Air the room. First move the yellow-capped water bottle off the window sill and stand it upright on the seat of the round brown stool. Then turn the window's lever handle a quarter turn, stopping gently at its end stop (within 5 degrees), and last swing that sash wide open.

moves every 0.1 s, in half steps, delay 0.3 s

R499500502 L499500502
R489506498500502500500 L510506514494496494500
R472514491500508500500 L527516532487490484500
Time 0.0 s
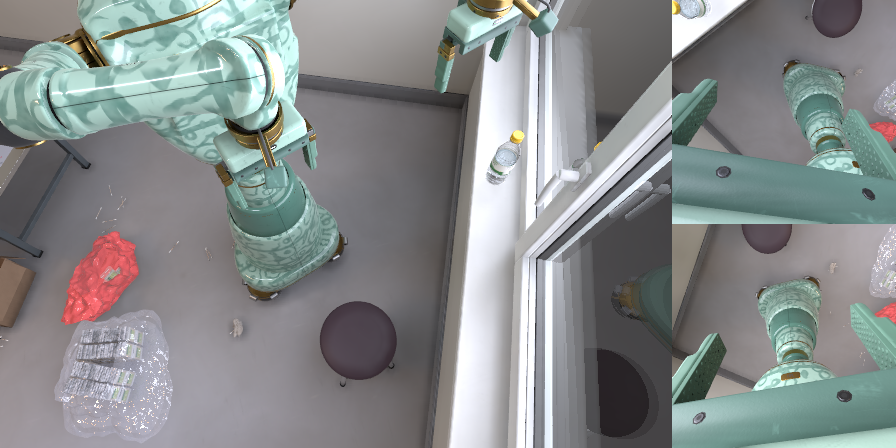C564 R472639335500600501416500446110e400594337 L550637386500600500416499446110e549607454

R448528485500514500500 L544524550479484474500
R425540479500520500500 L557532566473478468500
R408550473500526500500 L564536573468476465500
R396558469500530500500 L569538574469476463500
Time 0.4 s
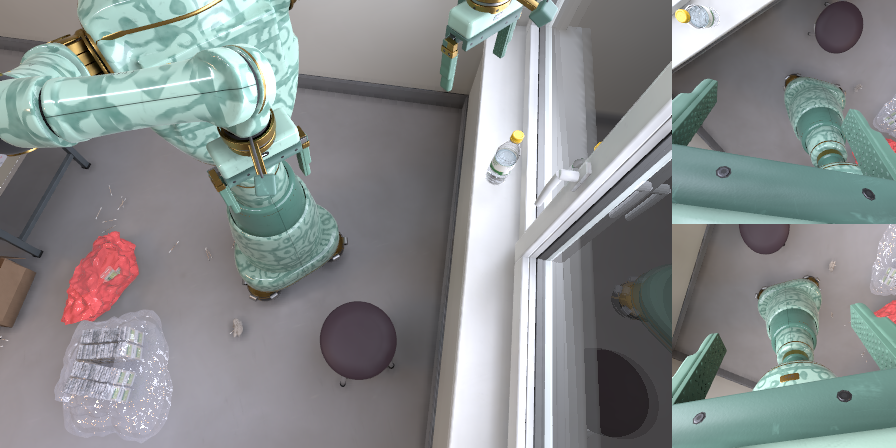C564 R466642332500600500413500451110e393595333 L556641392512599491420504440110e551613465

R392562467502532501500 L572538572471476464500
R391562466502532501500 L575538568470476466500
R391562466499532502500 L576540567472478467500
R391562466501532503500 L579542566473478465500
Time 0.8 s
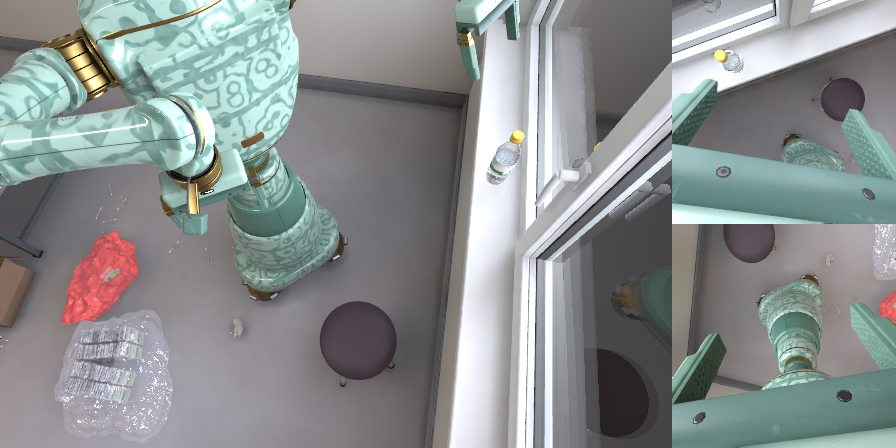C564 R444655326501600500404501472110e371603326 L572650408541587473435507425110e550629490

R392562467502532501500 L579542562474478466500
R392564467502532501500 L577540561475480469500e447542563
R392564465501532503500 L566534553477484473500
R392562465499532502500 L548526539483488479500
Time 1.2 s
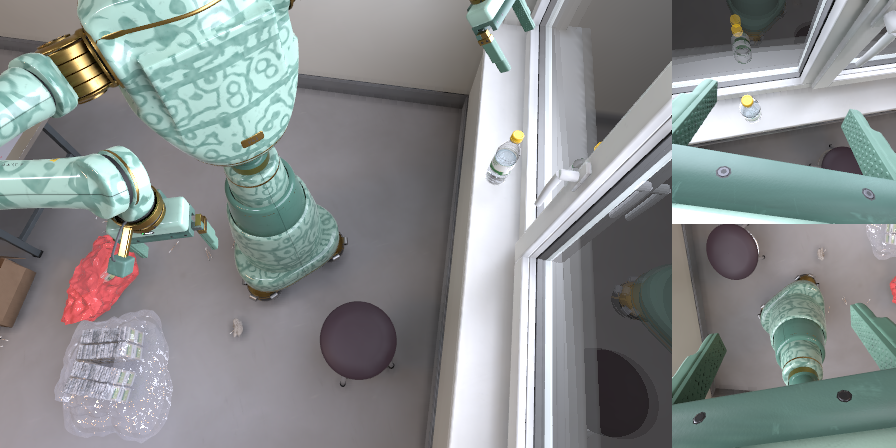C564 R420669318501600500400501496110e347614327 L589659422566567466450505413110e539640510

R392562465499534502500 L531518523491492489500
R392564465499534502500 L513508509496496495500
R390564463500532500500
R390562463500532500500
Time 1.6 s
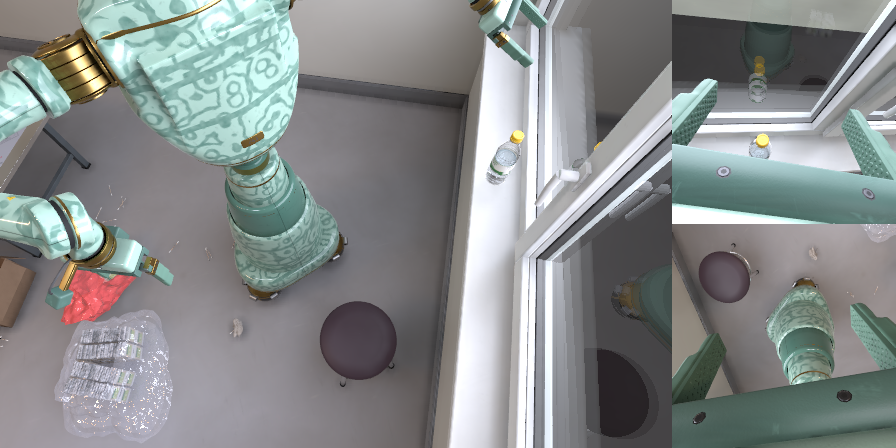C564 R396683310501600500402501521110e328626336 L600665431578551465459500409110e531645518

R392562465501532503500
R393562466501530503500
R408554468499526502500
R426542475499520502500
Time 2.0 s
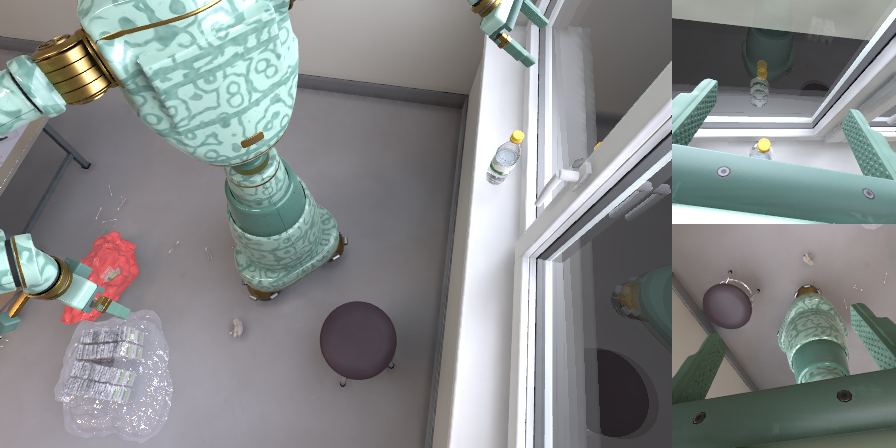C564 R372697302501600500410501545110e315636347 L601665432579550465460500408110e531645518

R446530481499516502500
R463520487499510502500
R478510493499506502500
R491504496
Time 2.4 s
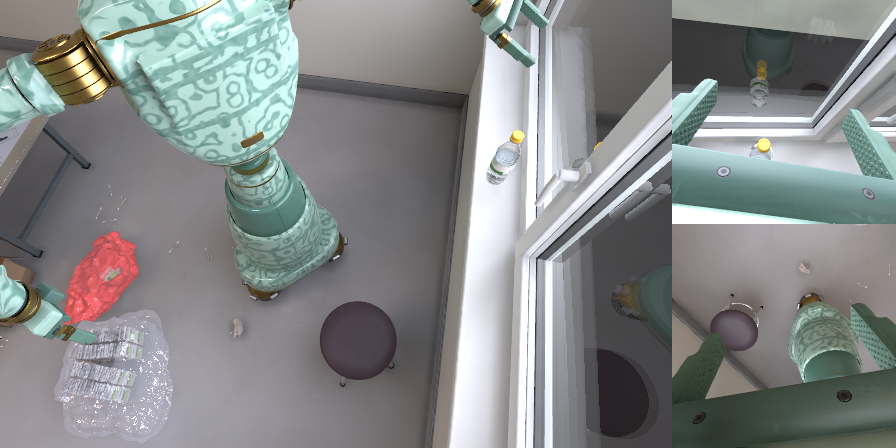C564 R356706297501600500419500559110e311640353 L601665431579550465460500408110e531645518

hold
hold
hold
R500502500
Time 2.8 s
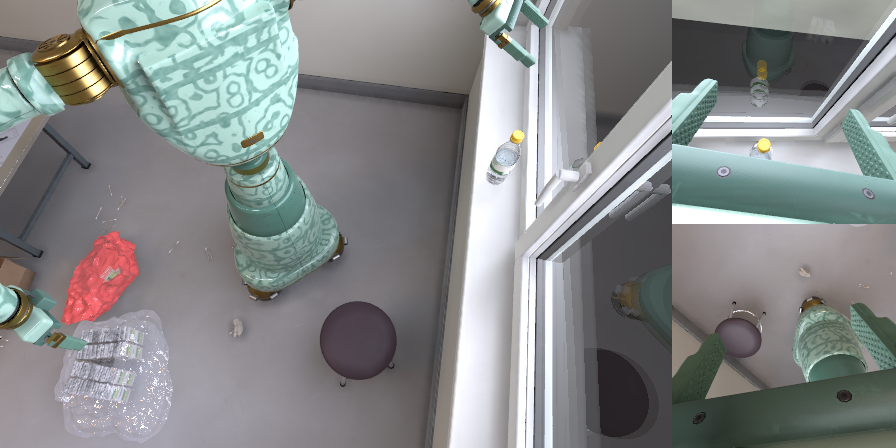C564 R353708296500600500421500561110e310640353 L601665431579551465460500408110e531645518

R500506500e500508500 L500506500e500498500
R500514500e500516500 L500516500e502496501
R500522500e500522500 L500524500e500502500
R500530500e498526499 L500530500e502510501
R500536500e499528497 L500536500e500512500
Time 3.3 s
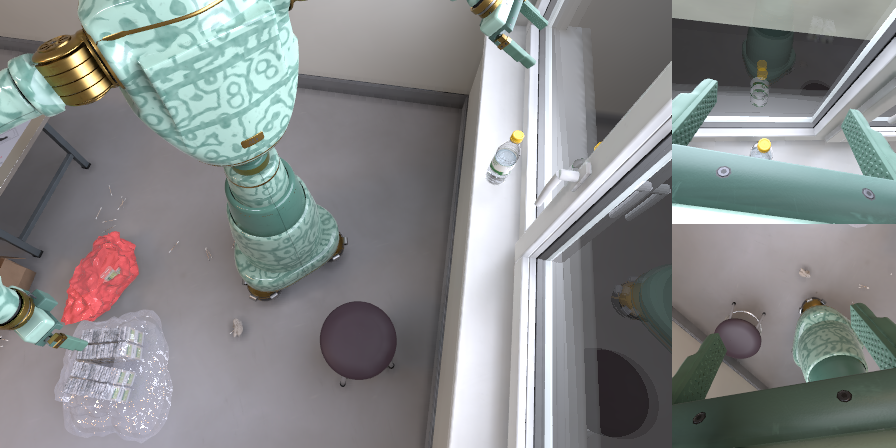C564 R353710296500600500421500561110e310642353 L601667431579551465460500408110e531645518

R499542502e499528497 L500540500e497510501
R498536499e499526497 L500536500e498512499
R498530499e499526497 L499530502e498520499
R500528500e498526499 L499528502e498522499
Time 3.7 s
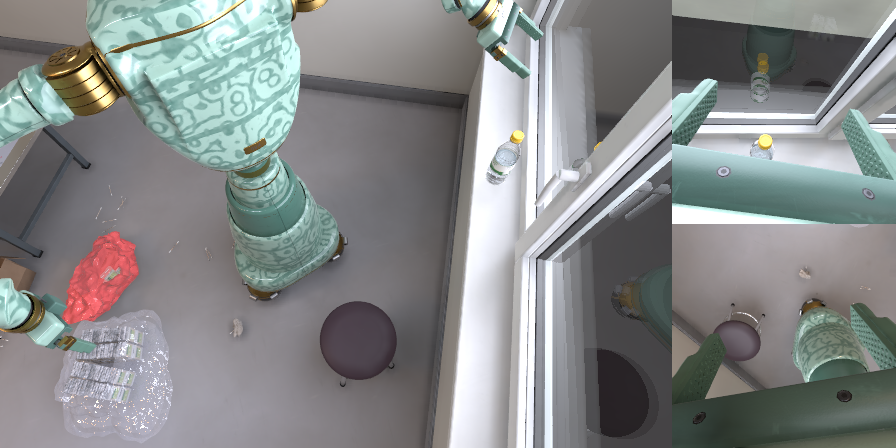C564 R353718296500600500421500561110e310647353 L601675431579551465460500408110e531647518

R499528502e498526499 L502528501e498518499
R499526502e498526499 L502528501e499520497
R500528500e501526498 L500528500e498520499
R502528501e502526497 L500528500e498520499
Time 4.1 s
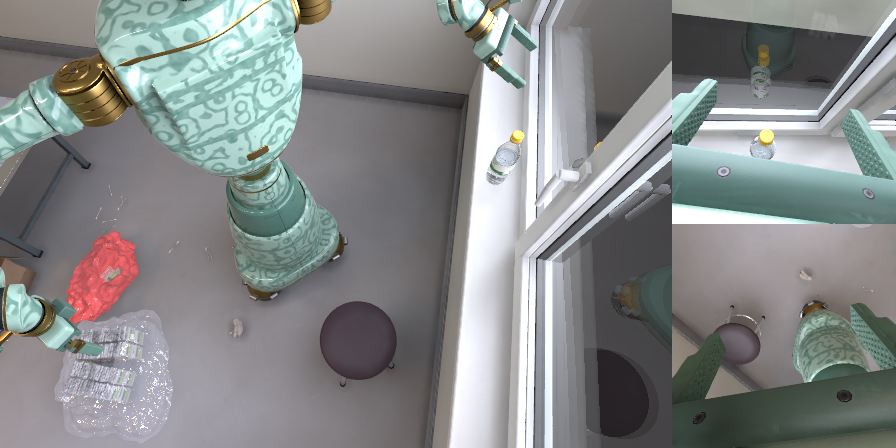C564 R353725296500600500421500561110e310653353 L601682431579551465460500408110e531651518

R502528501e502524497 L500526500e497518498
R500530500e501528498 L500530500502500501500e499522497
R497534501502500501500e501532498 L500534500e499526497
R498534499e501530498 L500534500e498522496
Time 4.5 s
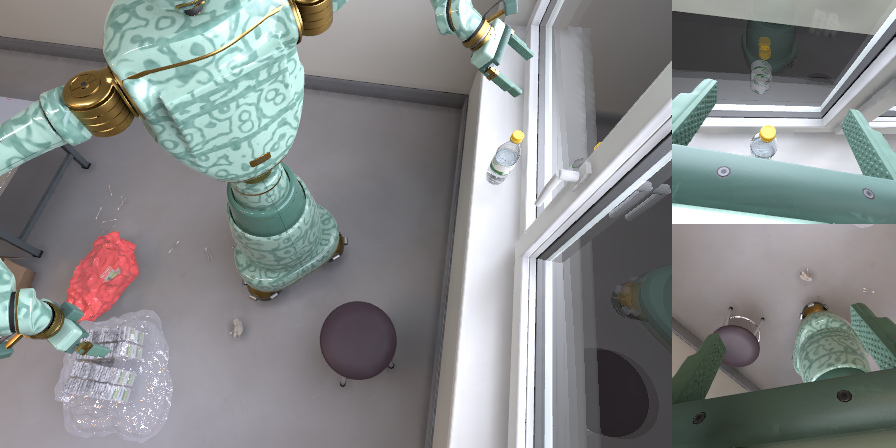C564 R353731296500600500421500561110e311659352 L601688431579551465460500408110e531656518

R500534500e501532498 L500536500e497524498
R500540500e500536500 L500540500e497530498
R500540500e501534498 L500538500e497528498
R500538500e501530498 L500538500e497524498
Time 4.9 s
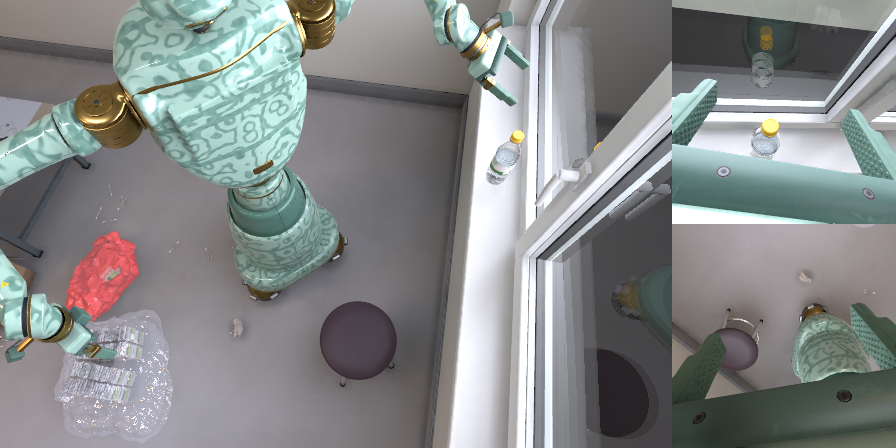C564 R353739296500600501421499561110e311666352 L601697431579551466460501408110e530661517

R499536502e501528498 L499538502e496522495
R499536502e501530498 L499538502e495526497
R500538500e501530498 L500536500e496528495
R500538500e503530499 L500536500e496526495
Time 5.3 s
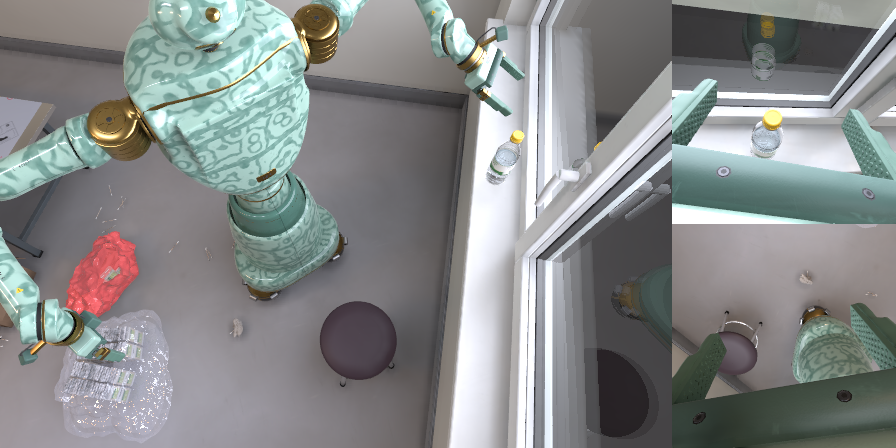C564 R353748296500600501421499561110e311673352 L601705431579551466460501408110e530667516

R500538500e503530499 L500538500e496524495
R500536500e504528498 L500536500e496524495
R500536500e504526498 L500536500e494524494
R500538500e504528498 L500538500e494526494
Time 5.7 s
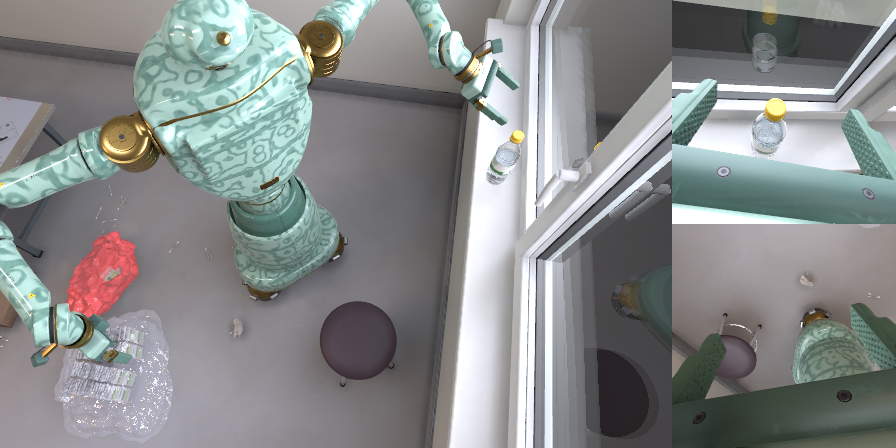C564 R353757295500600501421499561110e312680351 L601714431579551466460501408110e529673515

R500540500e504528498 L500540500e494526494
R499538502e504524498 L499538502e494524494
R499534502e504520498 L499534502e494522494
R500530500e505520496 L500532500e493520493
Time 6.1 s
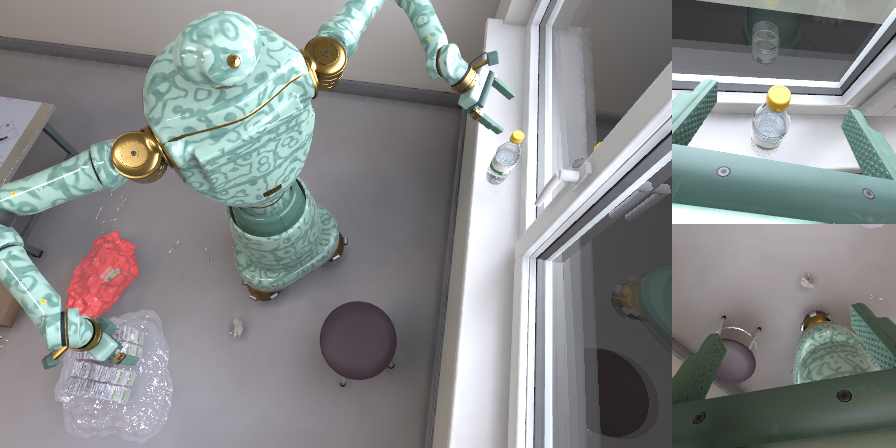C564 R353765295500600501420499561110e313686351 L601723431579551466460501408110e527678514

R500536500e507522497 L500536500e494522491
R500538500e507522497 L500538500e493524493
R500536500e507520497 L499536502e491524492
R499538502e509518497 L499538502e491524492
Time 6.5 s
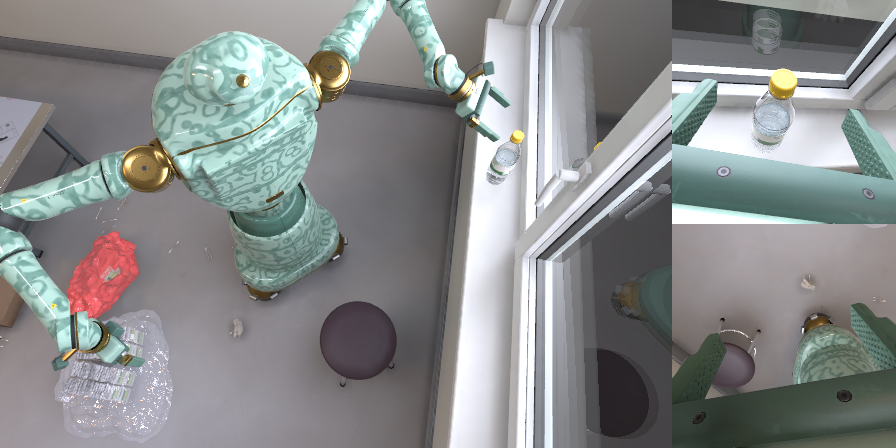C564 R353773296500600501421499561110e314691350 L601731431579551466460501408110e526683512

R500538500e509516497 L500538500e492524490
R499538502e511514495 L502536501e491524489
R499534502e512512496 L499534502e488522490
R500528500e513510499 L499528502e485520490
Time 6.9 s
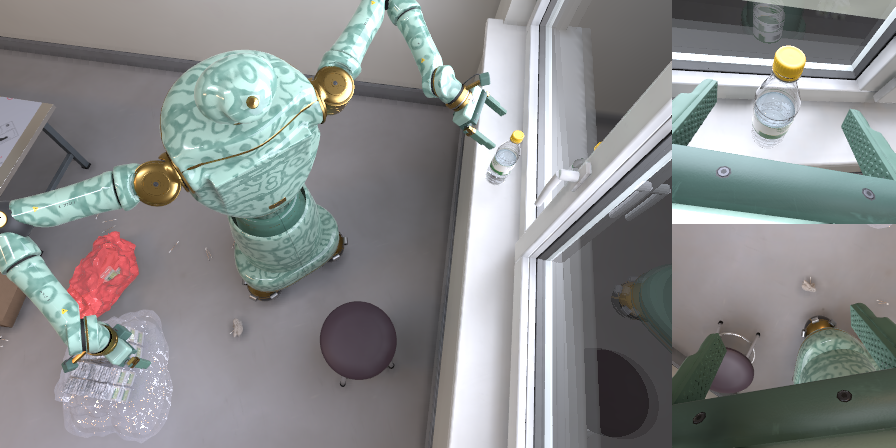C564 R353782296500600501420499561110e316695349 L601739431579551466460501408110e524689510

R500520500498500499500e513504499 L499520502498500499500e485514490
R499514502e511496498 L499514502e490508493
R499506502e508492496 Le497502498
Re505492496 L499502502
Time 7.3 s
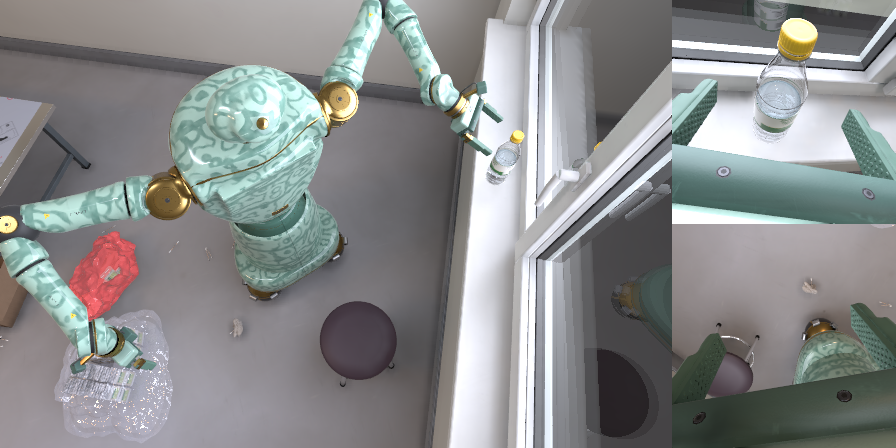C564 R353788295500600500420500561110e318697349 L601746431579551466460500408110e521693508

hold
hold
hold
L511522495500496500500
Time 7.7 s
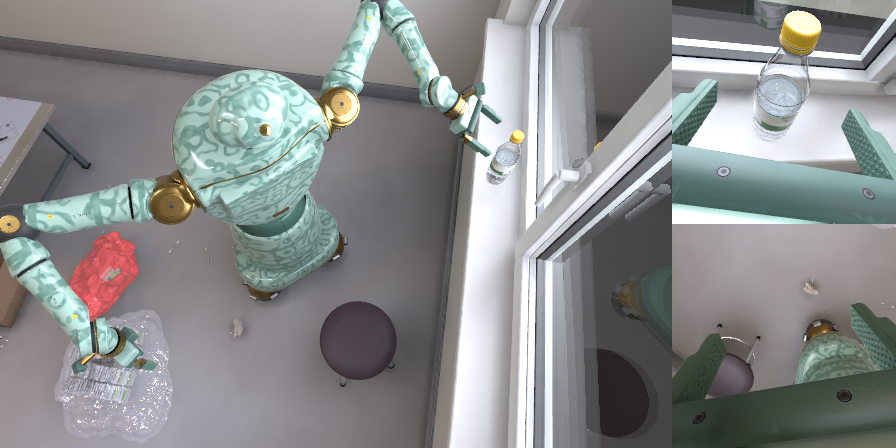C564 R353789296500600500420500561110e320695348 L601746431579551465460500408110e520693508

L523544487500492500500
L534560482500488500500
L535562480500488500500
L537552481502492501500
L539538485
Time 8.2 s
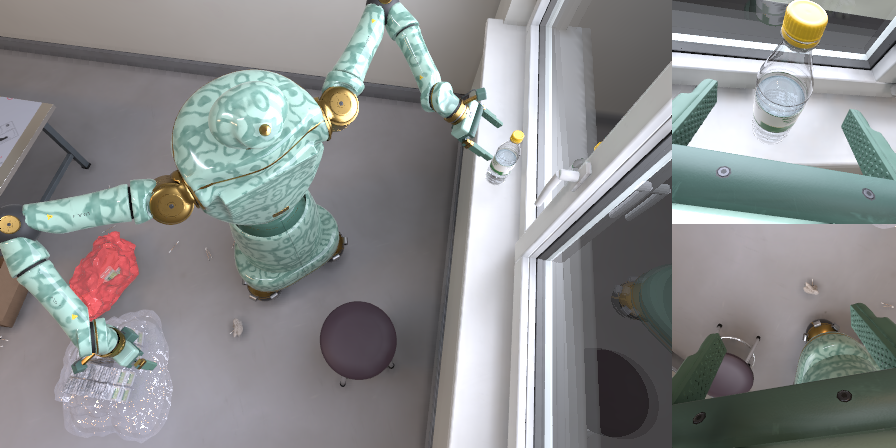C564 R353789296500600500420500561110e320695348 L604753430580551469464500407110e529700506

L535528490500498500500
L527520492
L515510495
hold
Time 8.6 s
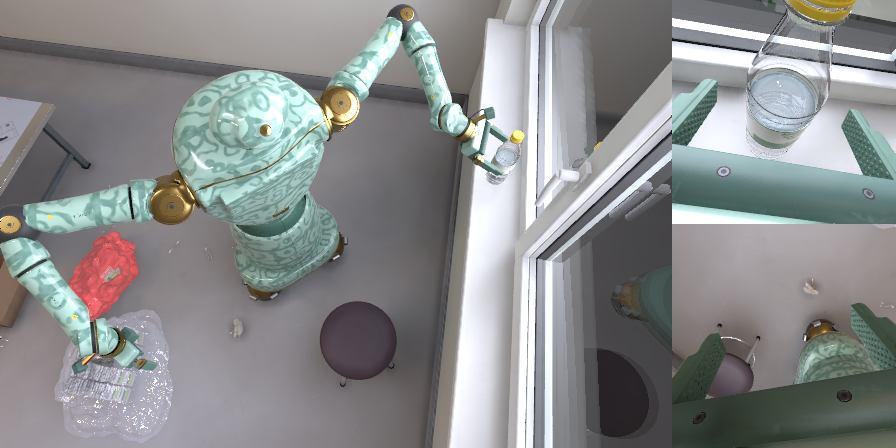C564 R353789296500600500420500561110e320695348 L613763426581551473468500405110e540707500

hold
L499500502500500500460
L499500502500500500460
L499498502500500500460
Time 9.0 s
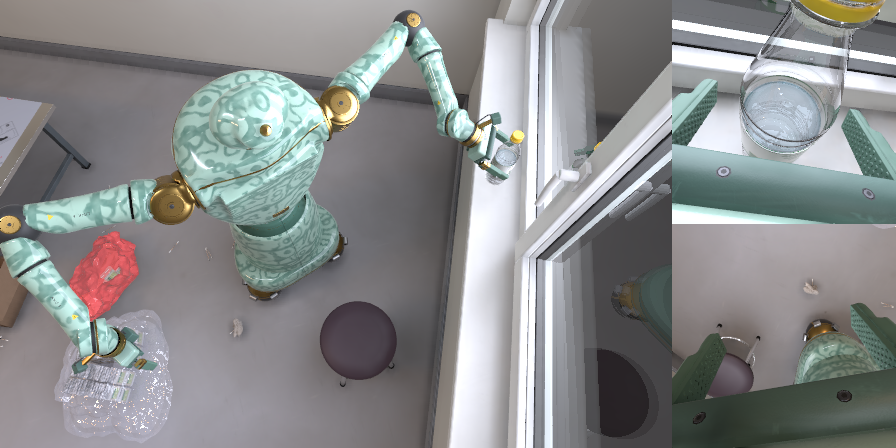C564 R353789296500600500420500561110e320695348 L616765425582551473469500405110e541708499

L500498500500500500460
L500500500500500500460
L500500500500500500490
L500500500500500500490
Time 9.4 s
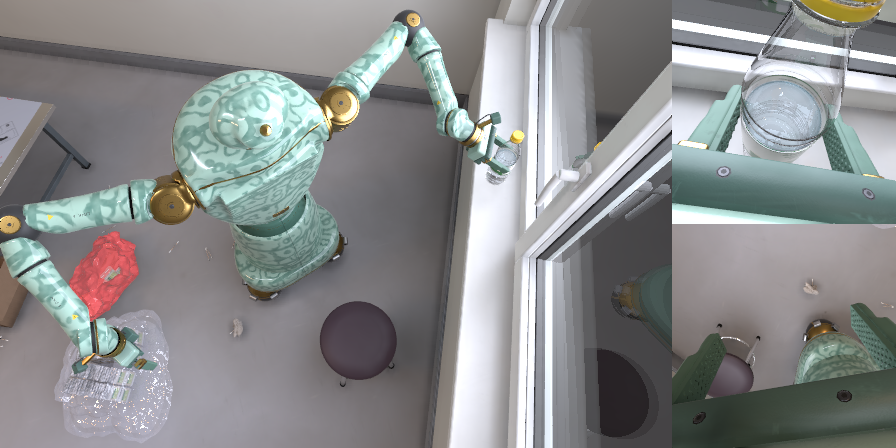C564 R353789296500600500420500561110e320695348 L616765425582551473469500405062e541708499

L500500500500500500490
hold
hold
hold
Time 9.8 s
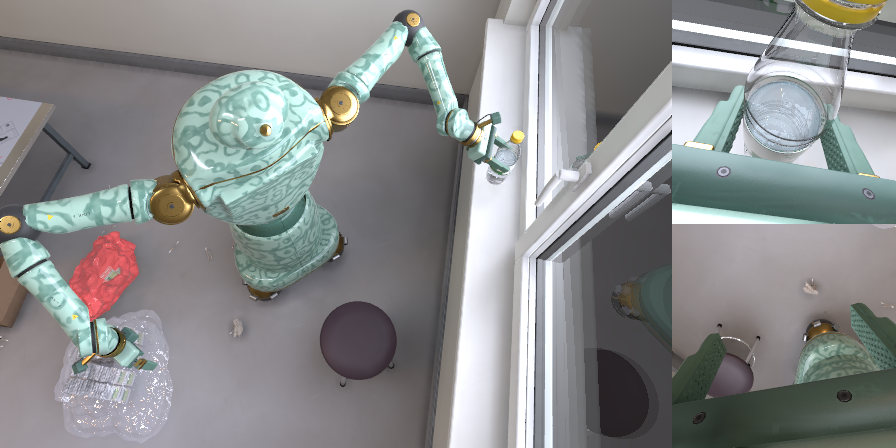C564 R353789296500600500420500561110e320695348 L616765425582551473469500405061e541708499

hold
L487482501
L476466496
L462466467500502500500
L449480433498506499500
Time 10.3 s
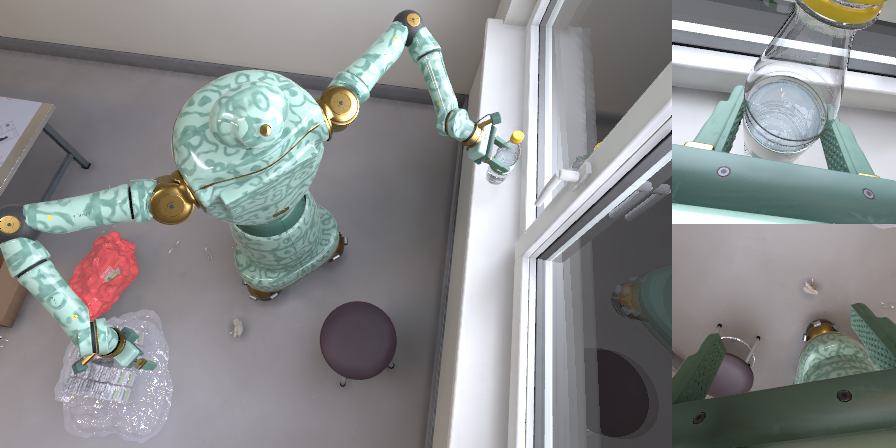C564 R353789296500600500420500561110e320695348 L615765425582551473469500405061e540707499

L444492410498506499500
L444496403500506500500
L443498400500508500500
L443498400498508499500
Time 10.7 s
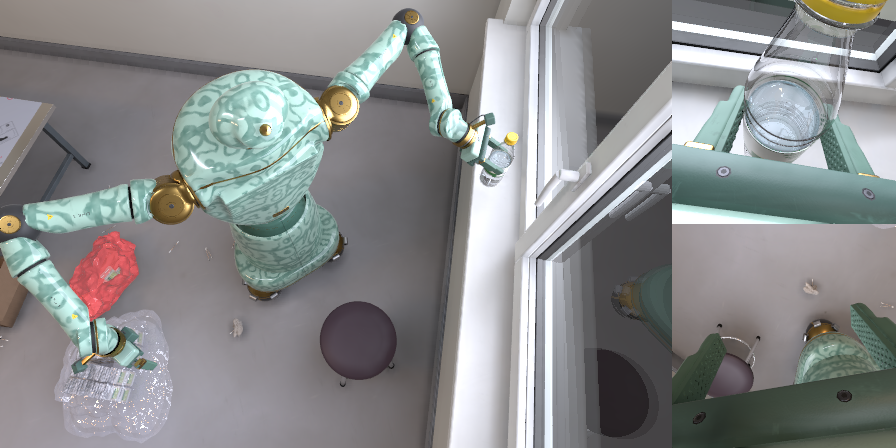C564 R353789296500600500420500561110e320695348 L606760415581551471467500406061e545709496

L442498402498506499500
L442498402498506499500
L442498402498508499500
L444498403500508500500e535546389
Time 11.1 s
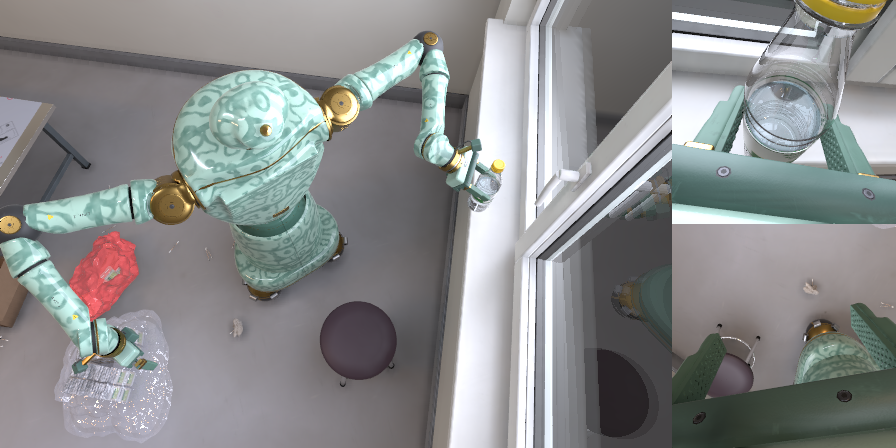C564 R353789296500600500420500561110e320695348 L593760393579552467462500408061e559719479

L443498405500506500500e527540383
L442498402498506499500e516538381
L442500402498508499500e503536382
L441498404498508499500e494530386
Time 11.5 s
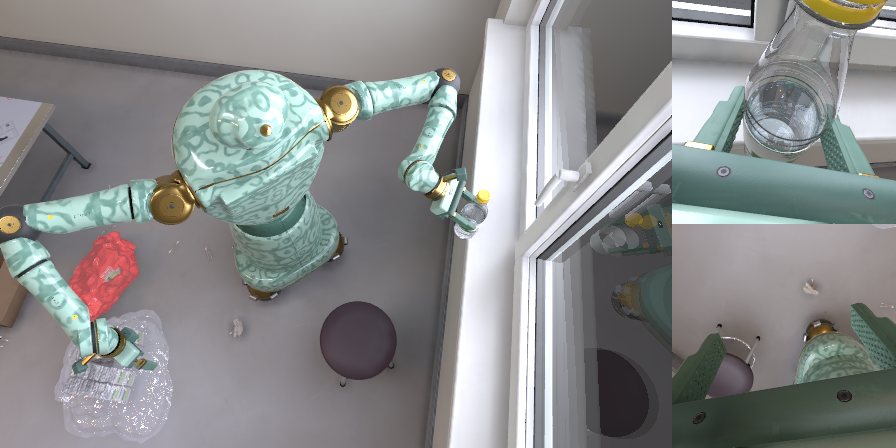C564 R353789296500600500420500561110e320695348 L581760371577552464457500410061e567730455

L440498405500508500500e486526387
L440502405500508500500e477524394
L436518412498512499500e471524409
L430536425498516499500e469526427
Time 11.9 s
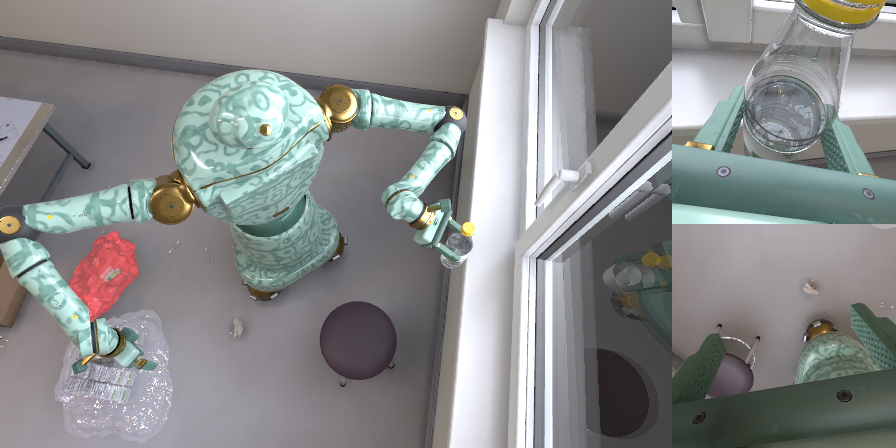C564 R353789296500600500420500561110e320695348 L568761349576551460453500412061e566737428

L430558447500520500500e473530454
L432576465500524500500e479532477
L434586483499526502500e486534493
L437594494499526502500e487534501
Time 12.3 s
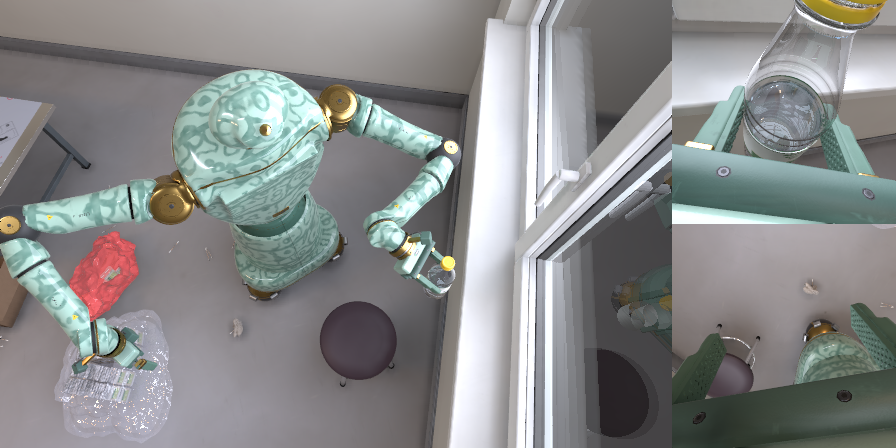C564 R353789296500600500420500561110e320695348 L553767330572551453445500417061e560743412

L437596497500528500500e486532503
L438594500502528501500e484530499
L438596500502528501500e482530498
L438596500500528500500e478530493
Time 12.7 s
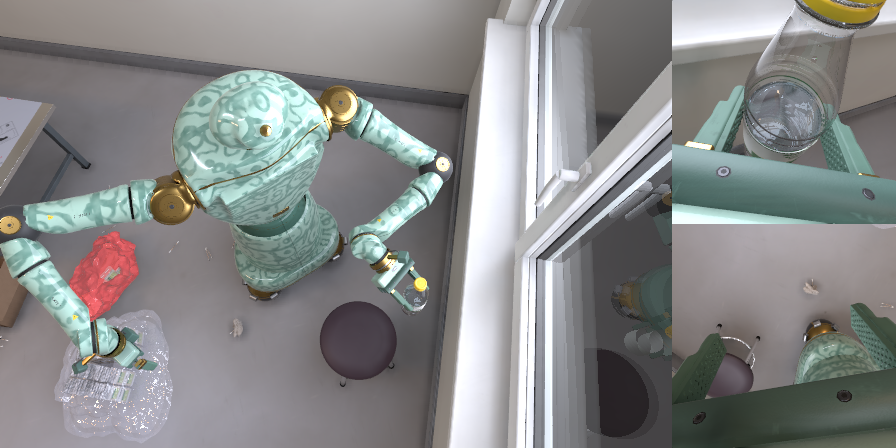C564 R353789296500600500420500561110e320695348 L539786326562550440430500428061e556751410

L437596501500526500500e476530489
L437596501502526501500e473532487
L438596500502528501500e469532485
L437596501502528501500e465532484
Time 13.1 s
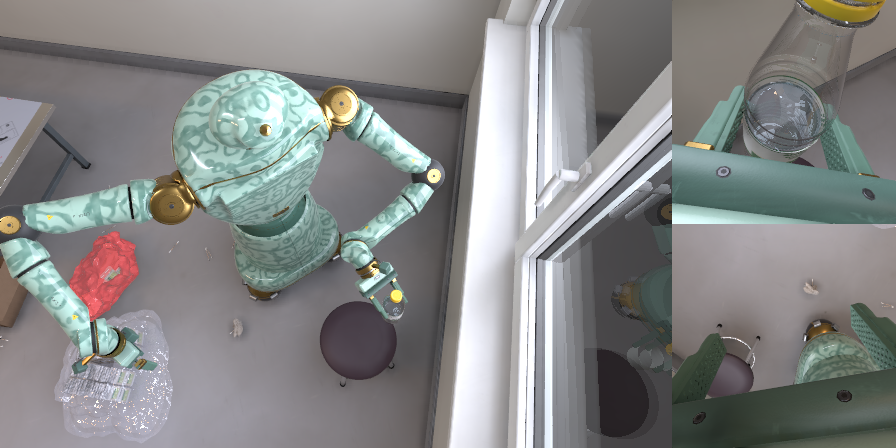C564 R353789296500600500420500561110e320695348 L525808325549550428417500444061e551758408

L438596503502526501500e461534484
L445598504503524499500e456534483
L456600505503522499500e454534486
L466600504502520501500e452536490
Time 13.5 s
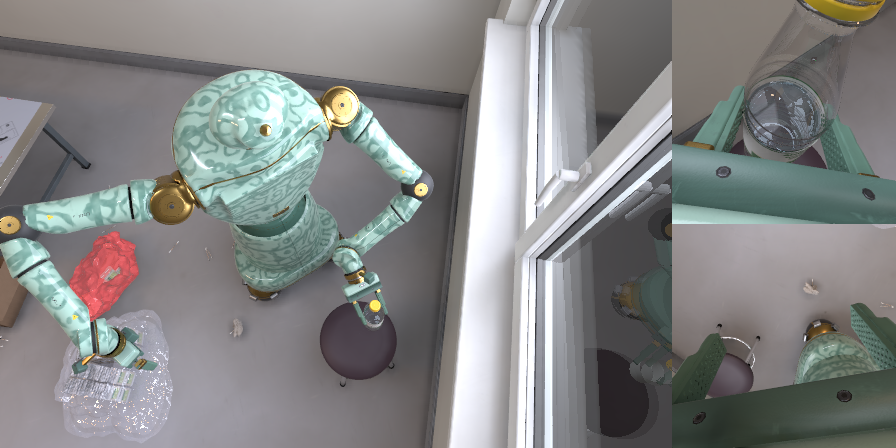C564 R353789296500600500420500561110e320695348 L511829323534550420408500461061e542766403

L478600505502518501500e448544502
L487600506503514499500e443550513
L494596508503512499500e436552518
L497590508502510501500e427548516
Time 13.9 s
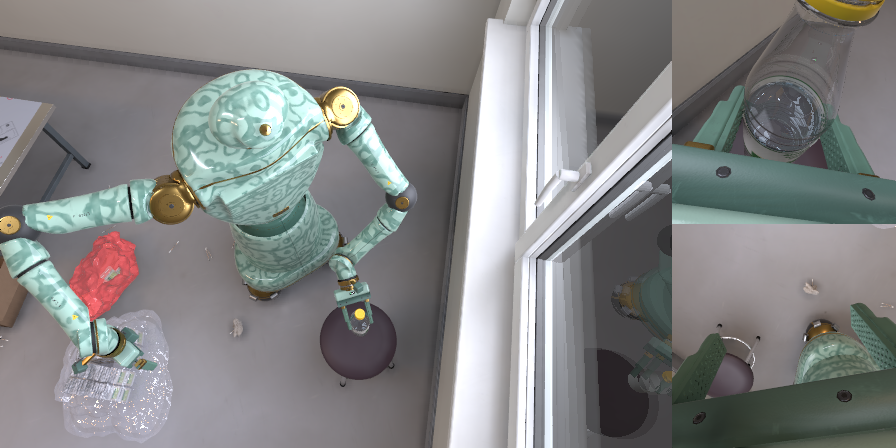C564 R353789296500600500420500561110e320695348 L502851323521550416403500476061e531775401

L502570508503508499500e434536514
L502546508e451524509
L502524508
L503508507502500501500
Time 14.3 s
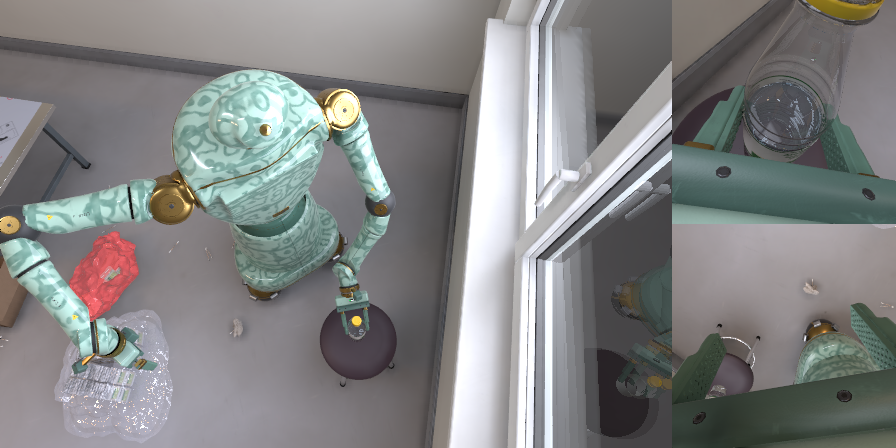C564 R353789296500600500420500561110e320695348 L500871322514550414401499484061e515784404

hold
hold
hold
hold
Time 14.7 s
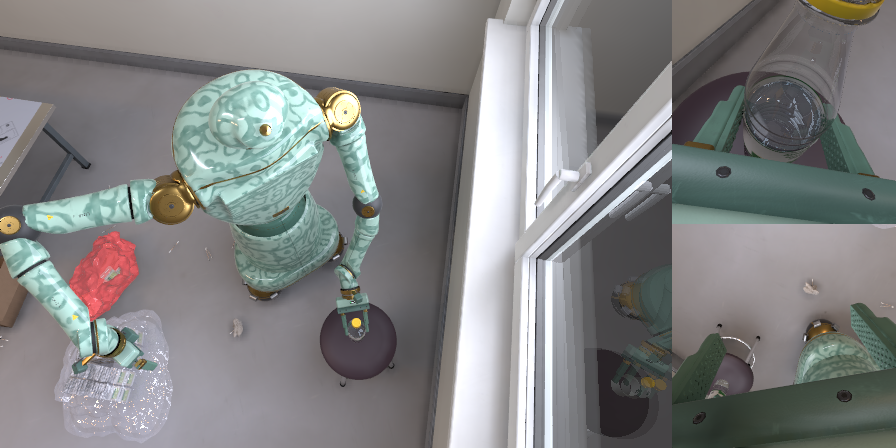C564 R353789296500600500420500561110e320695348 L501875323513551415401500485061e512786404

L499502502
L499506502
L500508500
L500508500
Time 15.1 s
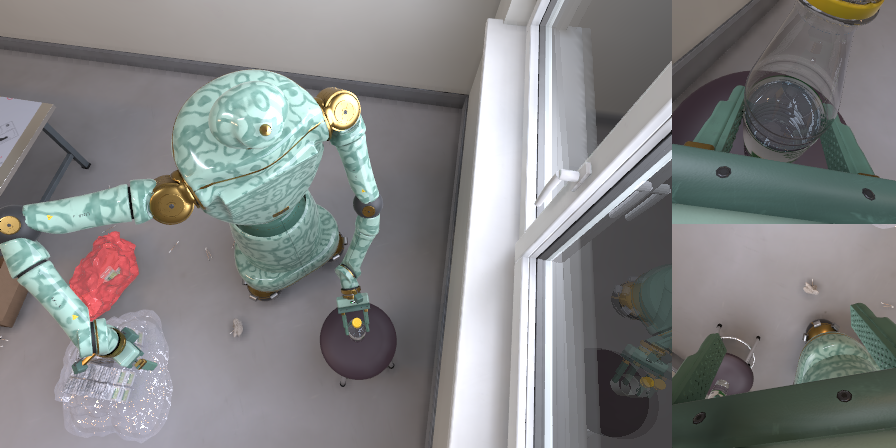C564 R353789296500600500420500561110e320695348 L501876323513551415401500485061e511786404

L499508502
L501510503
L499510502
L500510500
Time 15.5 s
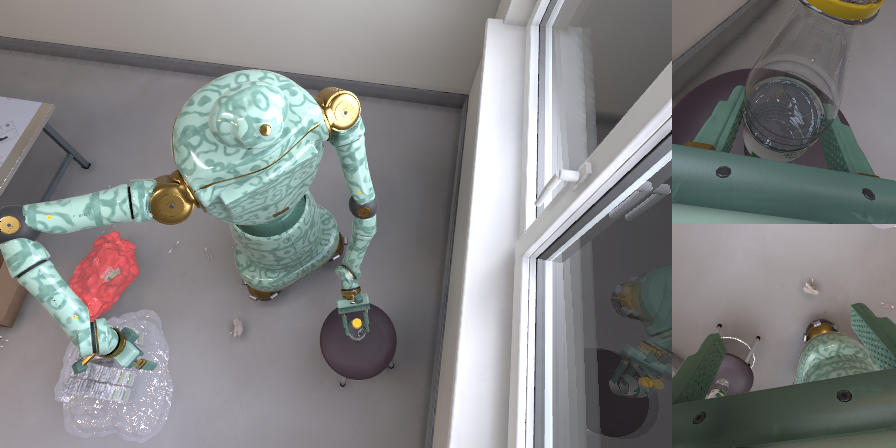C564 R353789296500600500420500561110e320695348 L501878323513551415401500485061e506787404

L500498500
hold
hold
hold
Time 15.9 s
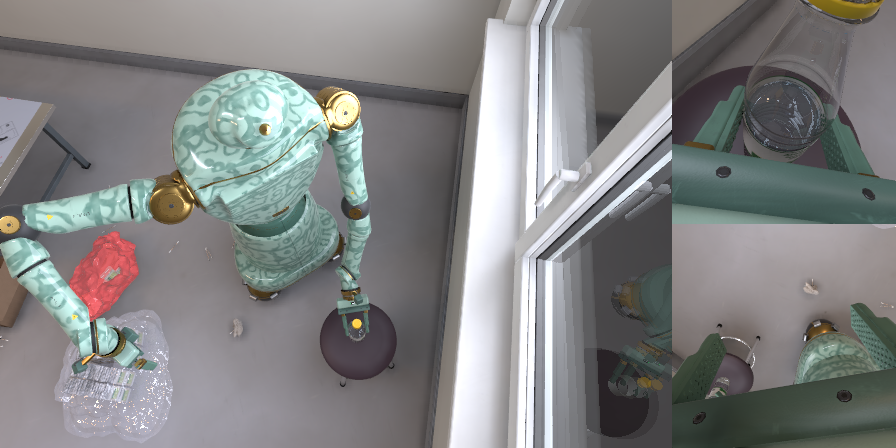C564 R352789296500600500420500561110e320695348 L501879324513550414401500485061e503788404

hold
hold
L500498500500500500540
L500498500500500500540
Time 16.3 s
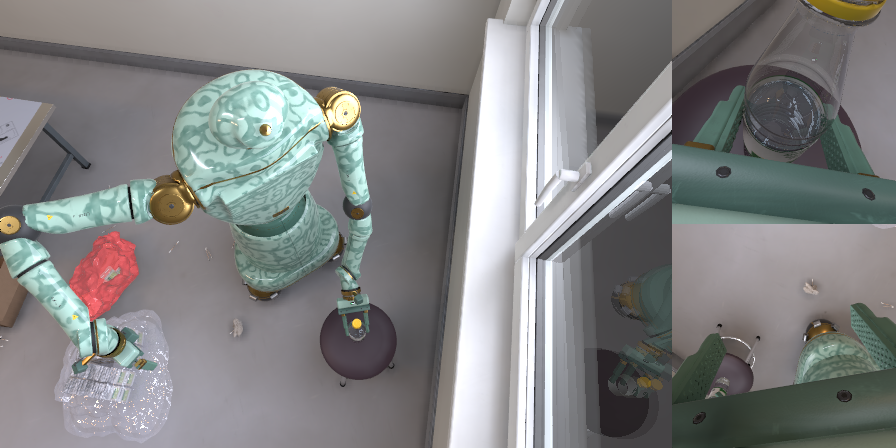C564 R353789296500600500420500561110e320695348 L501879323513551415401500485061e503788404

L500500500500500500540
L500500500500500500517
hold
hold
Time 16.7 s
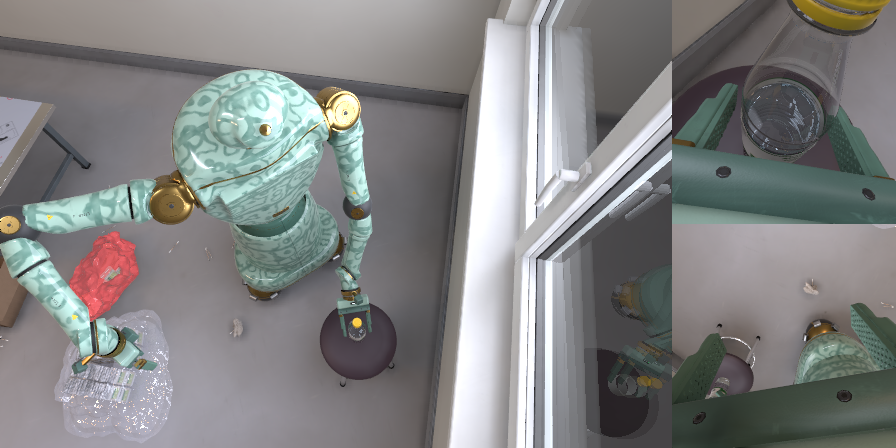C564 R353789296500600500420500561110e320695348 L501879323513551415401500485102e503788404

hold
L498492513
L496478531
L494462546
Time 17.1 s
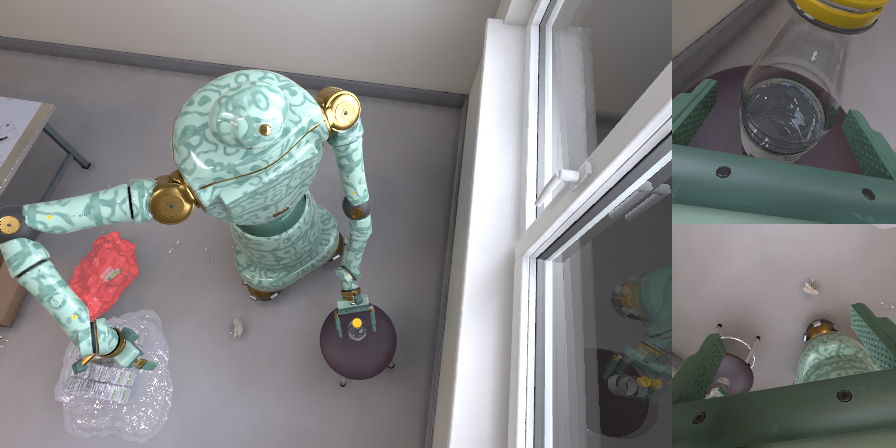C564 R353789296500600500420500561110e320695348 L501879323513551415401500485110e503788404

L491448561
L495434569498498499500e589480554
L507422562498490499500e577478553
L524416547497482498500e562480551
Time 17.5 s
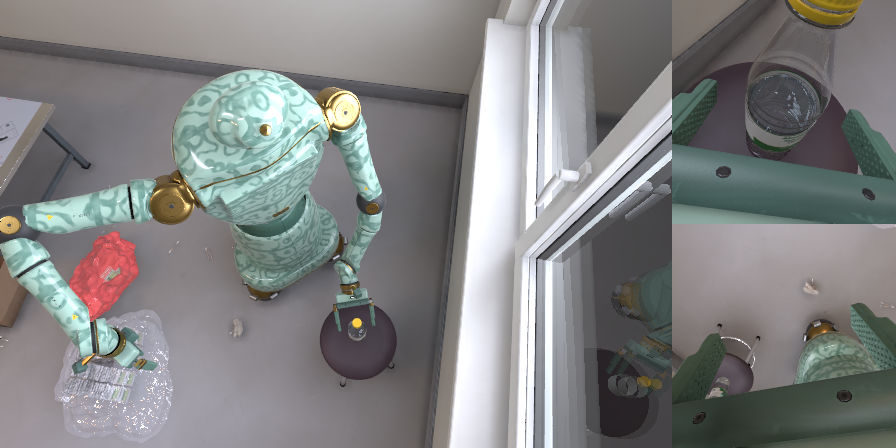C564 R353789296500600500420500561110e320695348 L499874331513552415401500485110e522786412

L547410524495470497500e547482545
L565406507495462497500e532486538
L572406500495458497500e523488530
L573406498495456497500e517492525
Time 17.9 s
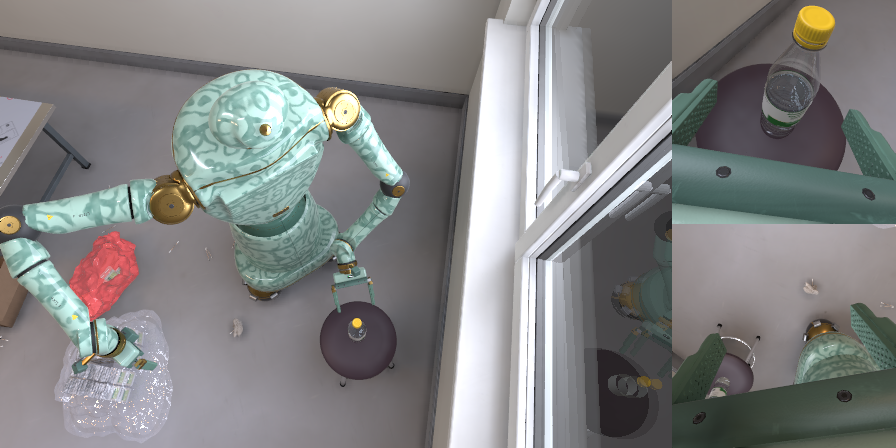C564 R353789296500600500420500561110e320695348 L503856343522551417403501475110e536781423

L572408500495458497500e513494523
L572408504497462498495e513492520
L571406509497466498500e516490520
L571406513498468496496e516490520
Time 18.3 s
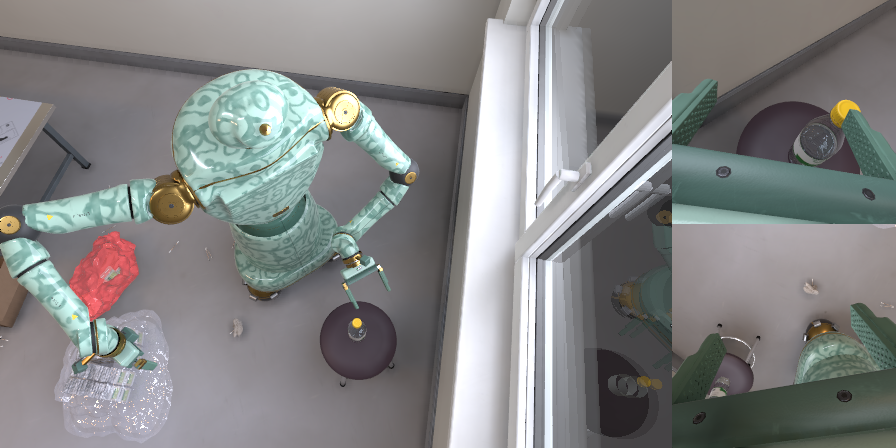C564 R353789296500600500420500561110e320695348 L518836343548549427416501446110e541778429

L571408516498472496500e517488518
L569408519497474498495e518484519
L568408524497476498500e518482519
L568408523498478496495e520480518
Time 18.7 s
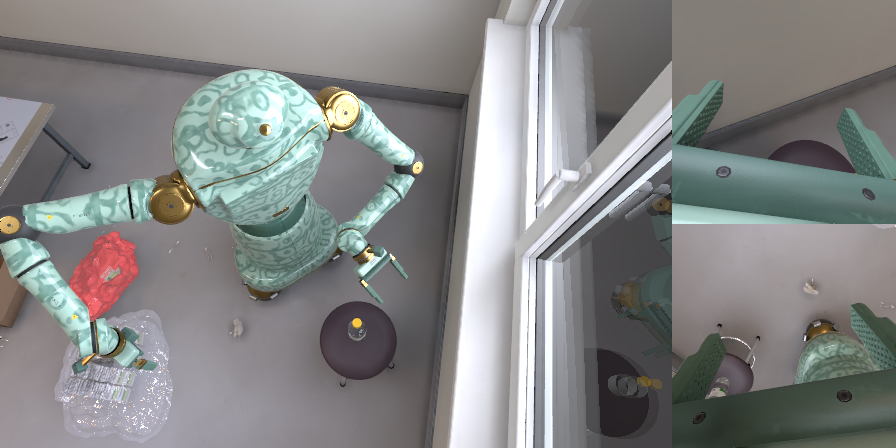C564 R353789296500600500420500561110e320695348 L534815346565547440431502427101e545775434

L568410524498478496500e518482512
L567410525499478497495e516482508
L566408524499478497500e514484507
L566408524497478498495e512484500
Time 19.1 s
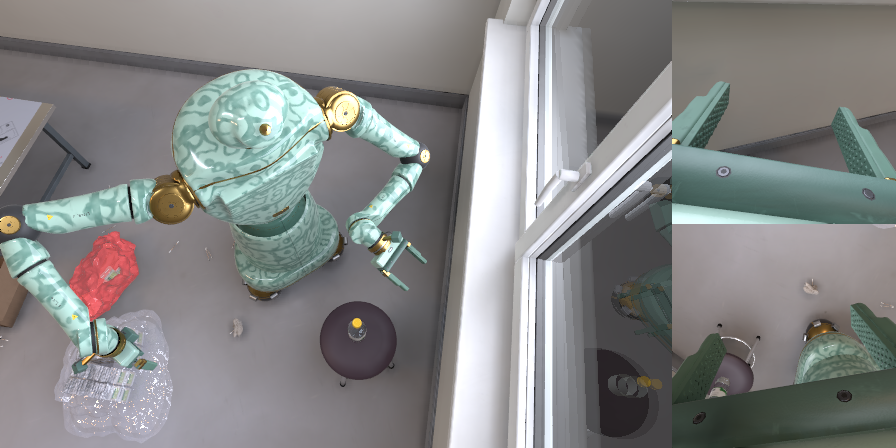C564 R353789296500600500420500561110e320695348 L549795351574545451444501417091e550771438

L567408525497478498500e511486498
L566408524498480499495e508488491
L566408524499480497500e508490484
L563412525499480497496e507490478
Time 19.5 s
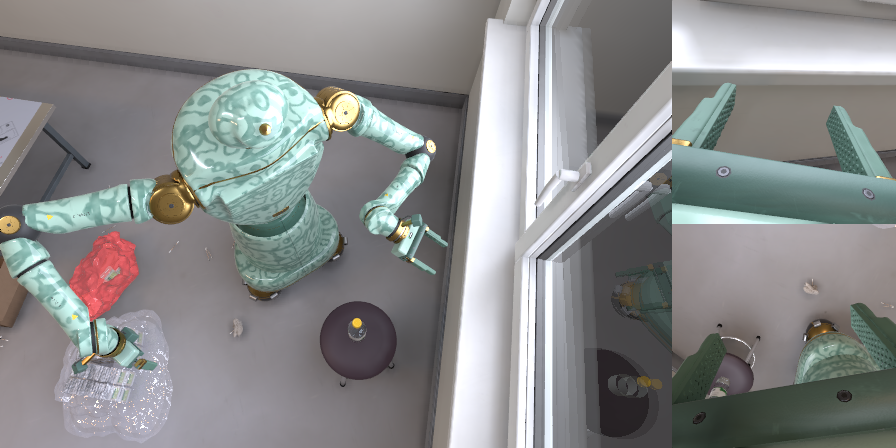C564 R353789296500600500420500561110e320695348 L563775356582544462458501409081e553767439

L557418523498480499500e505490474
L549430520498482499500
L534450513499488497500
L519472508499494497500
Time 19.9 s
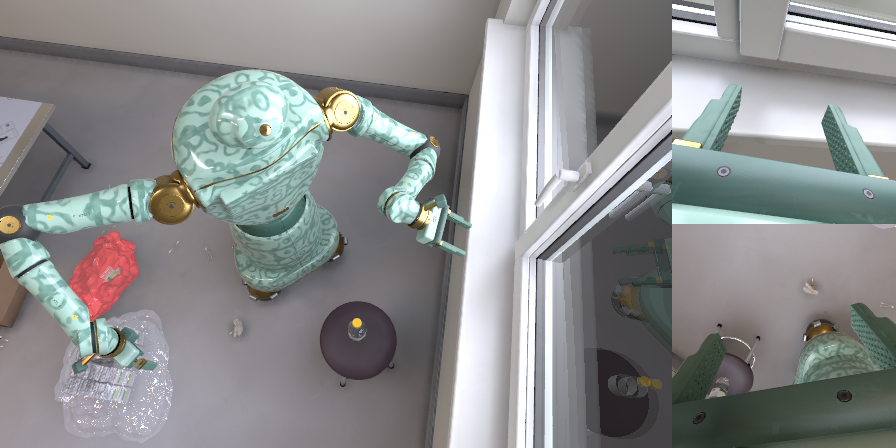C564 R353789296500600500420500561110e320695348 L578755361587543474471500404072e555764434

L508486506
L502496501498498499497
L500498500500498500497
L499500502500500500500
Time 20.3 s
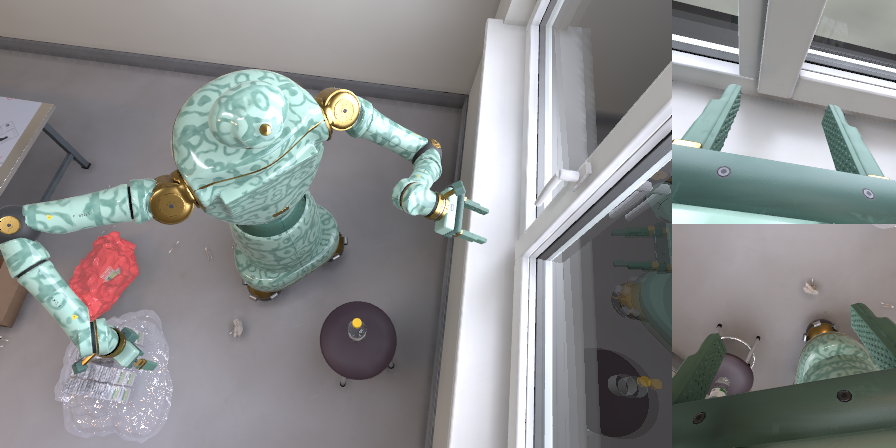C564 R353789296500600500420500561110e320695348 L584746364588542481478500402072e555763432

L499500502
hold
hold
L500498500
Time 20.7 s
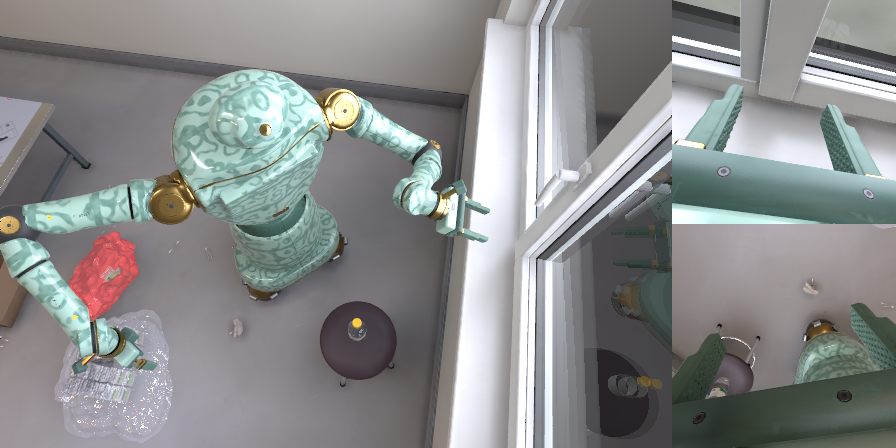C564 R353789296500600500420500561110e320695348 L584746364589542481479500402069e555763432

R499494502 L499492502
R499484502e504476498 L499482502e477512487
R500474500e503460495 L499472502e462510485
R499464502498500499500e501456496 L498464503498500499500e460496488
R499456502e499454502 L498454503e461486486
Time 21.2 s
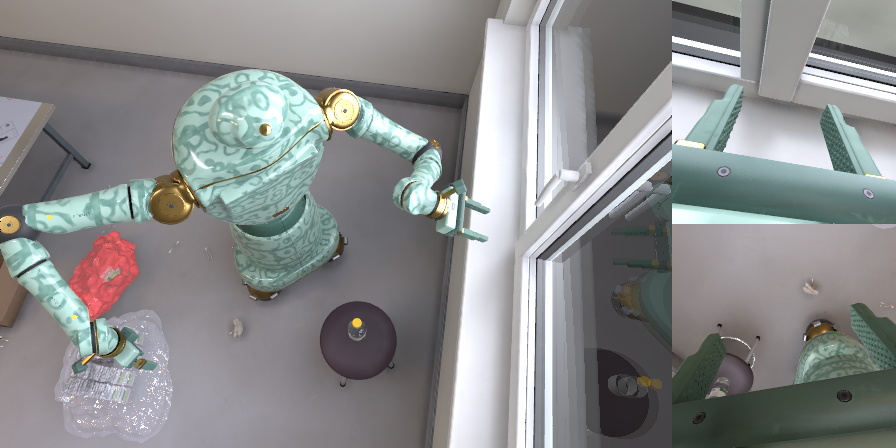C564 R353788296500600500420500561110e320693348 L584745364589542481479500402069e553764430

R499448502e498452503 L498446503e461480479
R500450500e496456502 L499450502e467474485
R500454500e496460502 L499454502e472468491
R500458500e494464501 L499458502e474466495
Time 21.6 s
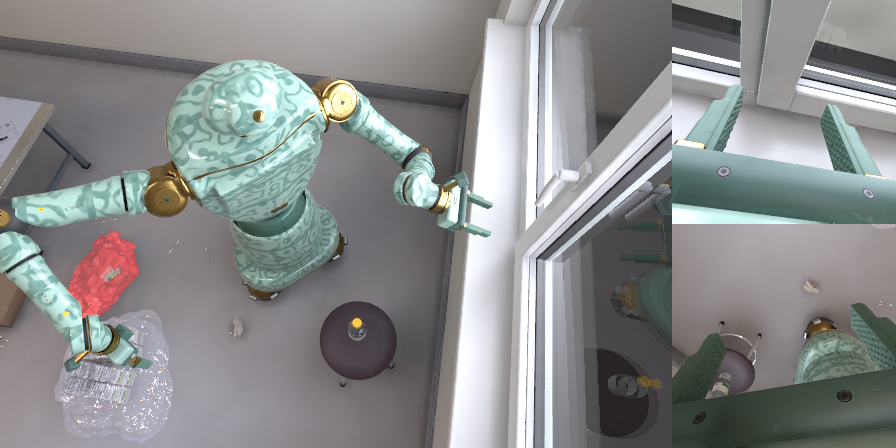C564 R353779296501600499420501561110e320683348 L584736364589542480479499402069e544762426

R500458500e494464501 L499458502e476466496
R500460500e494466501 L500460500e479464498
R499460502e494466501 L500460500e479464498
R499462502e494468501 L499462502e480464501
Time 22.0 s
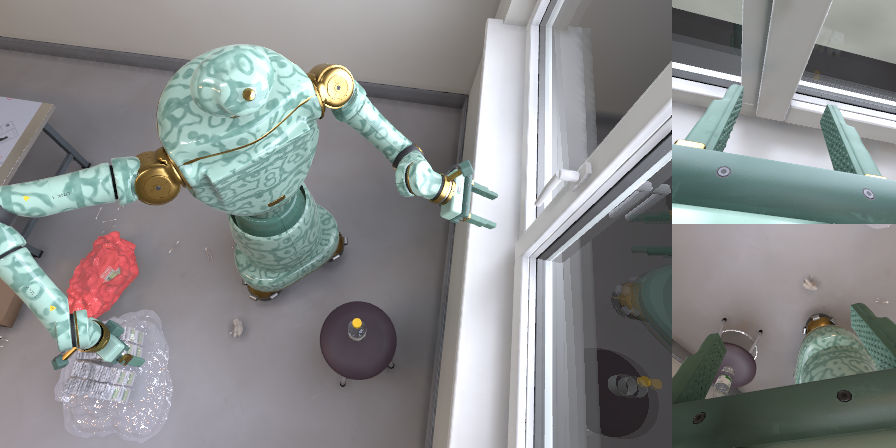C564 R353769296501600500420501561110e319674348 L584726365589542480479499402069e538755424

R500460500e494468501 L497460501e479464498
R500458500e496466502 L500456500e477464495
R500460500e494468501 L500460500e478464497
R500460500e494470501 L499462502e479462498
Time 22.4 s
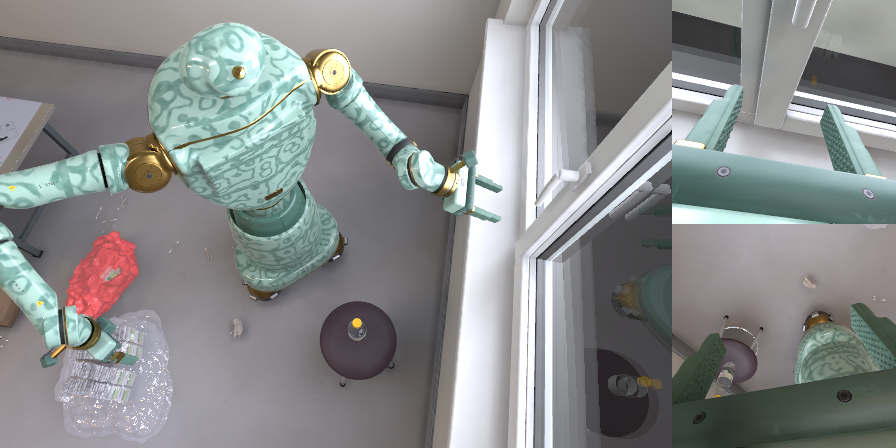C564 R352761296501600500421501561110e318667348 L584717365589542480479499402069e534746424

R499460502e494468501 L499462502e478464497
R500458500e496466502 L500458500e476462493
R500458500e497466501 L500460500e476462493
R500458500e497466501 L500460500e474462492
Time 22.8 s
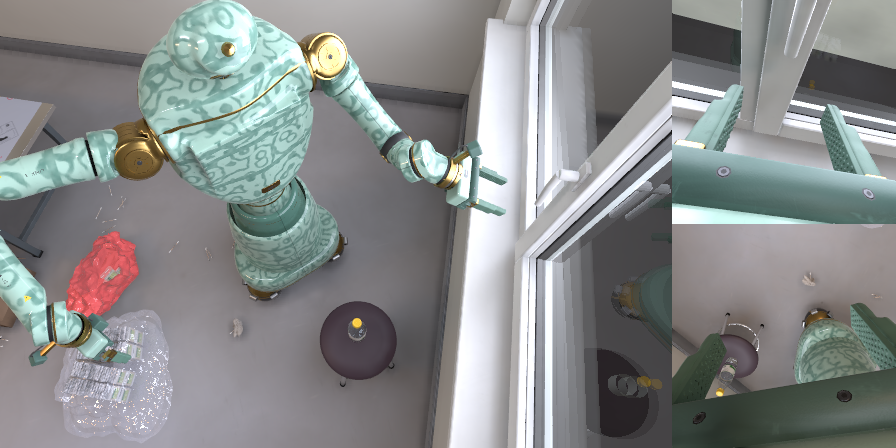C564 R352752296501600500421501561110e317660349 L584708364589542480479499402069e529738423

R502460501e497468501 L500462500e472462491
R502462501e497468501 L500462500e469464489
R500468500e498472499 L500468500e468466491
R500476500502500501500e498478496 L500476500e467470492
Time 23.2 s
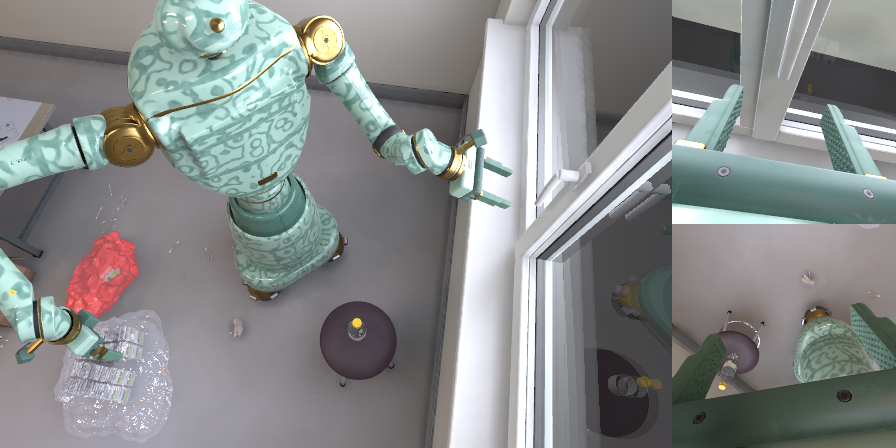C564 R353743296501600500421501561110e316652349 L584699364589542480479499402069e523729421

R499486502e501484496 L500488500e467484488
Re501492498 L500496500502500501500e476498486
Le488502490
hold
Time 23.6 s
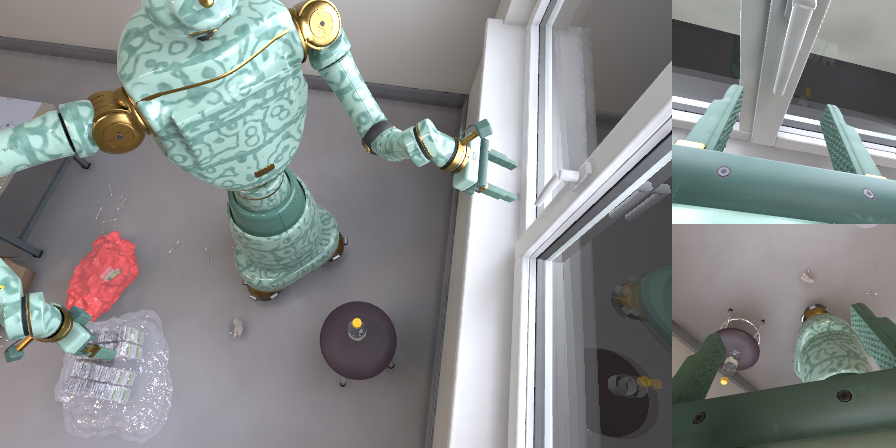C564 R353736296500600500421500561110e316647348 L584693364589542480479499402069e516724419

L499496502
hold
R500498500 L506504499499500497497
L519516496
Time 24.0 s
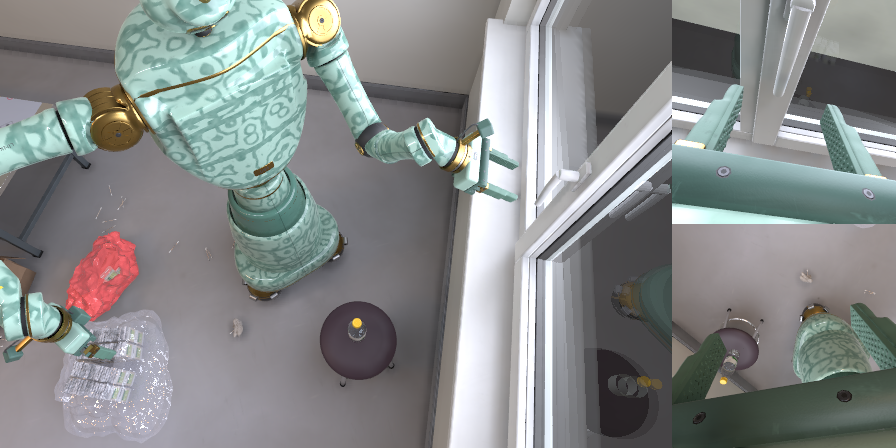C564 R353736296500600500421500561110e316647348 L584693364588543481479500402069e514724417

L535528494499500497495
L547538490
L554542488499500497495
L555542489499500497500
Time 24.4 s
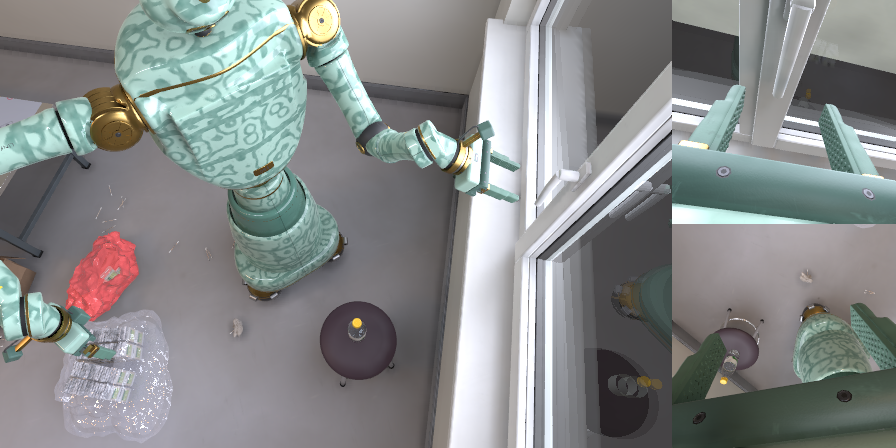C564 R353736296500600500421500561110e316647348 L587696363589541481479500402060e516724420

L553538489499500497496
L546530492
L538522494498502499500
L530516494
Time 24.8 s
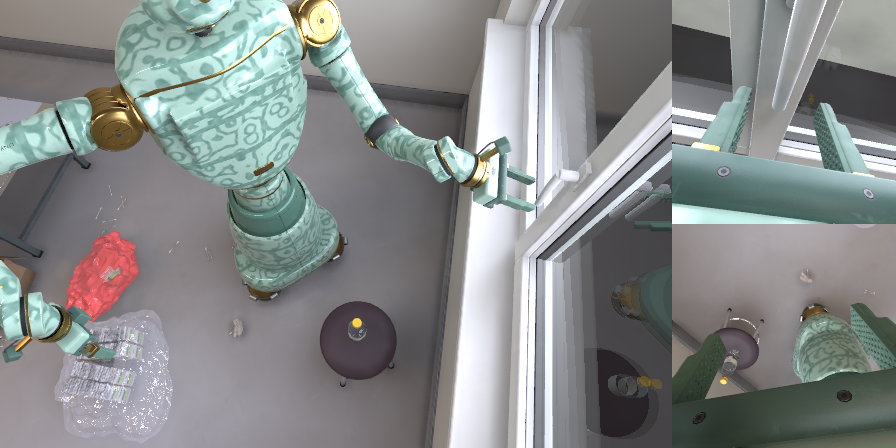C564 R353736296500600500421500561110e316647348 L599705361590540482480500402051e522723425

L522510495
L511504498
Le508496506
hold
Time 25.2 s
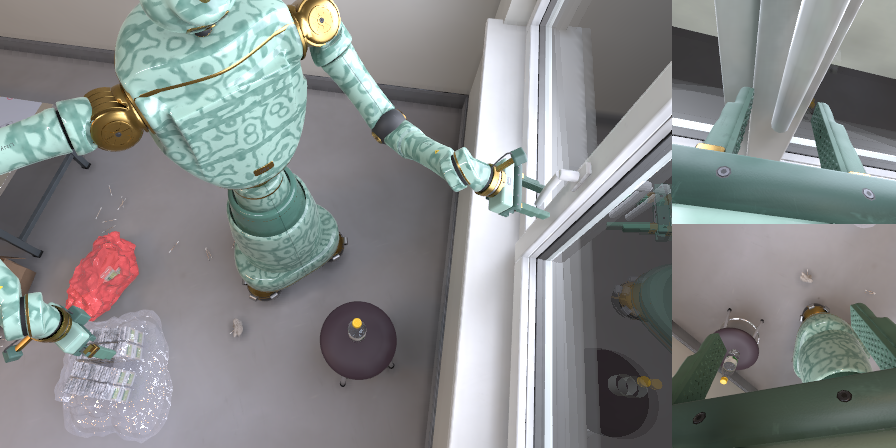C564 R353736296500600500421500561110e316647348 L607710359590539481479500402052e526721426

L499498502500500500460
L499498502500500500460
L500498500500500500460
L500500500500500500480
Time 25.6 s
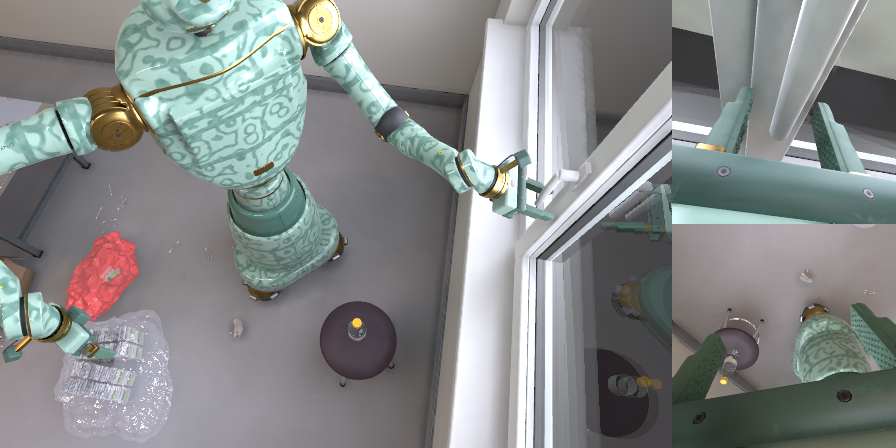C564 R353736296500600500421500561110e316647348 L608710359590539481479500402052e527720426

hold
L500500500
hold
hold
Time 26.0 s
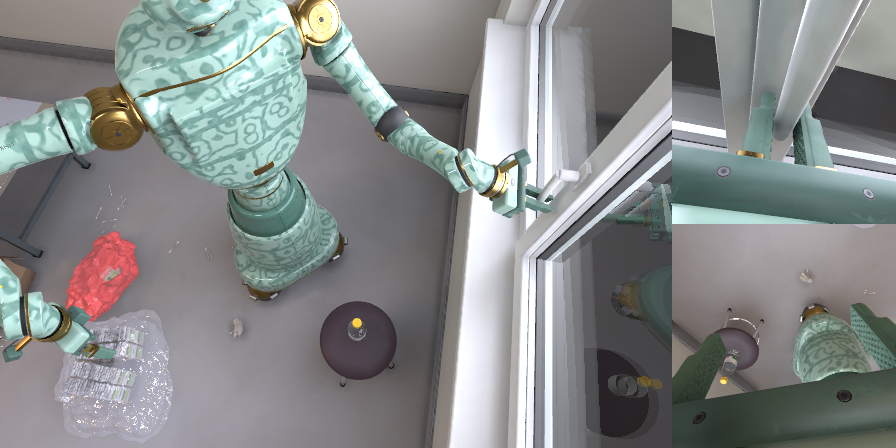C564 R353736296500600500421500561110e316647348 L608710359590539481479500402017e527720426

L498500489491500503500
L495502478480502506500
L494500465468502508500
L493498457463502509500
L489496445463504509500
L488492442461504508500
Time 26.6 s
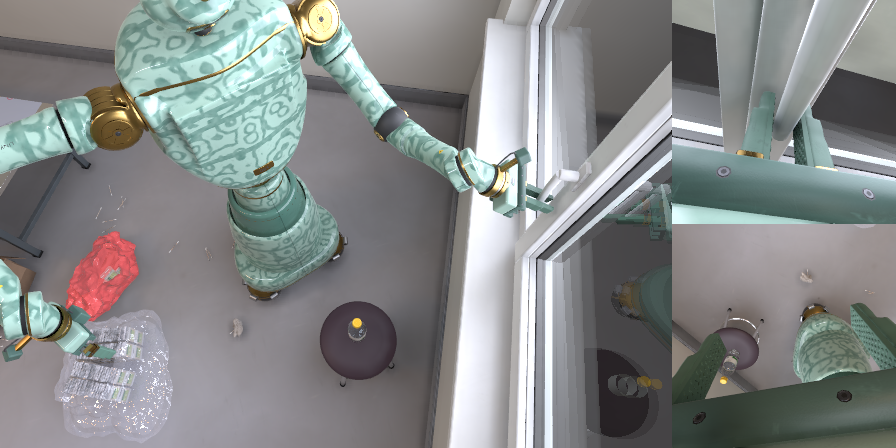C564 R353736296500600500421500561110e316647348 L608710359590539478480492402018e526720426

L490488443458504509500
L490486446458504509500
L489482447458504509500
L491478448458504509500
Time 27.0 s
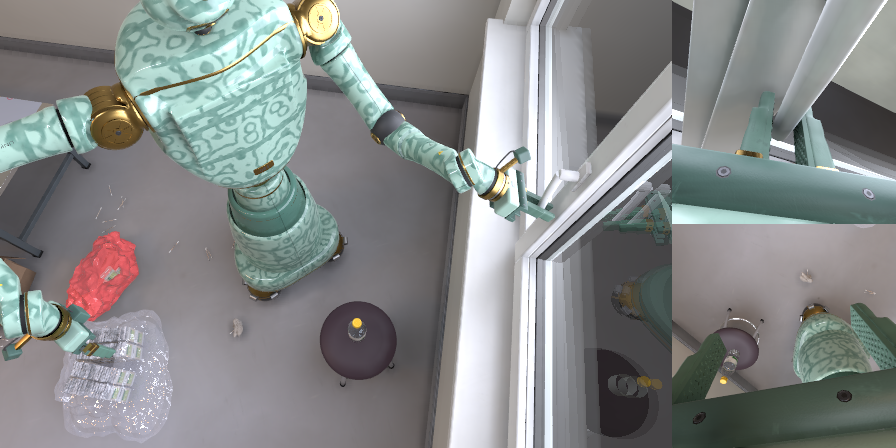C564 R352736296500600500421500561110e316647348 L606709351587537469481466408018e523720422

L491474451460502507500
L490472453460502507500
L492468454458504509500e497492486
L492464454457504507500e498492484
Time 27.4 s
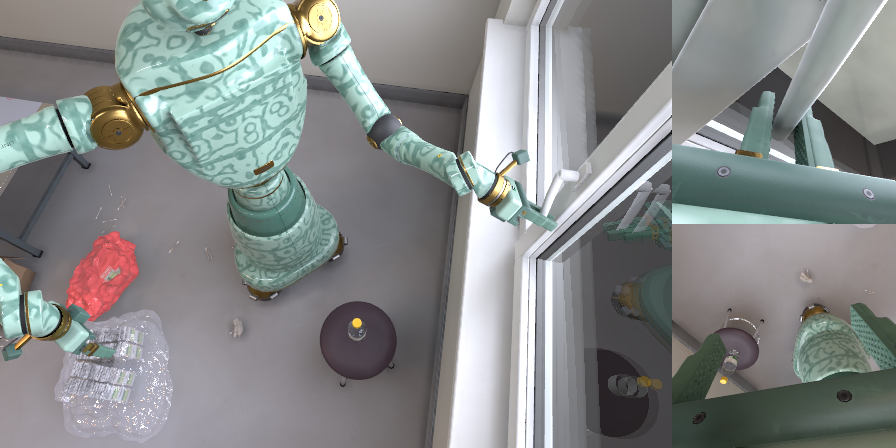C564 R353736296500600500421500561110e316647348 L605706344585533459484442420018e521720419

L493460457457502507500e493490481
L493458460457502507500
L494456462458502506500
L494454465458502506500
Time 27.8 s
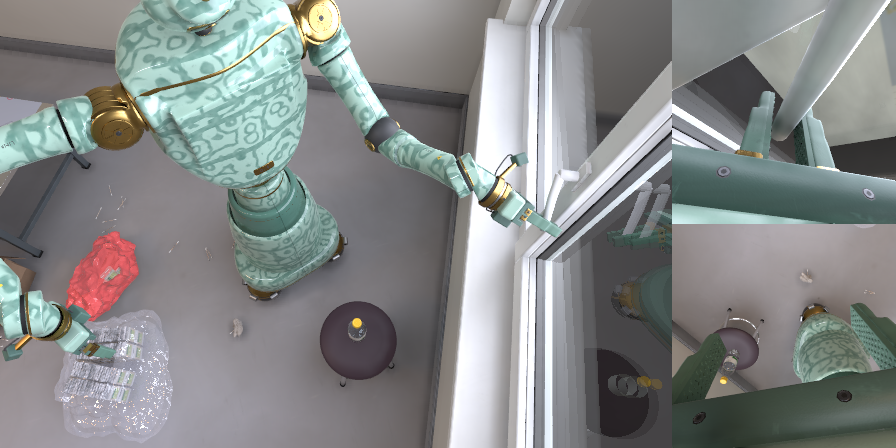C564 R353736296500600500421500561110e316647348 L603701338584526451488422439018e519720416

L495452468458502506500
L494450472458502506500
L497448476461502505500
L497448479461502505500
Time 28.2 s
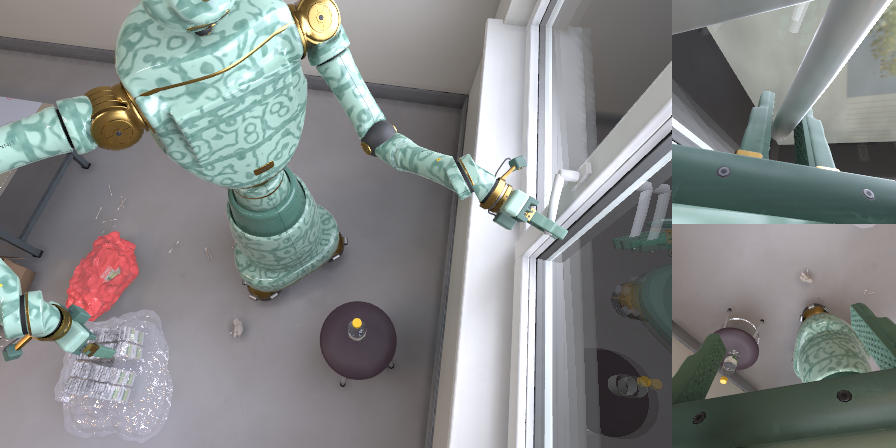C564 R353736296500600500421500561110e316647348 L603695334583517446494408462018e517719413

L498450482465502503500
L498456484470502502500
L499464487478502500500
hold
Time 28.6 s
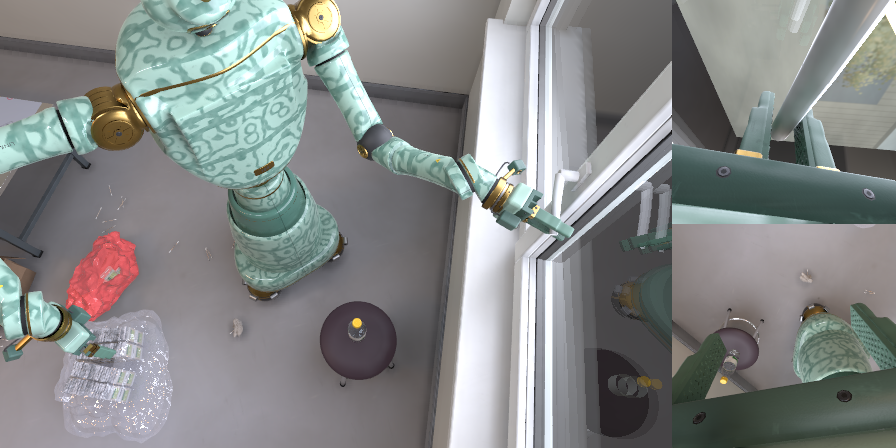C564 R353736296500600500421500561110e316647348 L602688331582508443499401485019e514718410

L499476490491500499500
hold
hold
hold
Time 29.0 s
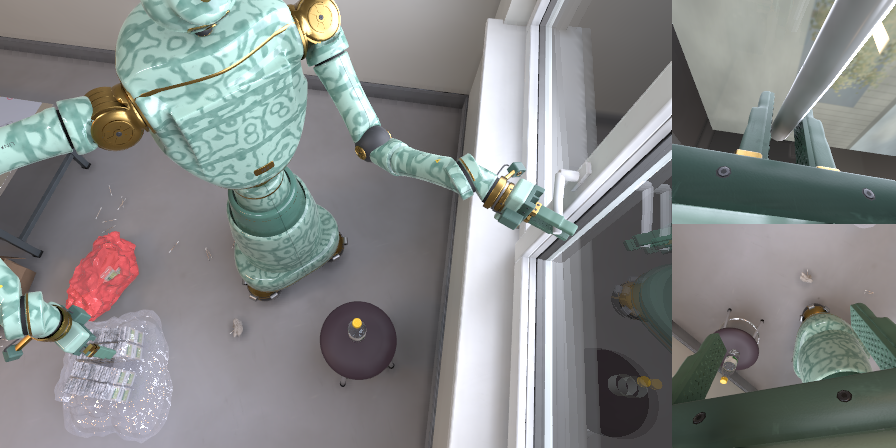C564 R353736296500600500421500561110e316647348 L602686331582504442500400493019e513718409

L499472490488502500500
L499468490483502501500
L499464490480500501500
L499464490481500500500
L500464493481500500500
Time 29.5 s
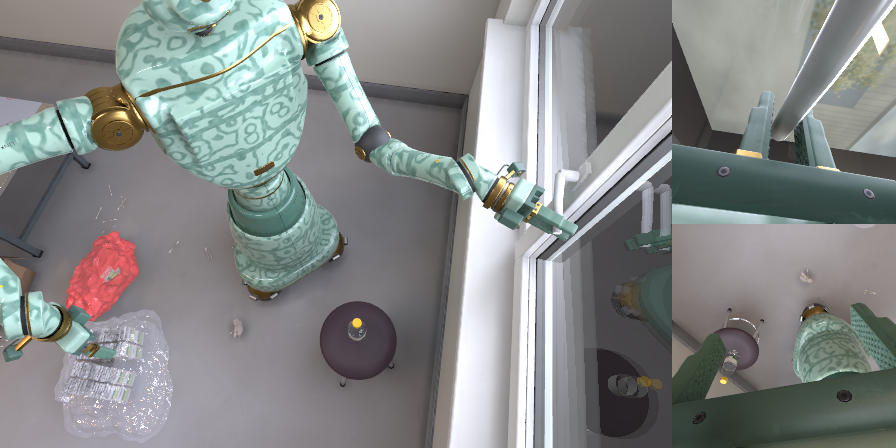C564 R353736296500600500421500561110e316647348 L602686331582504442501400495019e513717409

L500464493481500500500
L500462493481500500500
L500462493481500500500
L499462494481500500500
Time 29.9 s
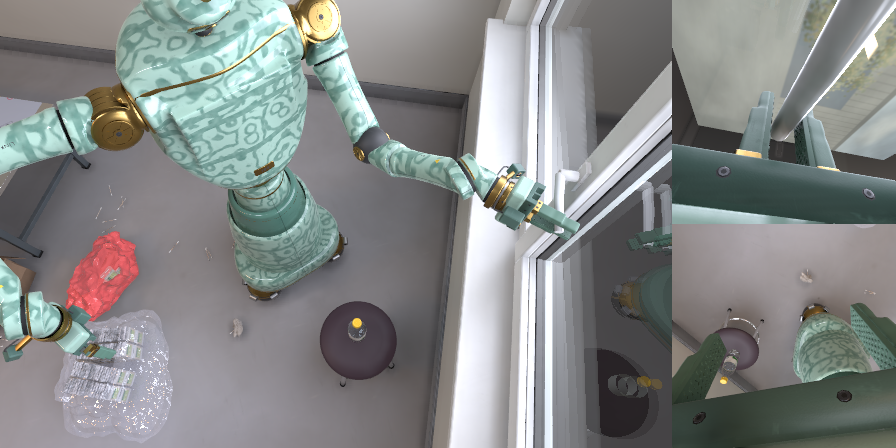C564 R353736296500600500421500561110e316647348 L602683330582500442502400503019e512717408

L501462496481500500500e506490492
L501462496481500500500e506490492
L499462497483500501500e500488488
L497498501503500499500
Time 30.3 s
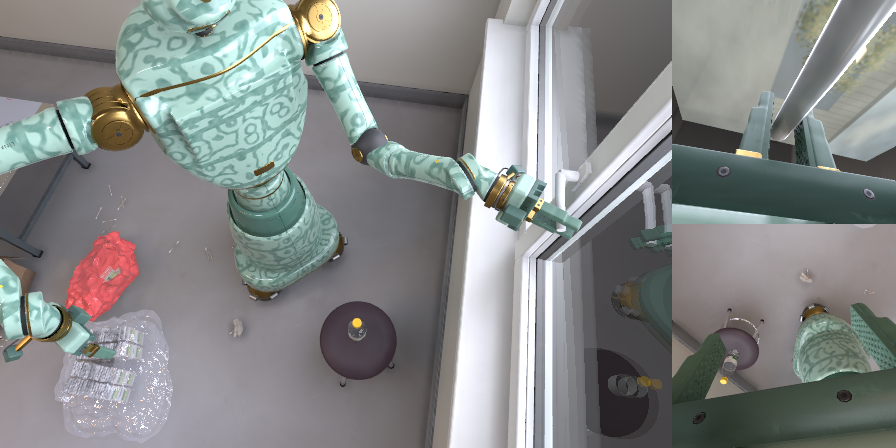C564 R353736296500600500421500561110e316647348 L602681330582497443504401511019e512717407

hold
hold
hold
hold
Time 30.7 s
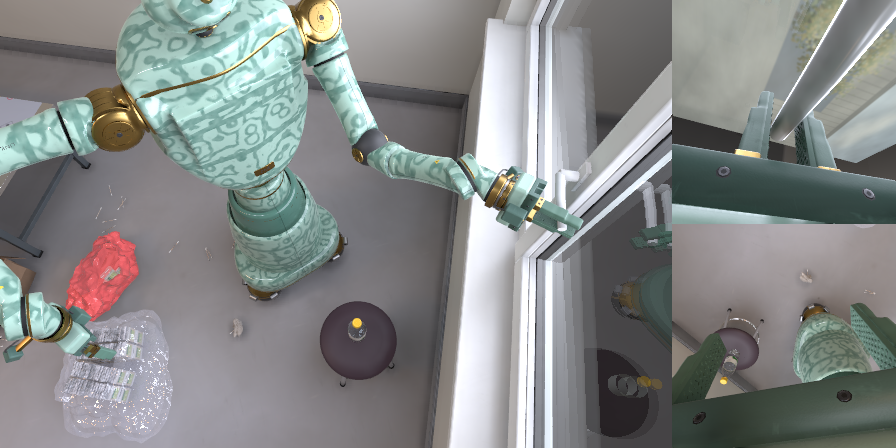C564 R353736295500600500421500561110e316647348 L602681330582497443504401511019e512717407

hold
L489498502508500496500
L476498503517498492500
L460498507511494495500
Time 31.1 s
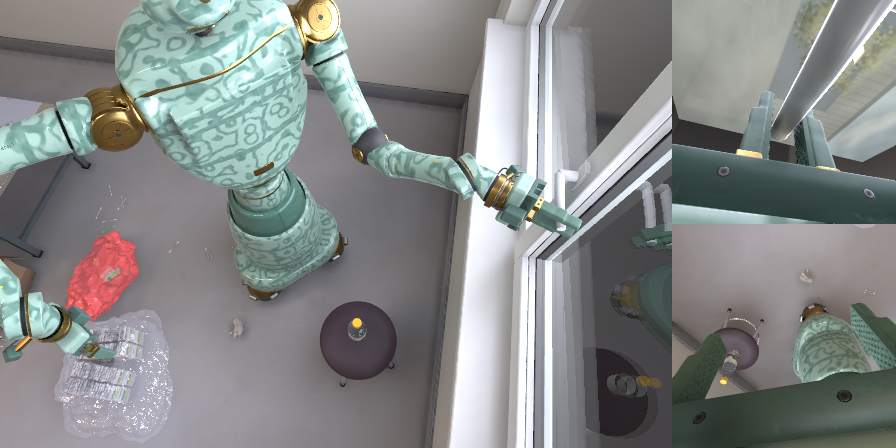C564 R353736296500600500421500561110e316647348 L602681330582497443504401510019e512717407

L447498508501492498500
L438498510500492500500
L438498507500492500500e443514491
L441498506497490501500e458514499
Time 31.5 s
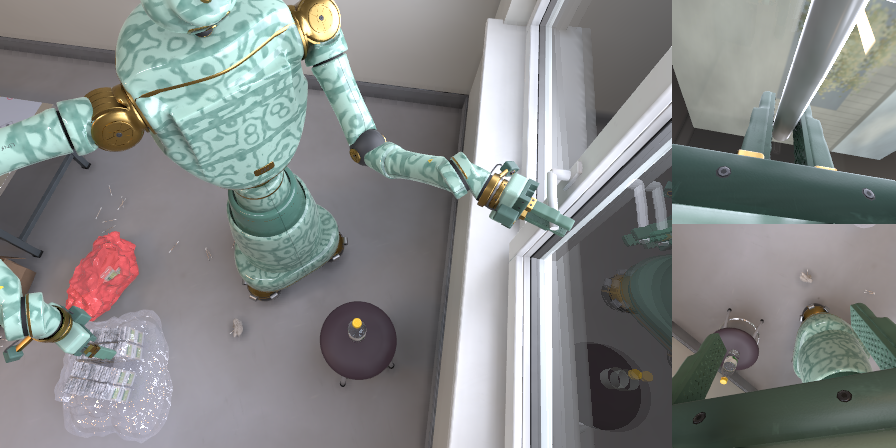C564 R353736295500600500421500561110e316647348 L595681331584499445500400502017e505720406

L446498505497490501500e477514506
L455498504497492501500e487510508
L466498501498494499500e493506507
L478498500498496499500e499504504
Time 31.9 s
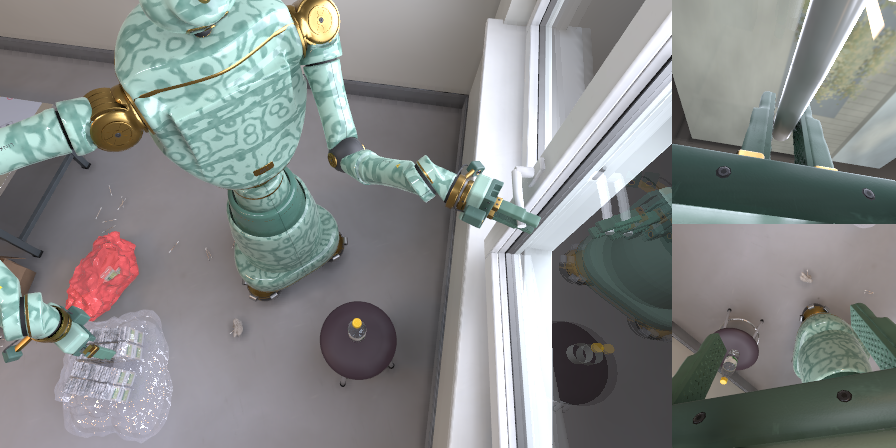C564 R353736295500600501421500561110e316647348 L581681333587499451500400501017e495723406

L487498501e505502503
L496498499499498502500e506500502
L500498500499500502533e504498501
Le501500498
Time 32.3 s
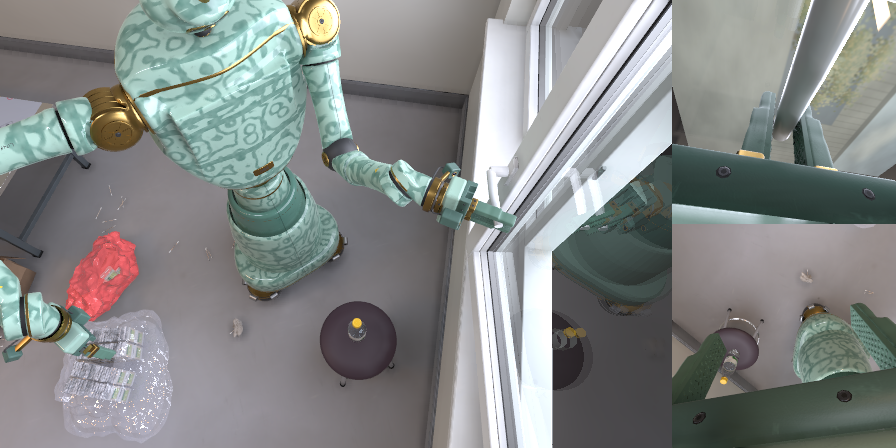C564 R353736296500600500421500561110e316647348 L573681334589499455500400501017e493725408

L502498501498500499500
hold
hold
hold
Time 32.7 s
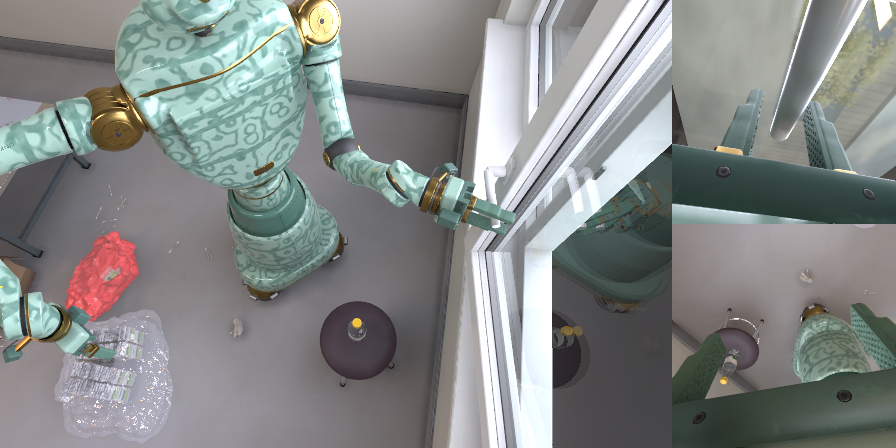C564 R353736296500600500421500561110e316647348 L573681333590500455500400502050e494725408

hold
L477500513502500501500
L452500529504500501500e477520521
L433500540e475528534
L429504549500502500494e473534545
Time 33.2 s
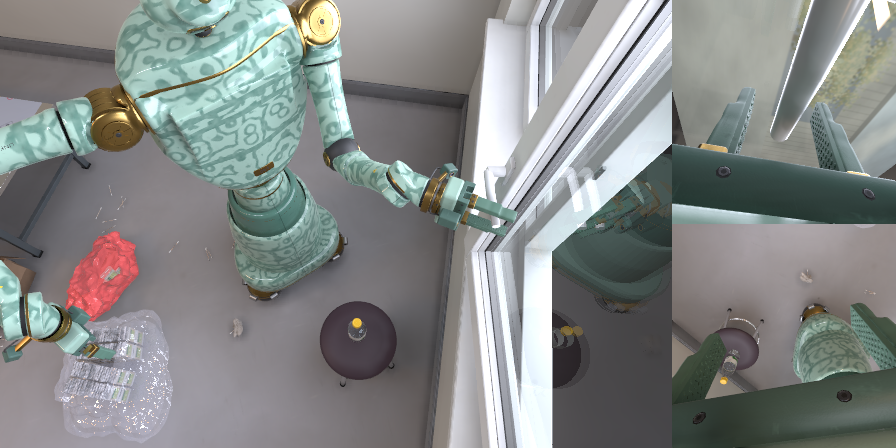C564 R353736296500600500421500561110e316647348 L572681334590499456500400502050e492726408

L454524563501508496500e489546572
L485546574503514492487e510554605
L510558579502518489500e528550629
L525562579502520489492e540538646
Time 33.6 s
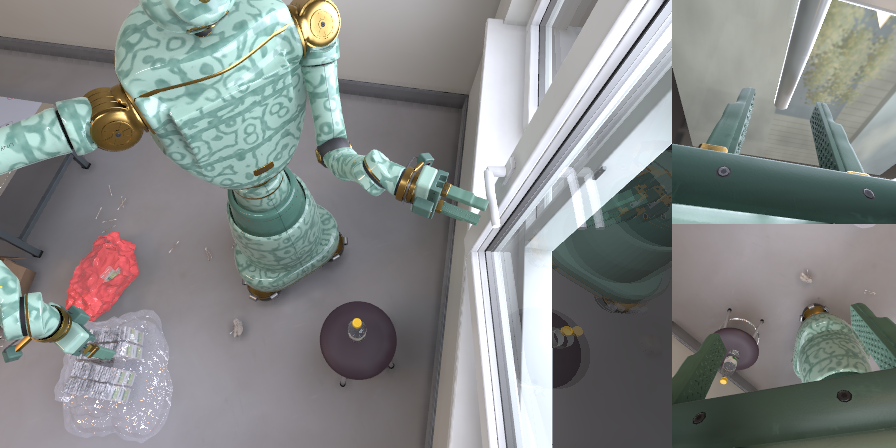C564 R352736296500600500421500561110e316647348 L558682343589500454500400500043e488734419

L526564577503522488500e544522656
L526562577503522488493e540504658
L535560574503522488500e541486652
L547556567503526488493e547468639
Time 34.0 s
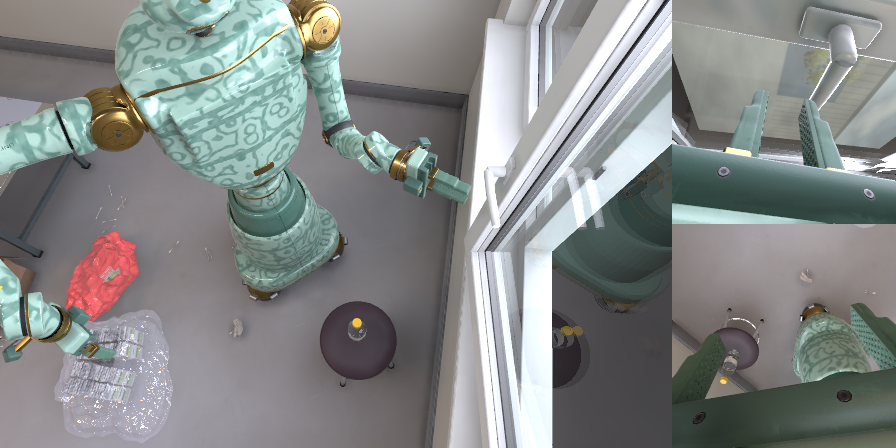C564 R353736296500600500421500561110e316647348 L561695360581494442492400499029e495742450

L566544548505530489500e571448614
L583530531507532490495e594432583
L595516515506532492500
L599506503507534493497
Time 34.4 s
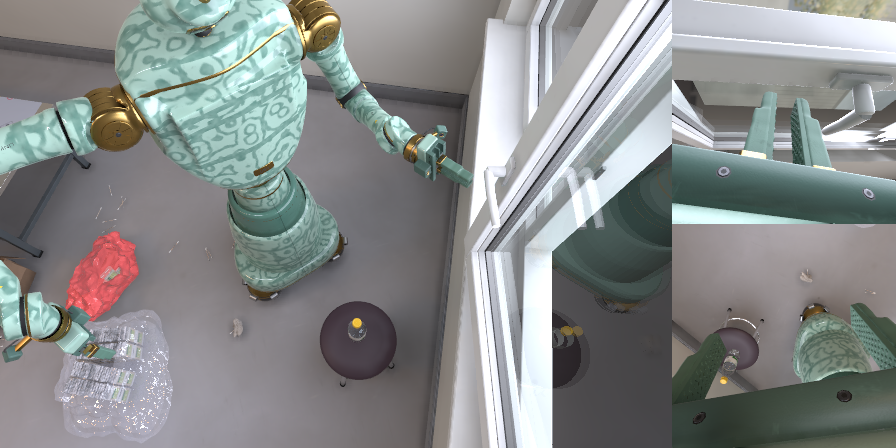C564 R353736296500600500421500561110e316647348 L570708376568489427482402499015e507735481

L602500498507534493500
L600500494507532493495
L582500477509536494500
L564500458508538496500e575442423
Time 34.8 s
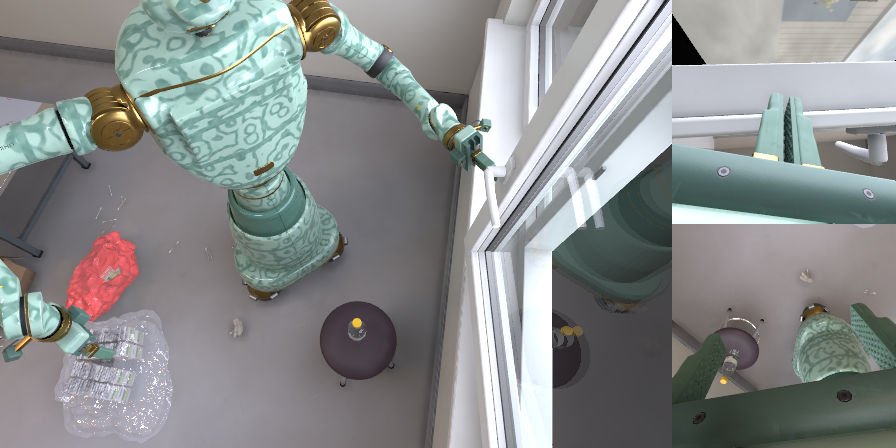C564 R353736296500600500421500561110e316647348 L591711378546488412475403500004e530718487

L533500443504536498500e552466407
L501502429503532499500
L488500435503526499500
L486498448502520501500
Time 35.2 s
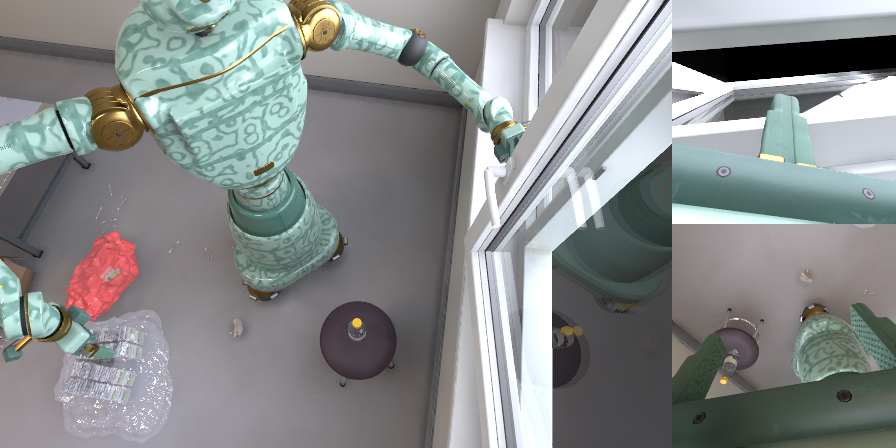C564 R353736296500600500421500561110e316647348 L608711372520490402471404503000e546706472

L491498470
hold
hold
hold
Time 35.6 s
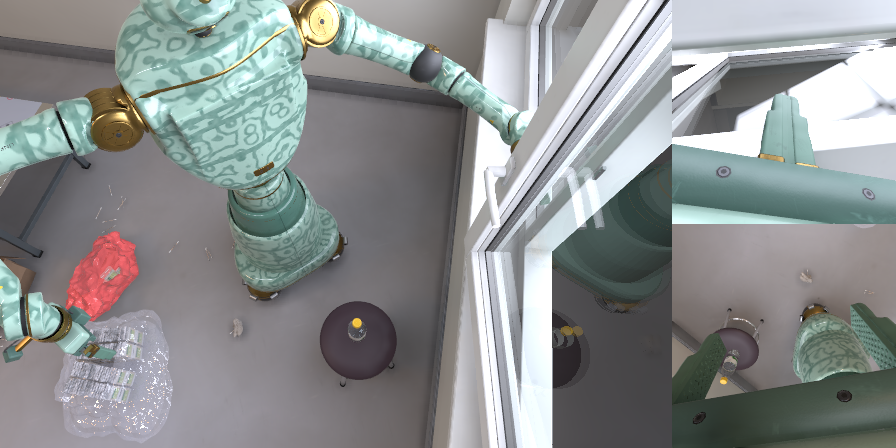C564 R353736296500600500421500561110e316647348 L606711359502491400472404508000e549703458

L489500498499504497500
L478500497
L471500500
L468498505
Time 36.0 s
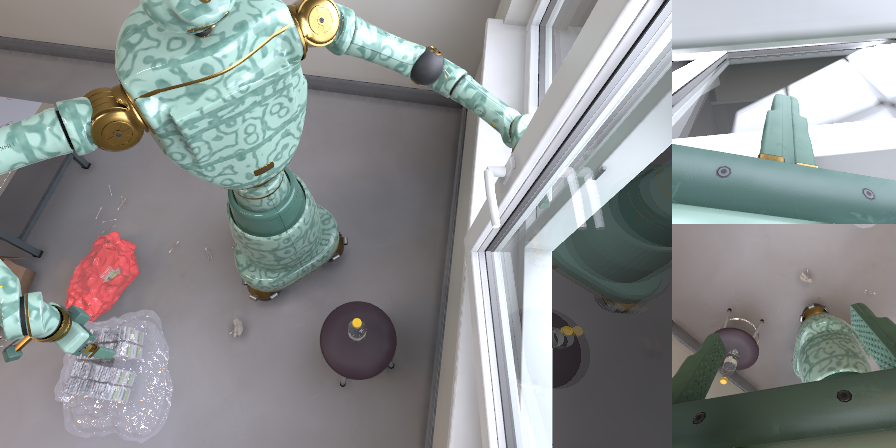C564 R353736296500600500421500561110e316647348 L606711358502491400472404508000e549703458

L460498507501500498500
L451500506501502496500
L437500509502506494500
L432500508503508492500
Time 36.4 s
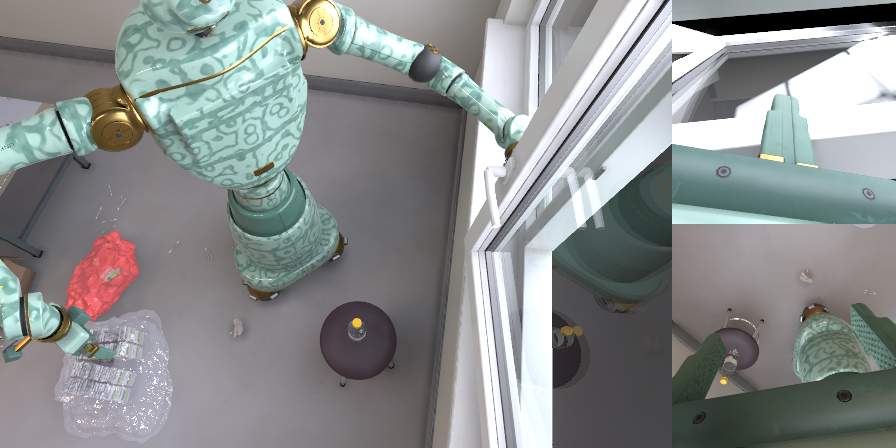C564 R353736296500600500421500561110e316647348 L600711359501491400471405508000e548705465

L425500508503508492500
L418500508503508492500
L407500506503508492500
L403500505504508491500
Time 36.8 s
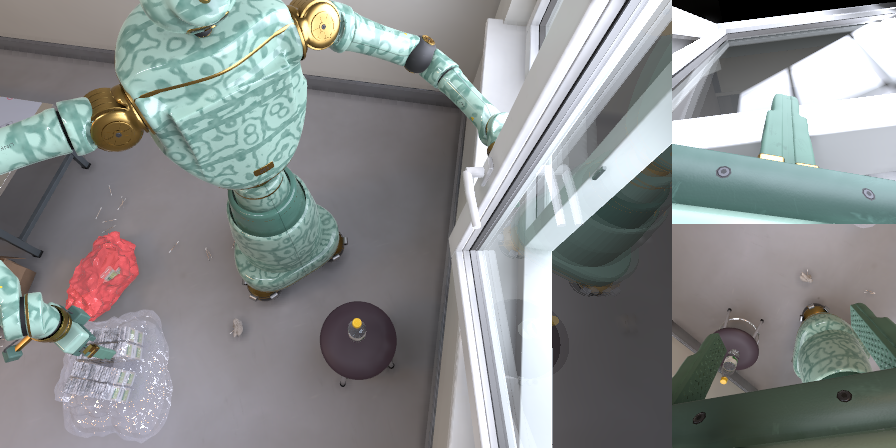C564 R352736296500600500421500561110e316647348 L586711360497493400467406507000e545705475

L401500502502510489500
L403498498502512489500
L404500497502510489500
L405500495502510489500
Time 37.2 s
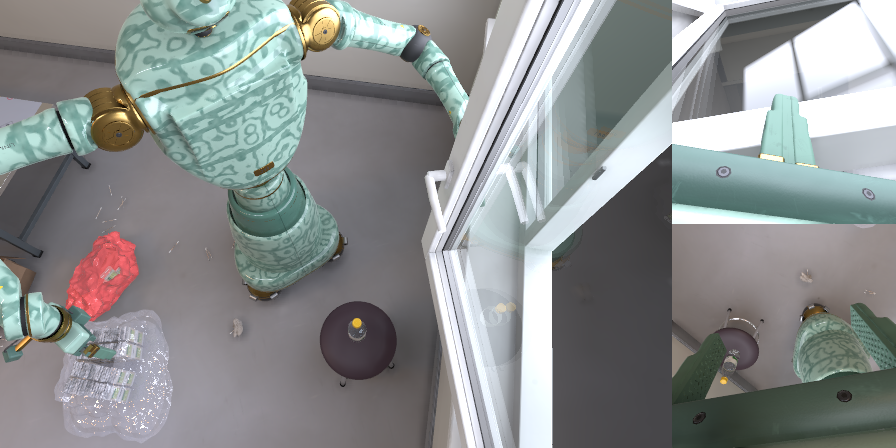C564 R353736296500600500421500561110e316647348 L566711361491496400461408507000e543705483

L405500492504510491500
L404498489504510491500
L405498488502510489500
L406498486502510489500
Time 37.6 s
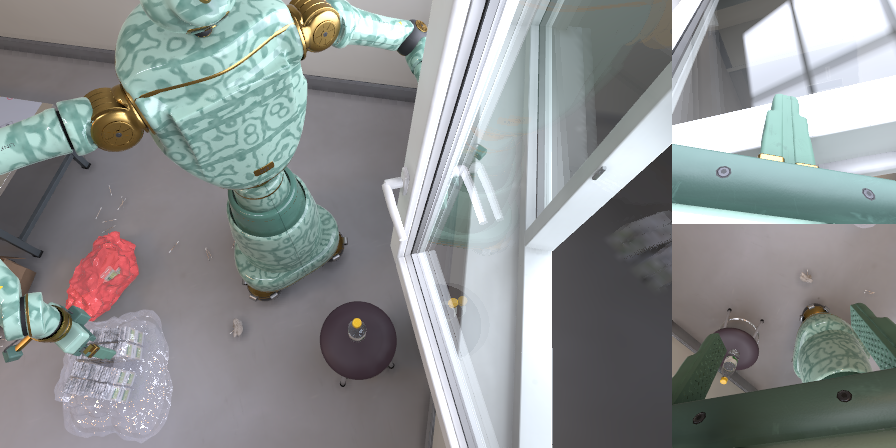C564 R353736296500600500421500561110e316647348 L545711360484500401454411508000e542704485

L407500484502510489500
L407500482501510491500
L407498477501510491500e521490447
L408498476502510489500
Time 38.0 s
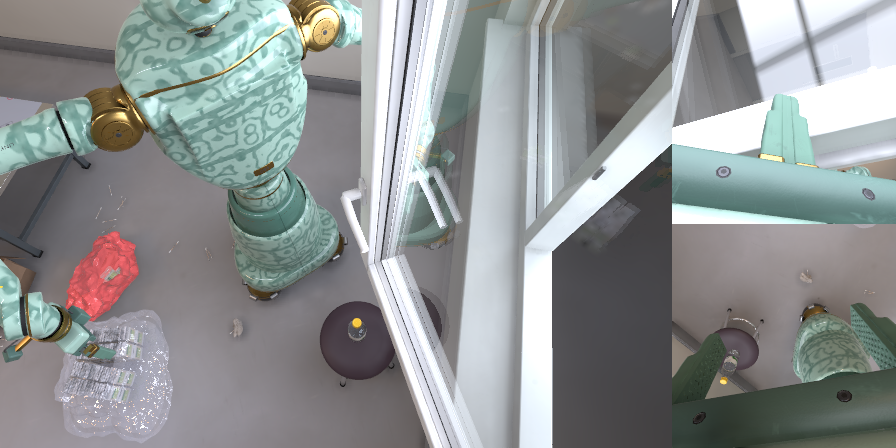C564 R353736296500600500421500561110e316647348 L523711356478503403448415509000e545702481

L411500472502510489500
L409500471502512489500
L410500469502512489500
L411500465500510488500
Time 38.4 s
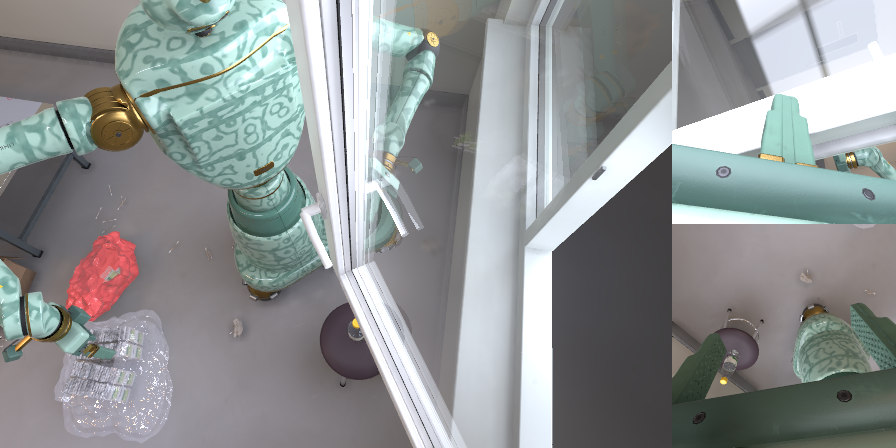C564 R353736296500600500421500561110e316647348 L503711351472506404442419512000e549702467

L410500462500510488500e490510407
L413500462501510491500e483504405
L415498458501510491500
L416498457500510488500
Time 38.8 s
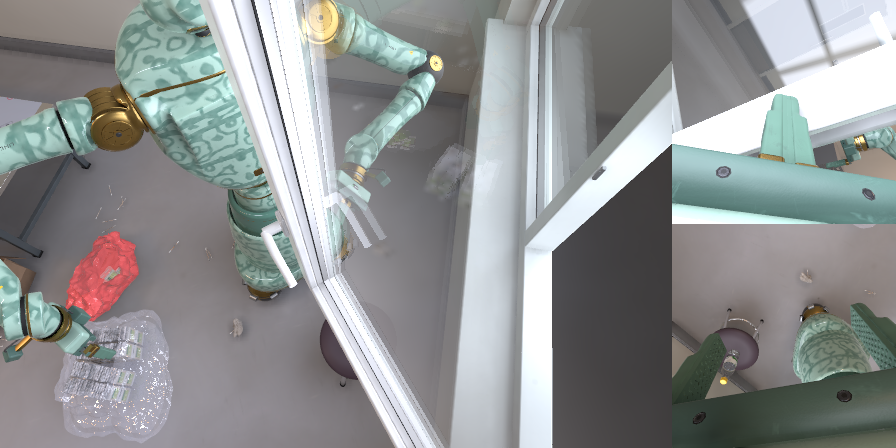C564 R353736296500600500421500561110e316647348 L483712343465509407436424516000e547705448

L417500455500510488500
L417500452501510491500e460492409
L419500449499510490500e456484411
L422498448499510490500
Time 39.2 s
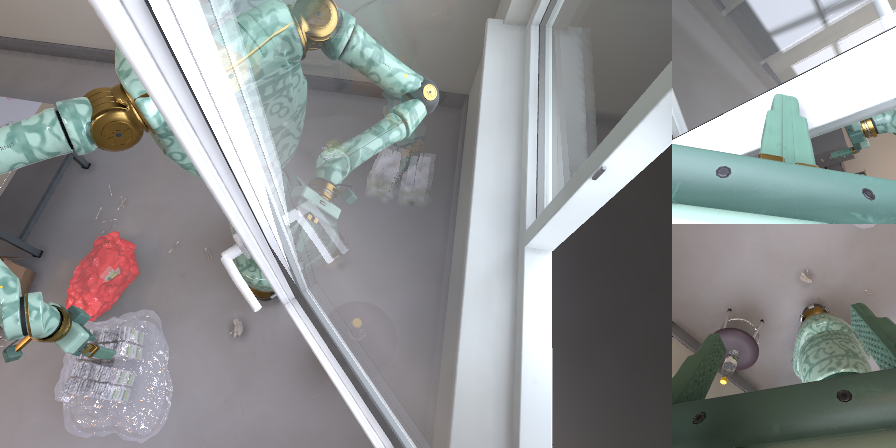C564 R353736296500600500421500561110e316647348 L463712333459513410432430521000e540706427

L424498448499510490500
L427500447499510490500
L431498445499510490500e445468430
L434498444501510491500e445462435
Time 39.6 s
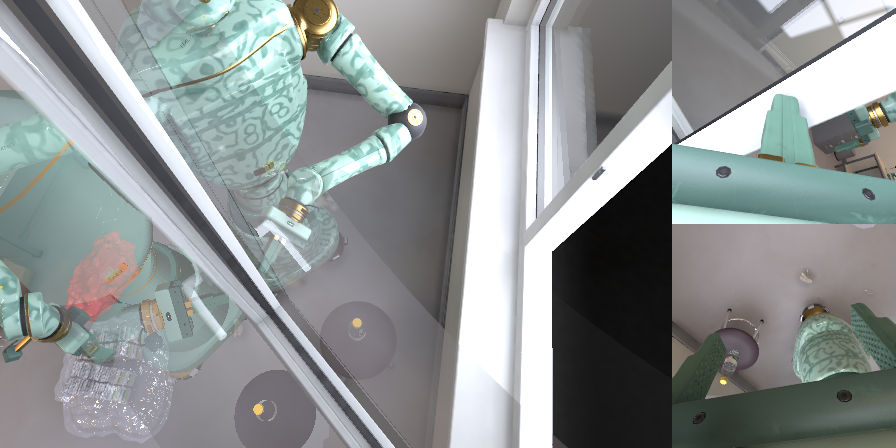C564 R353736296500600500421500561110e316647348 L445712322453516413429435526000e529703409

L438498445501510491500e442464443
L440500446498508492500e440466449
L444498446498508492500e437466454
L447498446500508493500e435466460
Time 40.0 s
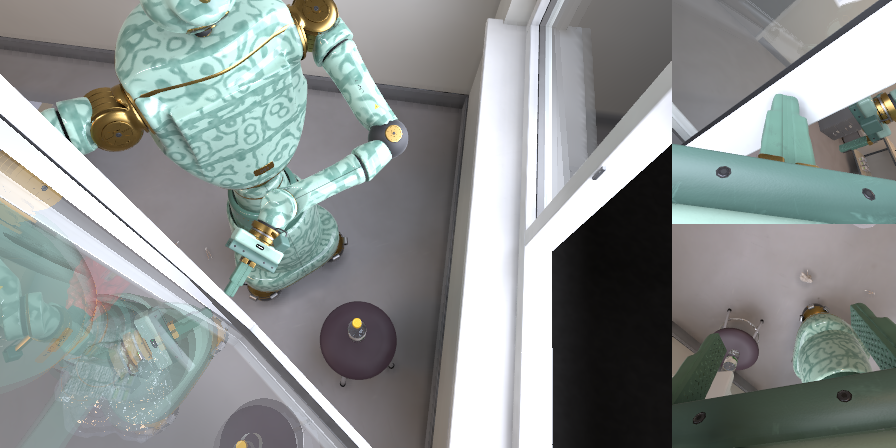C564 R353736296500600500421500561110e316647348 L429712309448519417426441532000e516696395

L451498446500508493500
L453500448500508493500
L456498450500508493500
L460498455499506494500
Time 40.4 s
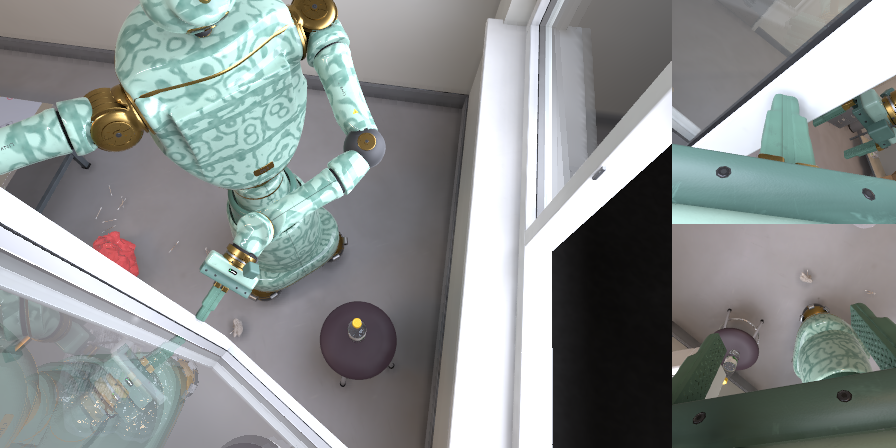C564 R353736296500600500421500561110e316647348 L416712297444522420425446538000e501689385

L478498471498504496500
hold
hold
hold
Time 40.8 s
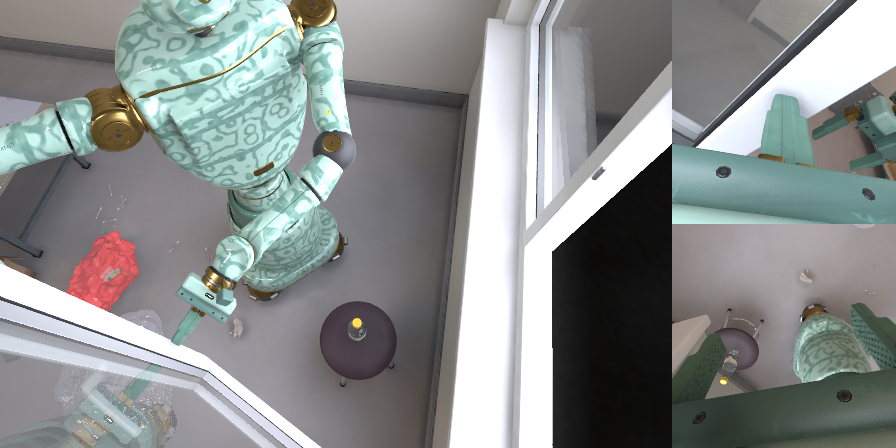C564 R352736295500600500421500561110e316647348 L407712287441524423424450542000e487683381

hold
hold
hold
L509494508502500501510
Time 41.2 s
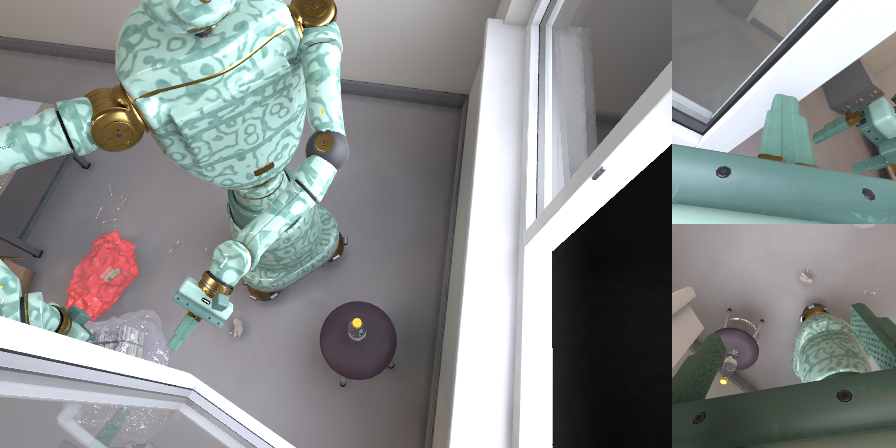C564 R353736296500600500421500561110e316647348 L407712286441524423424451543000e487683381

L517488518502498501522
L529486536
L539486554499500502532
L548484565e586496523
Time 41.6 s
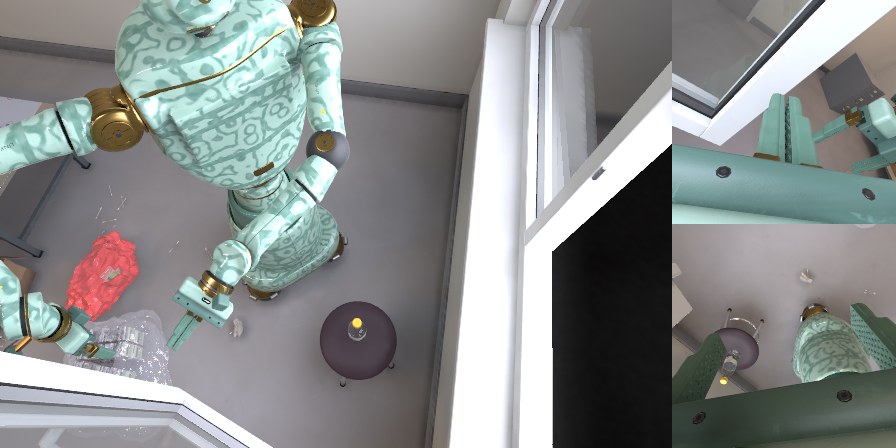C564 R353736295500600500421500561110e316647348 L408711287441525423424450542021e491682381

L554482571500500500540e588488527
L551482572
L547484567502502501527
L540484552
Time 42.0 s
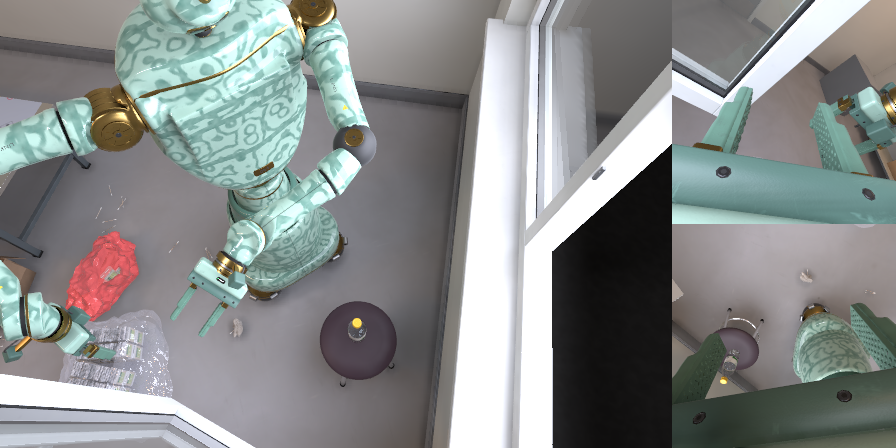C564 R353736295500600500421500561110e316647348 L418708299442524423424450542067e509682386

L528488538
L513494520
hold
hold
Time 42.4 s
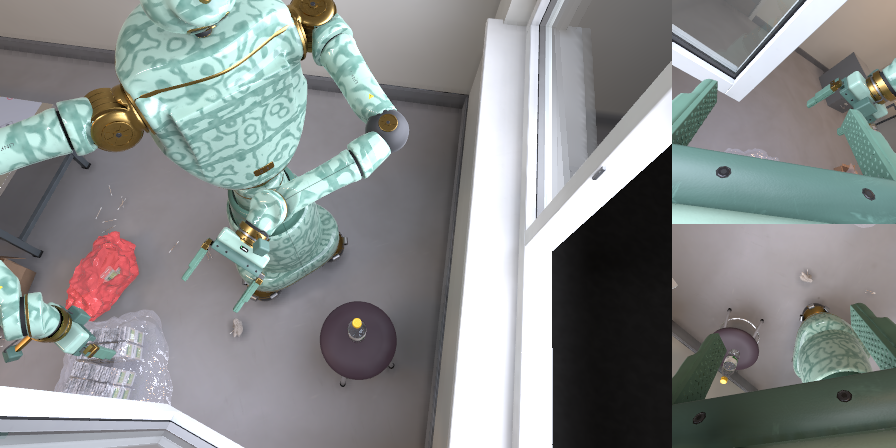C564 R353736296500600500421500561110e316647348 L427705313441525423424449542110e522681393

hold
hold
hold
hold
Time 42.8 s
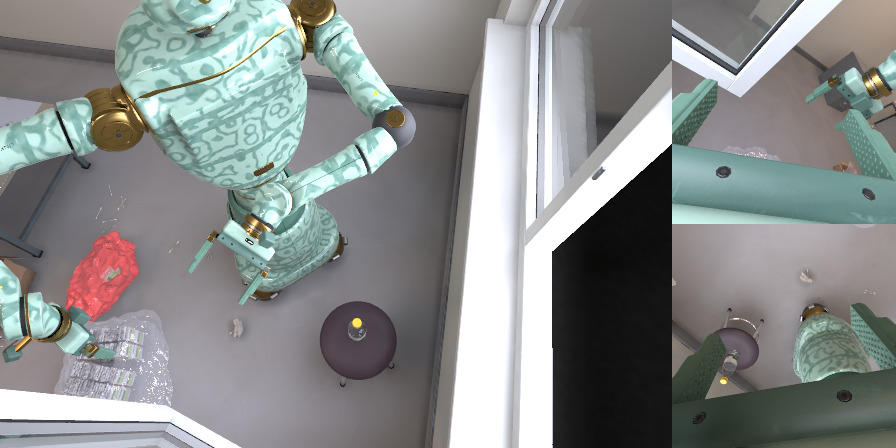C564 R353736296500600500421500561110e316647348 L428704314441525423425449542110e523681393

hold
hold
hold
hold
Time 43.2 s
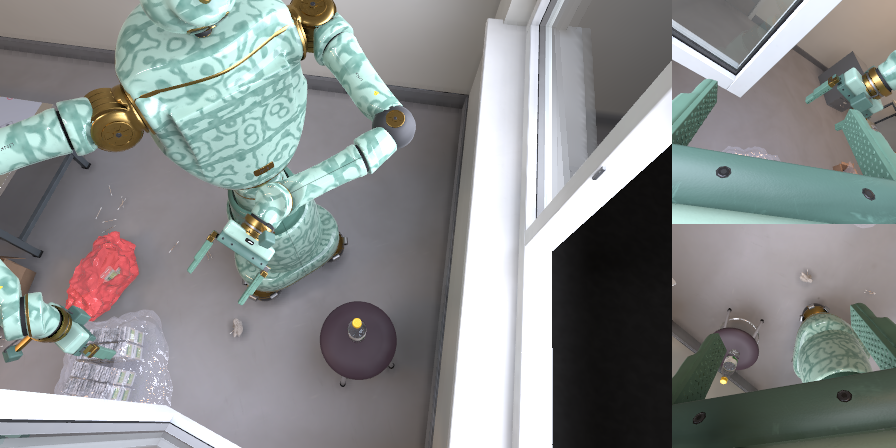C564 R353736296500600500421500561110e316647348 L428704314441525423425449542110e523681393

hold
hold
hold
hold
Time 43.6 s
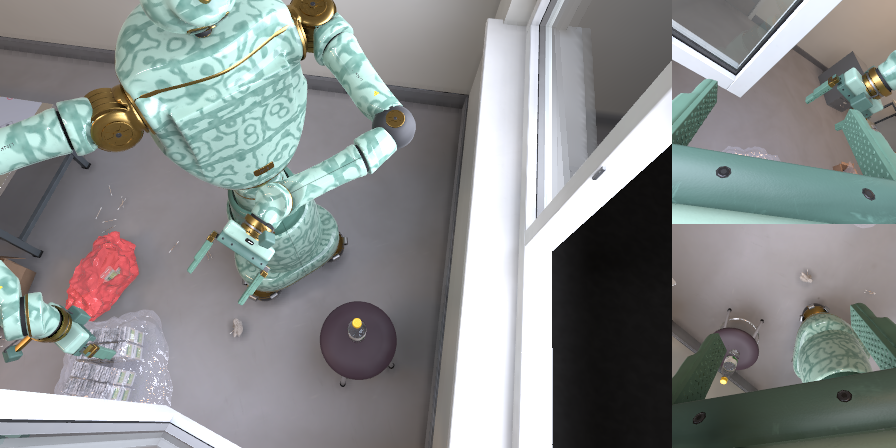C564 R353736296500600500421500561110e316647348 L428704314441525423425449542110e523681393

done
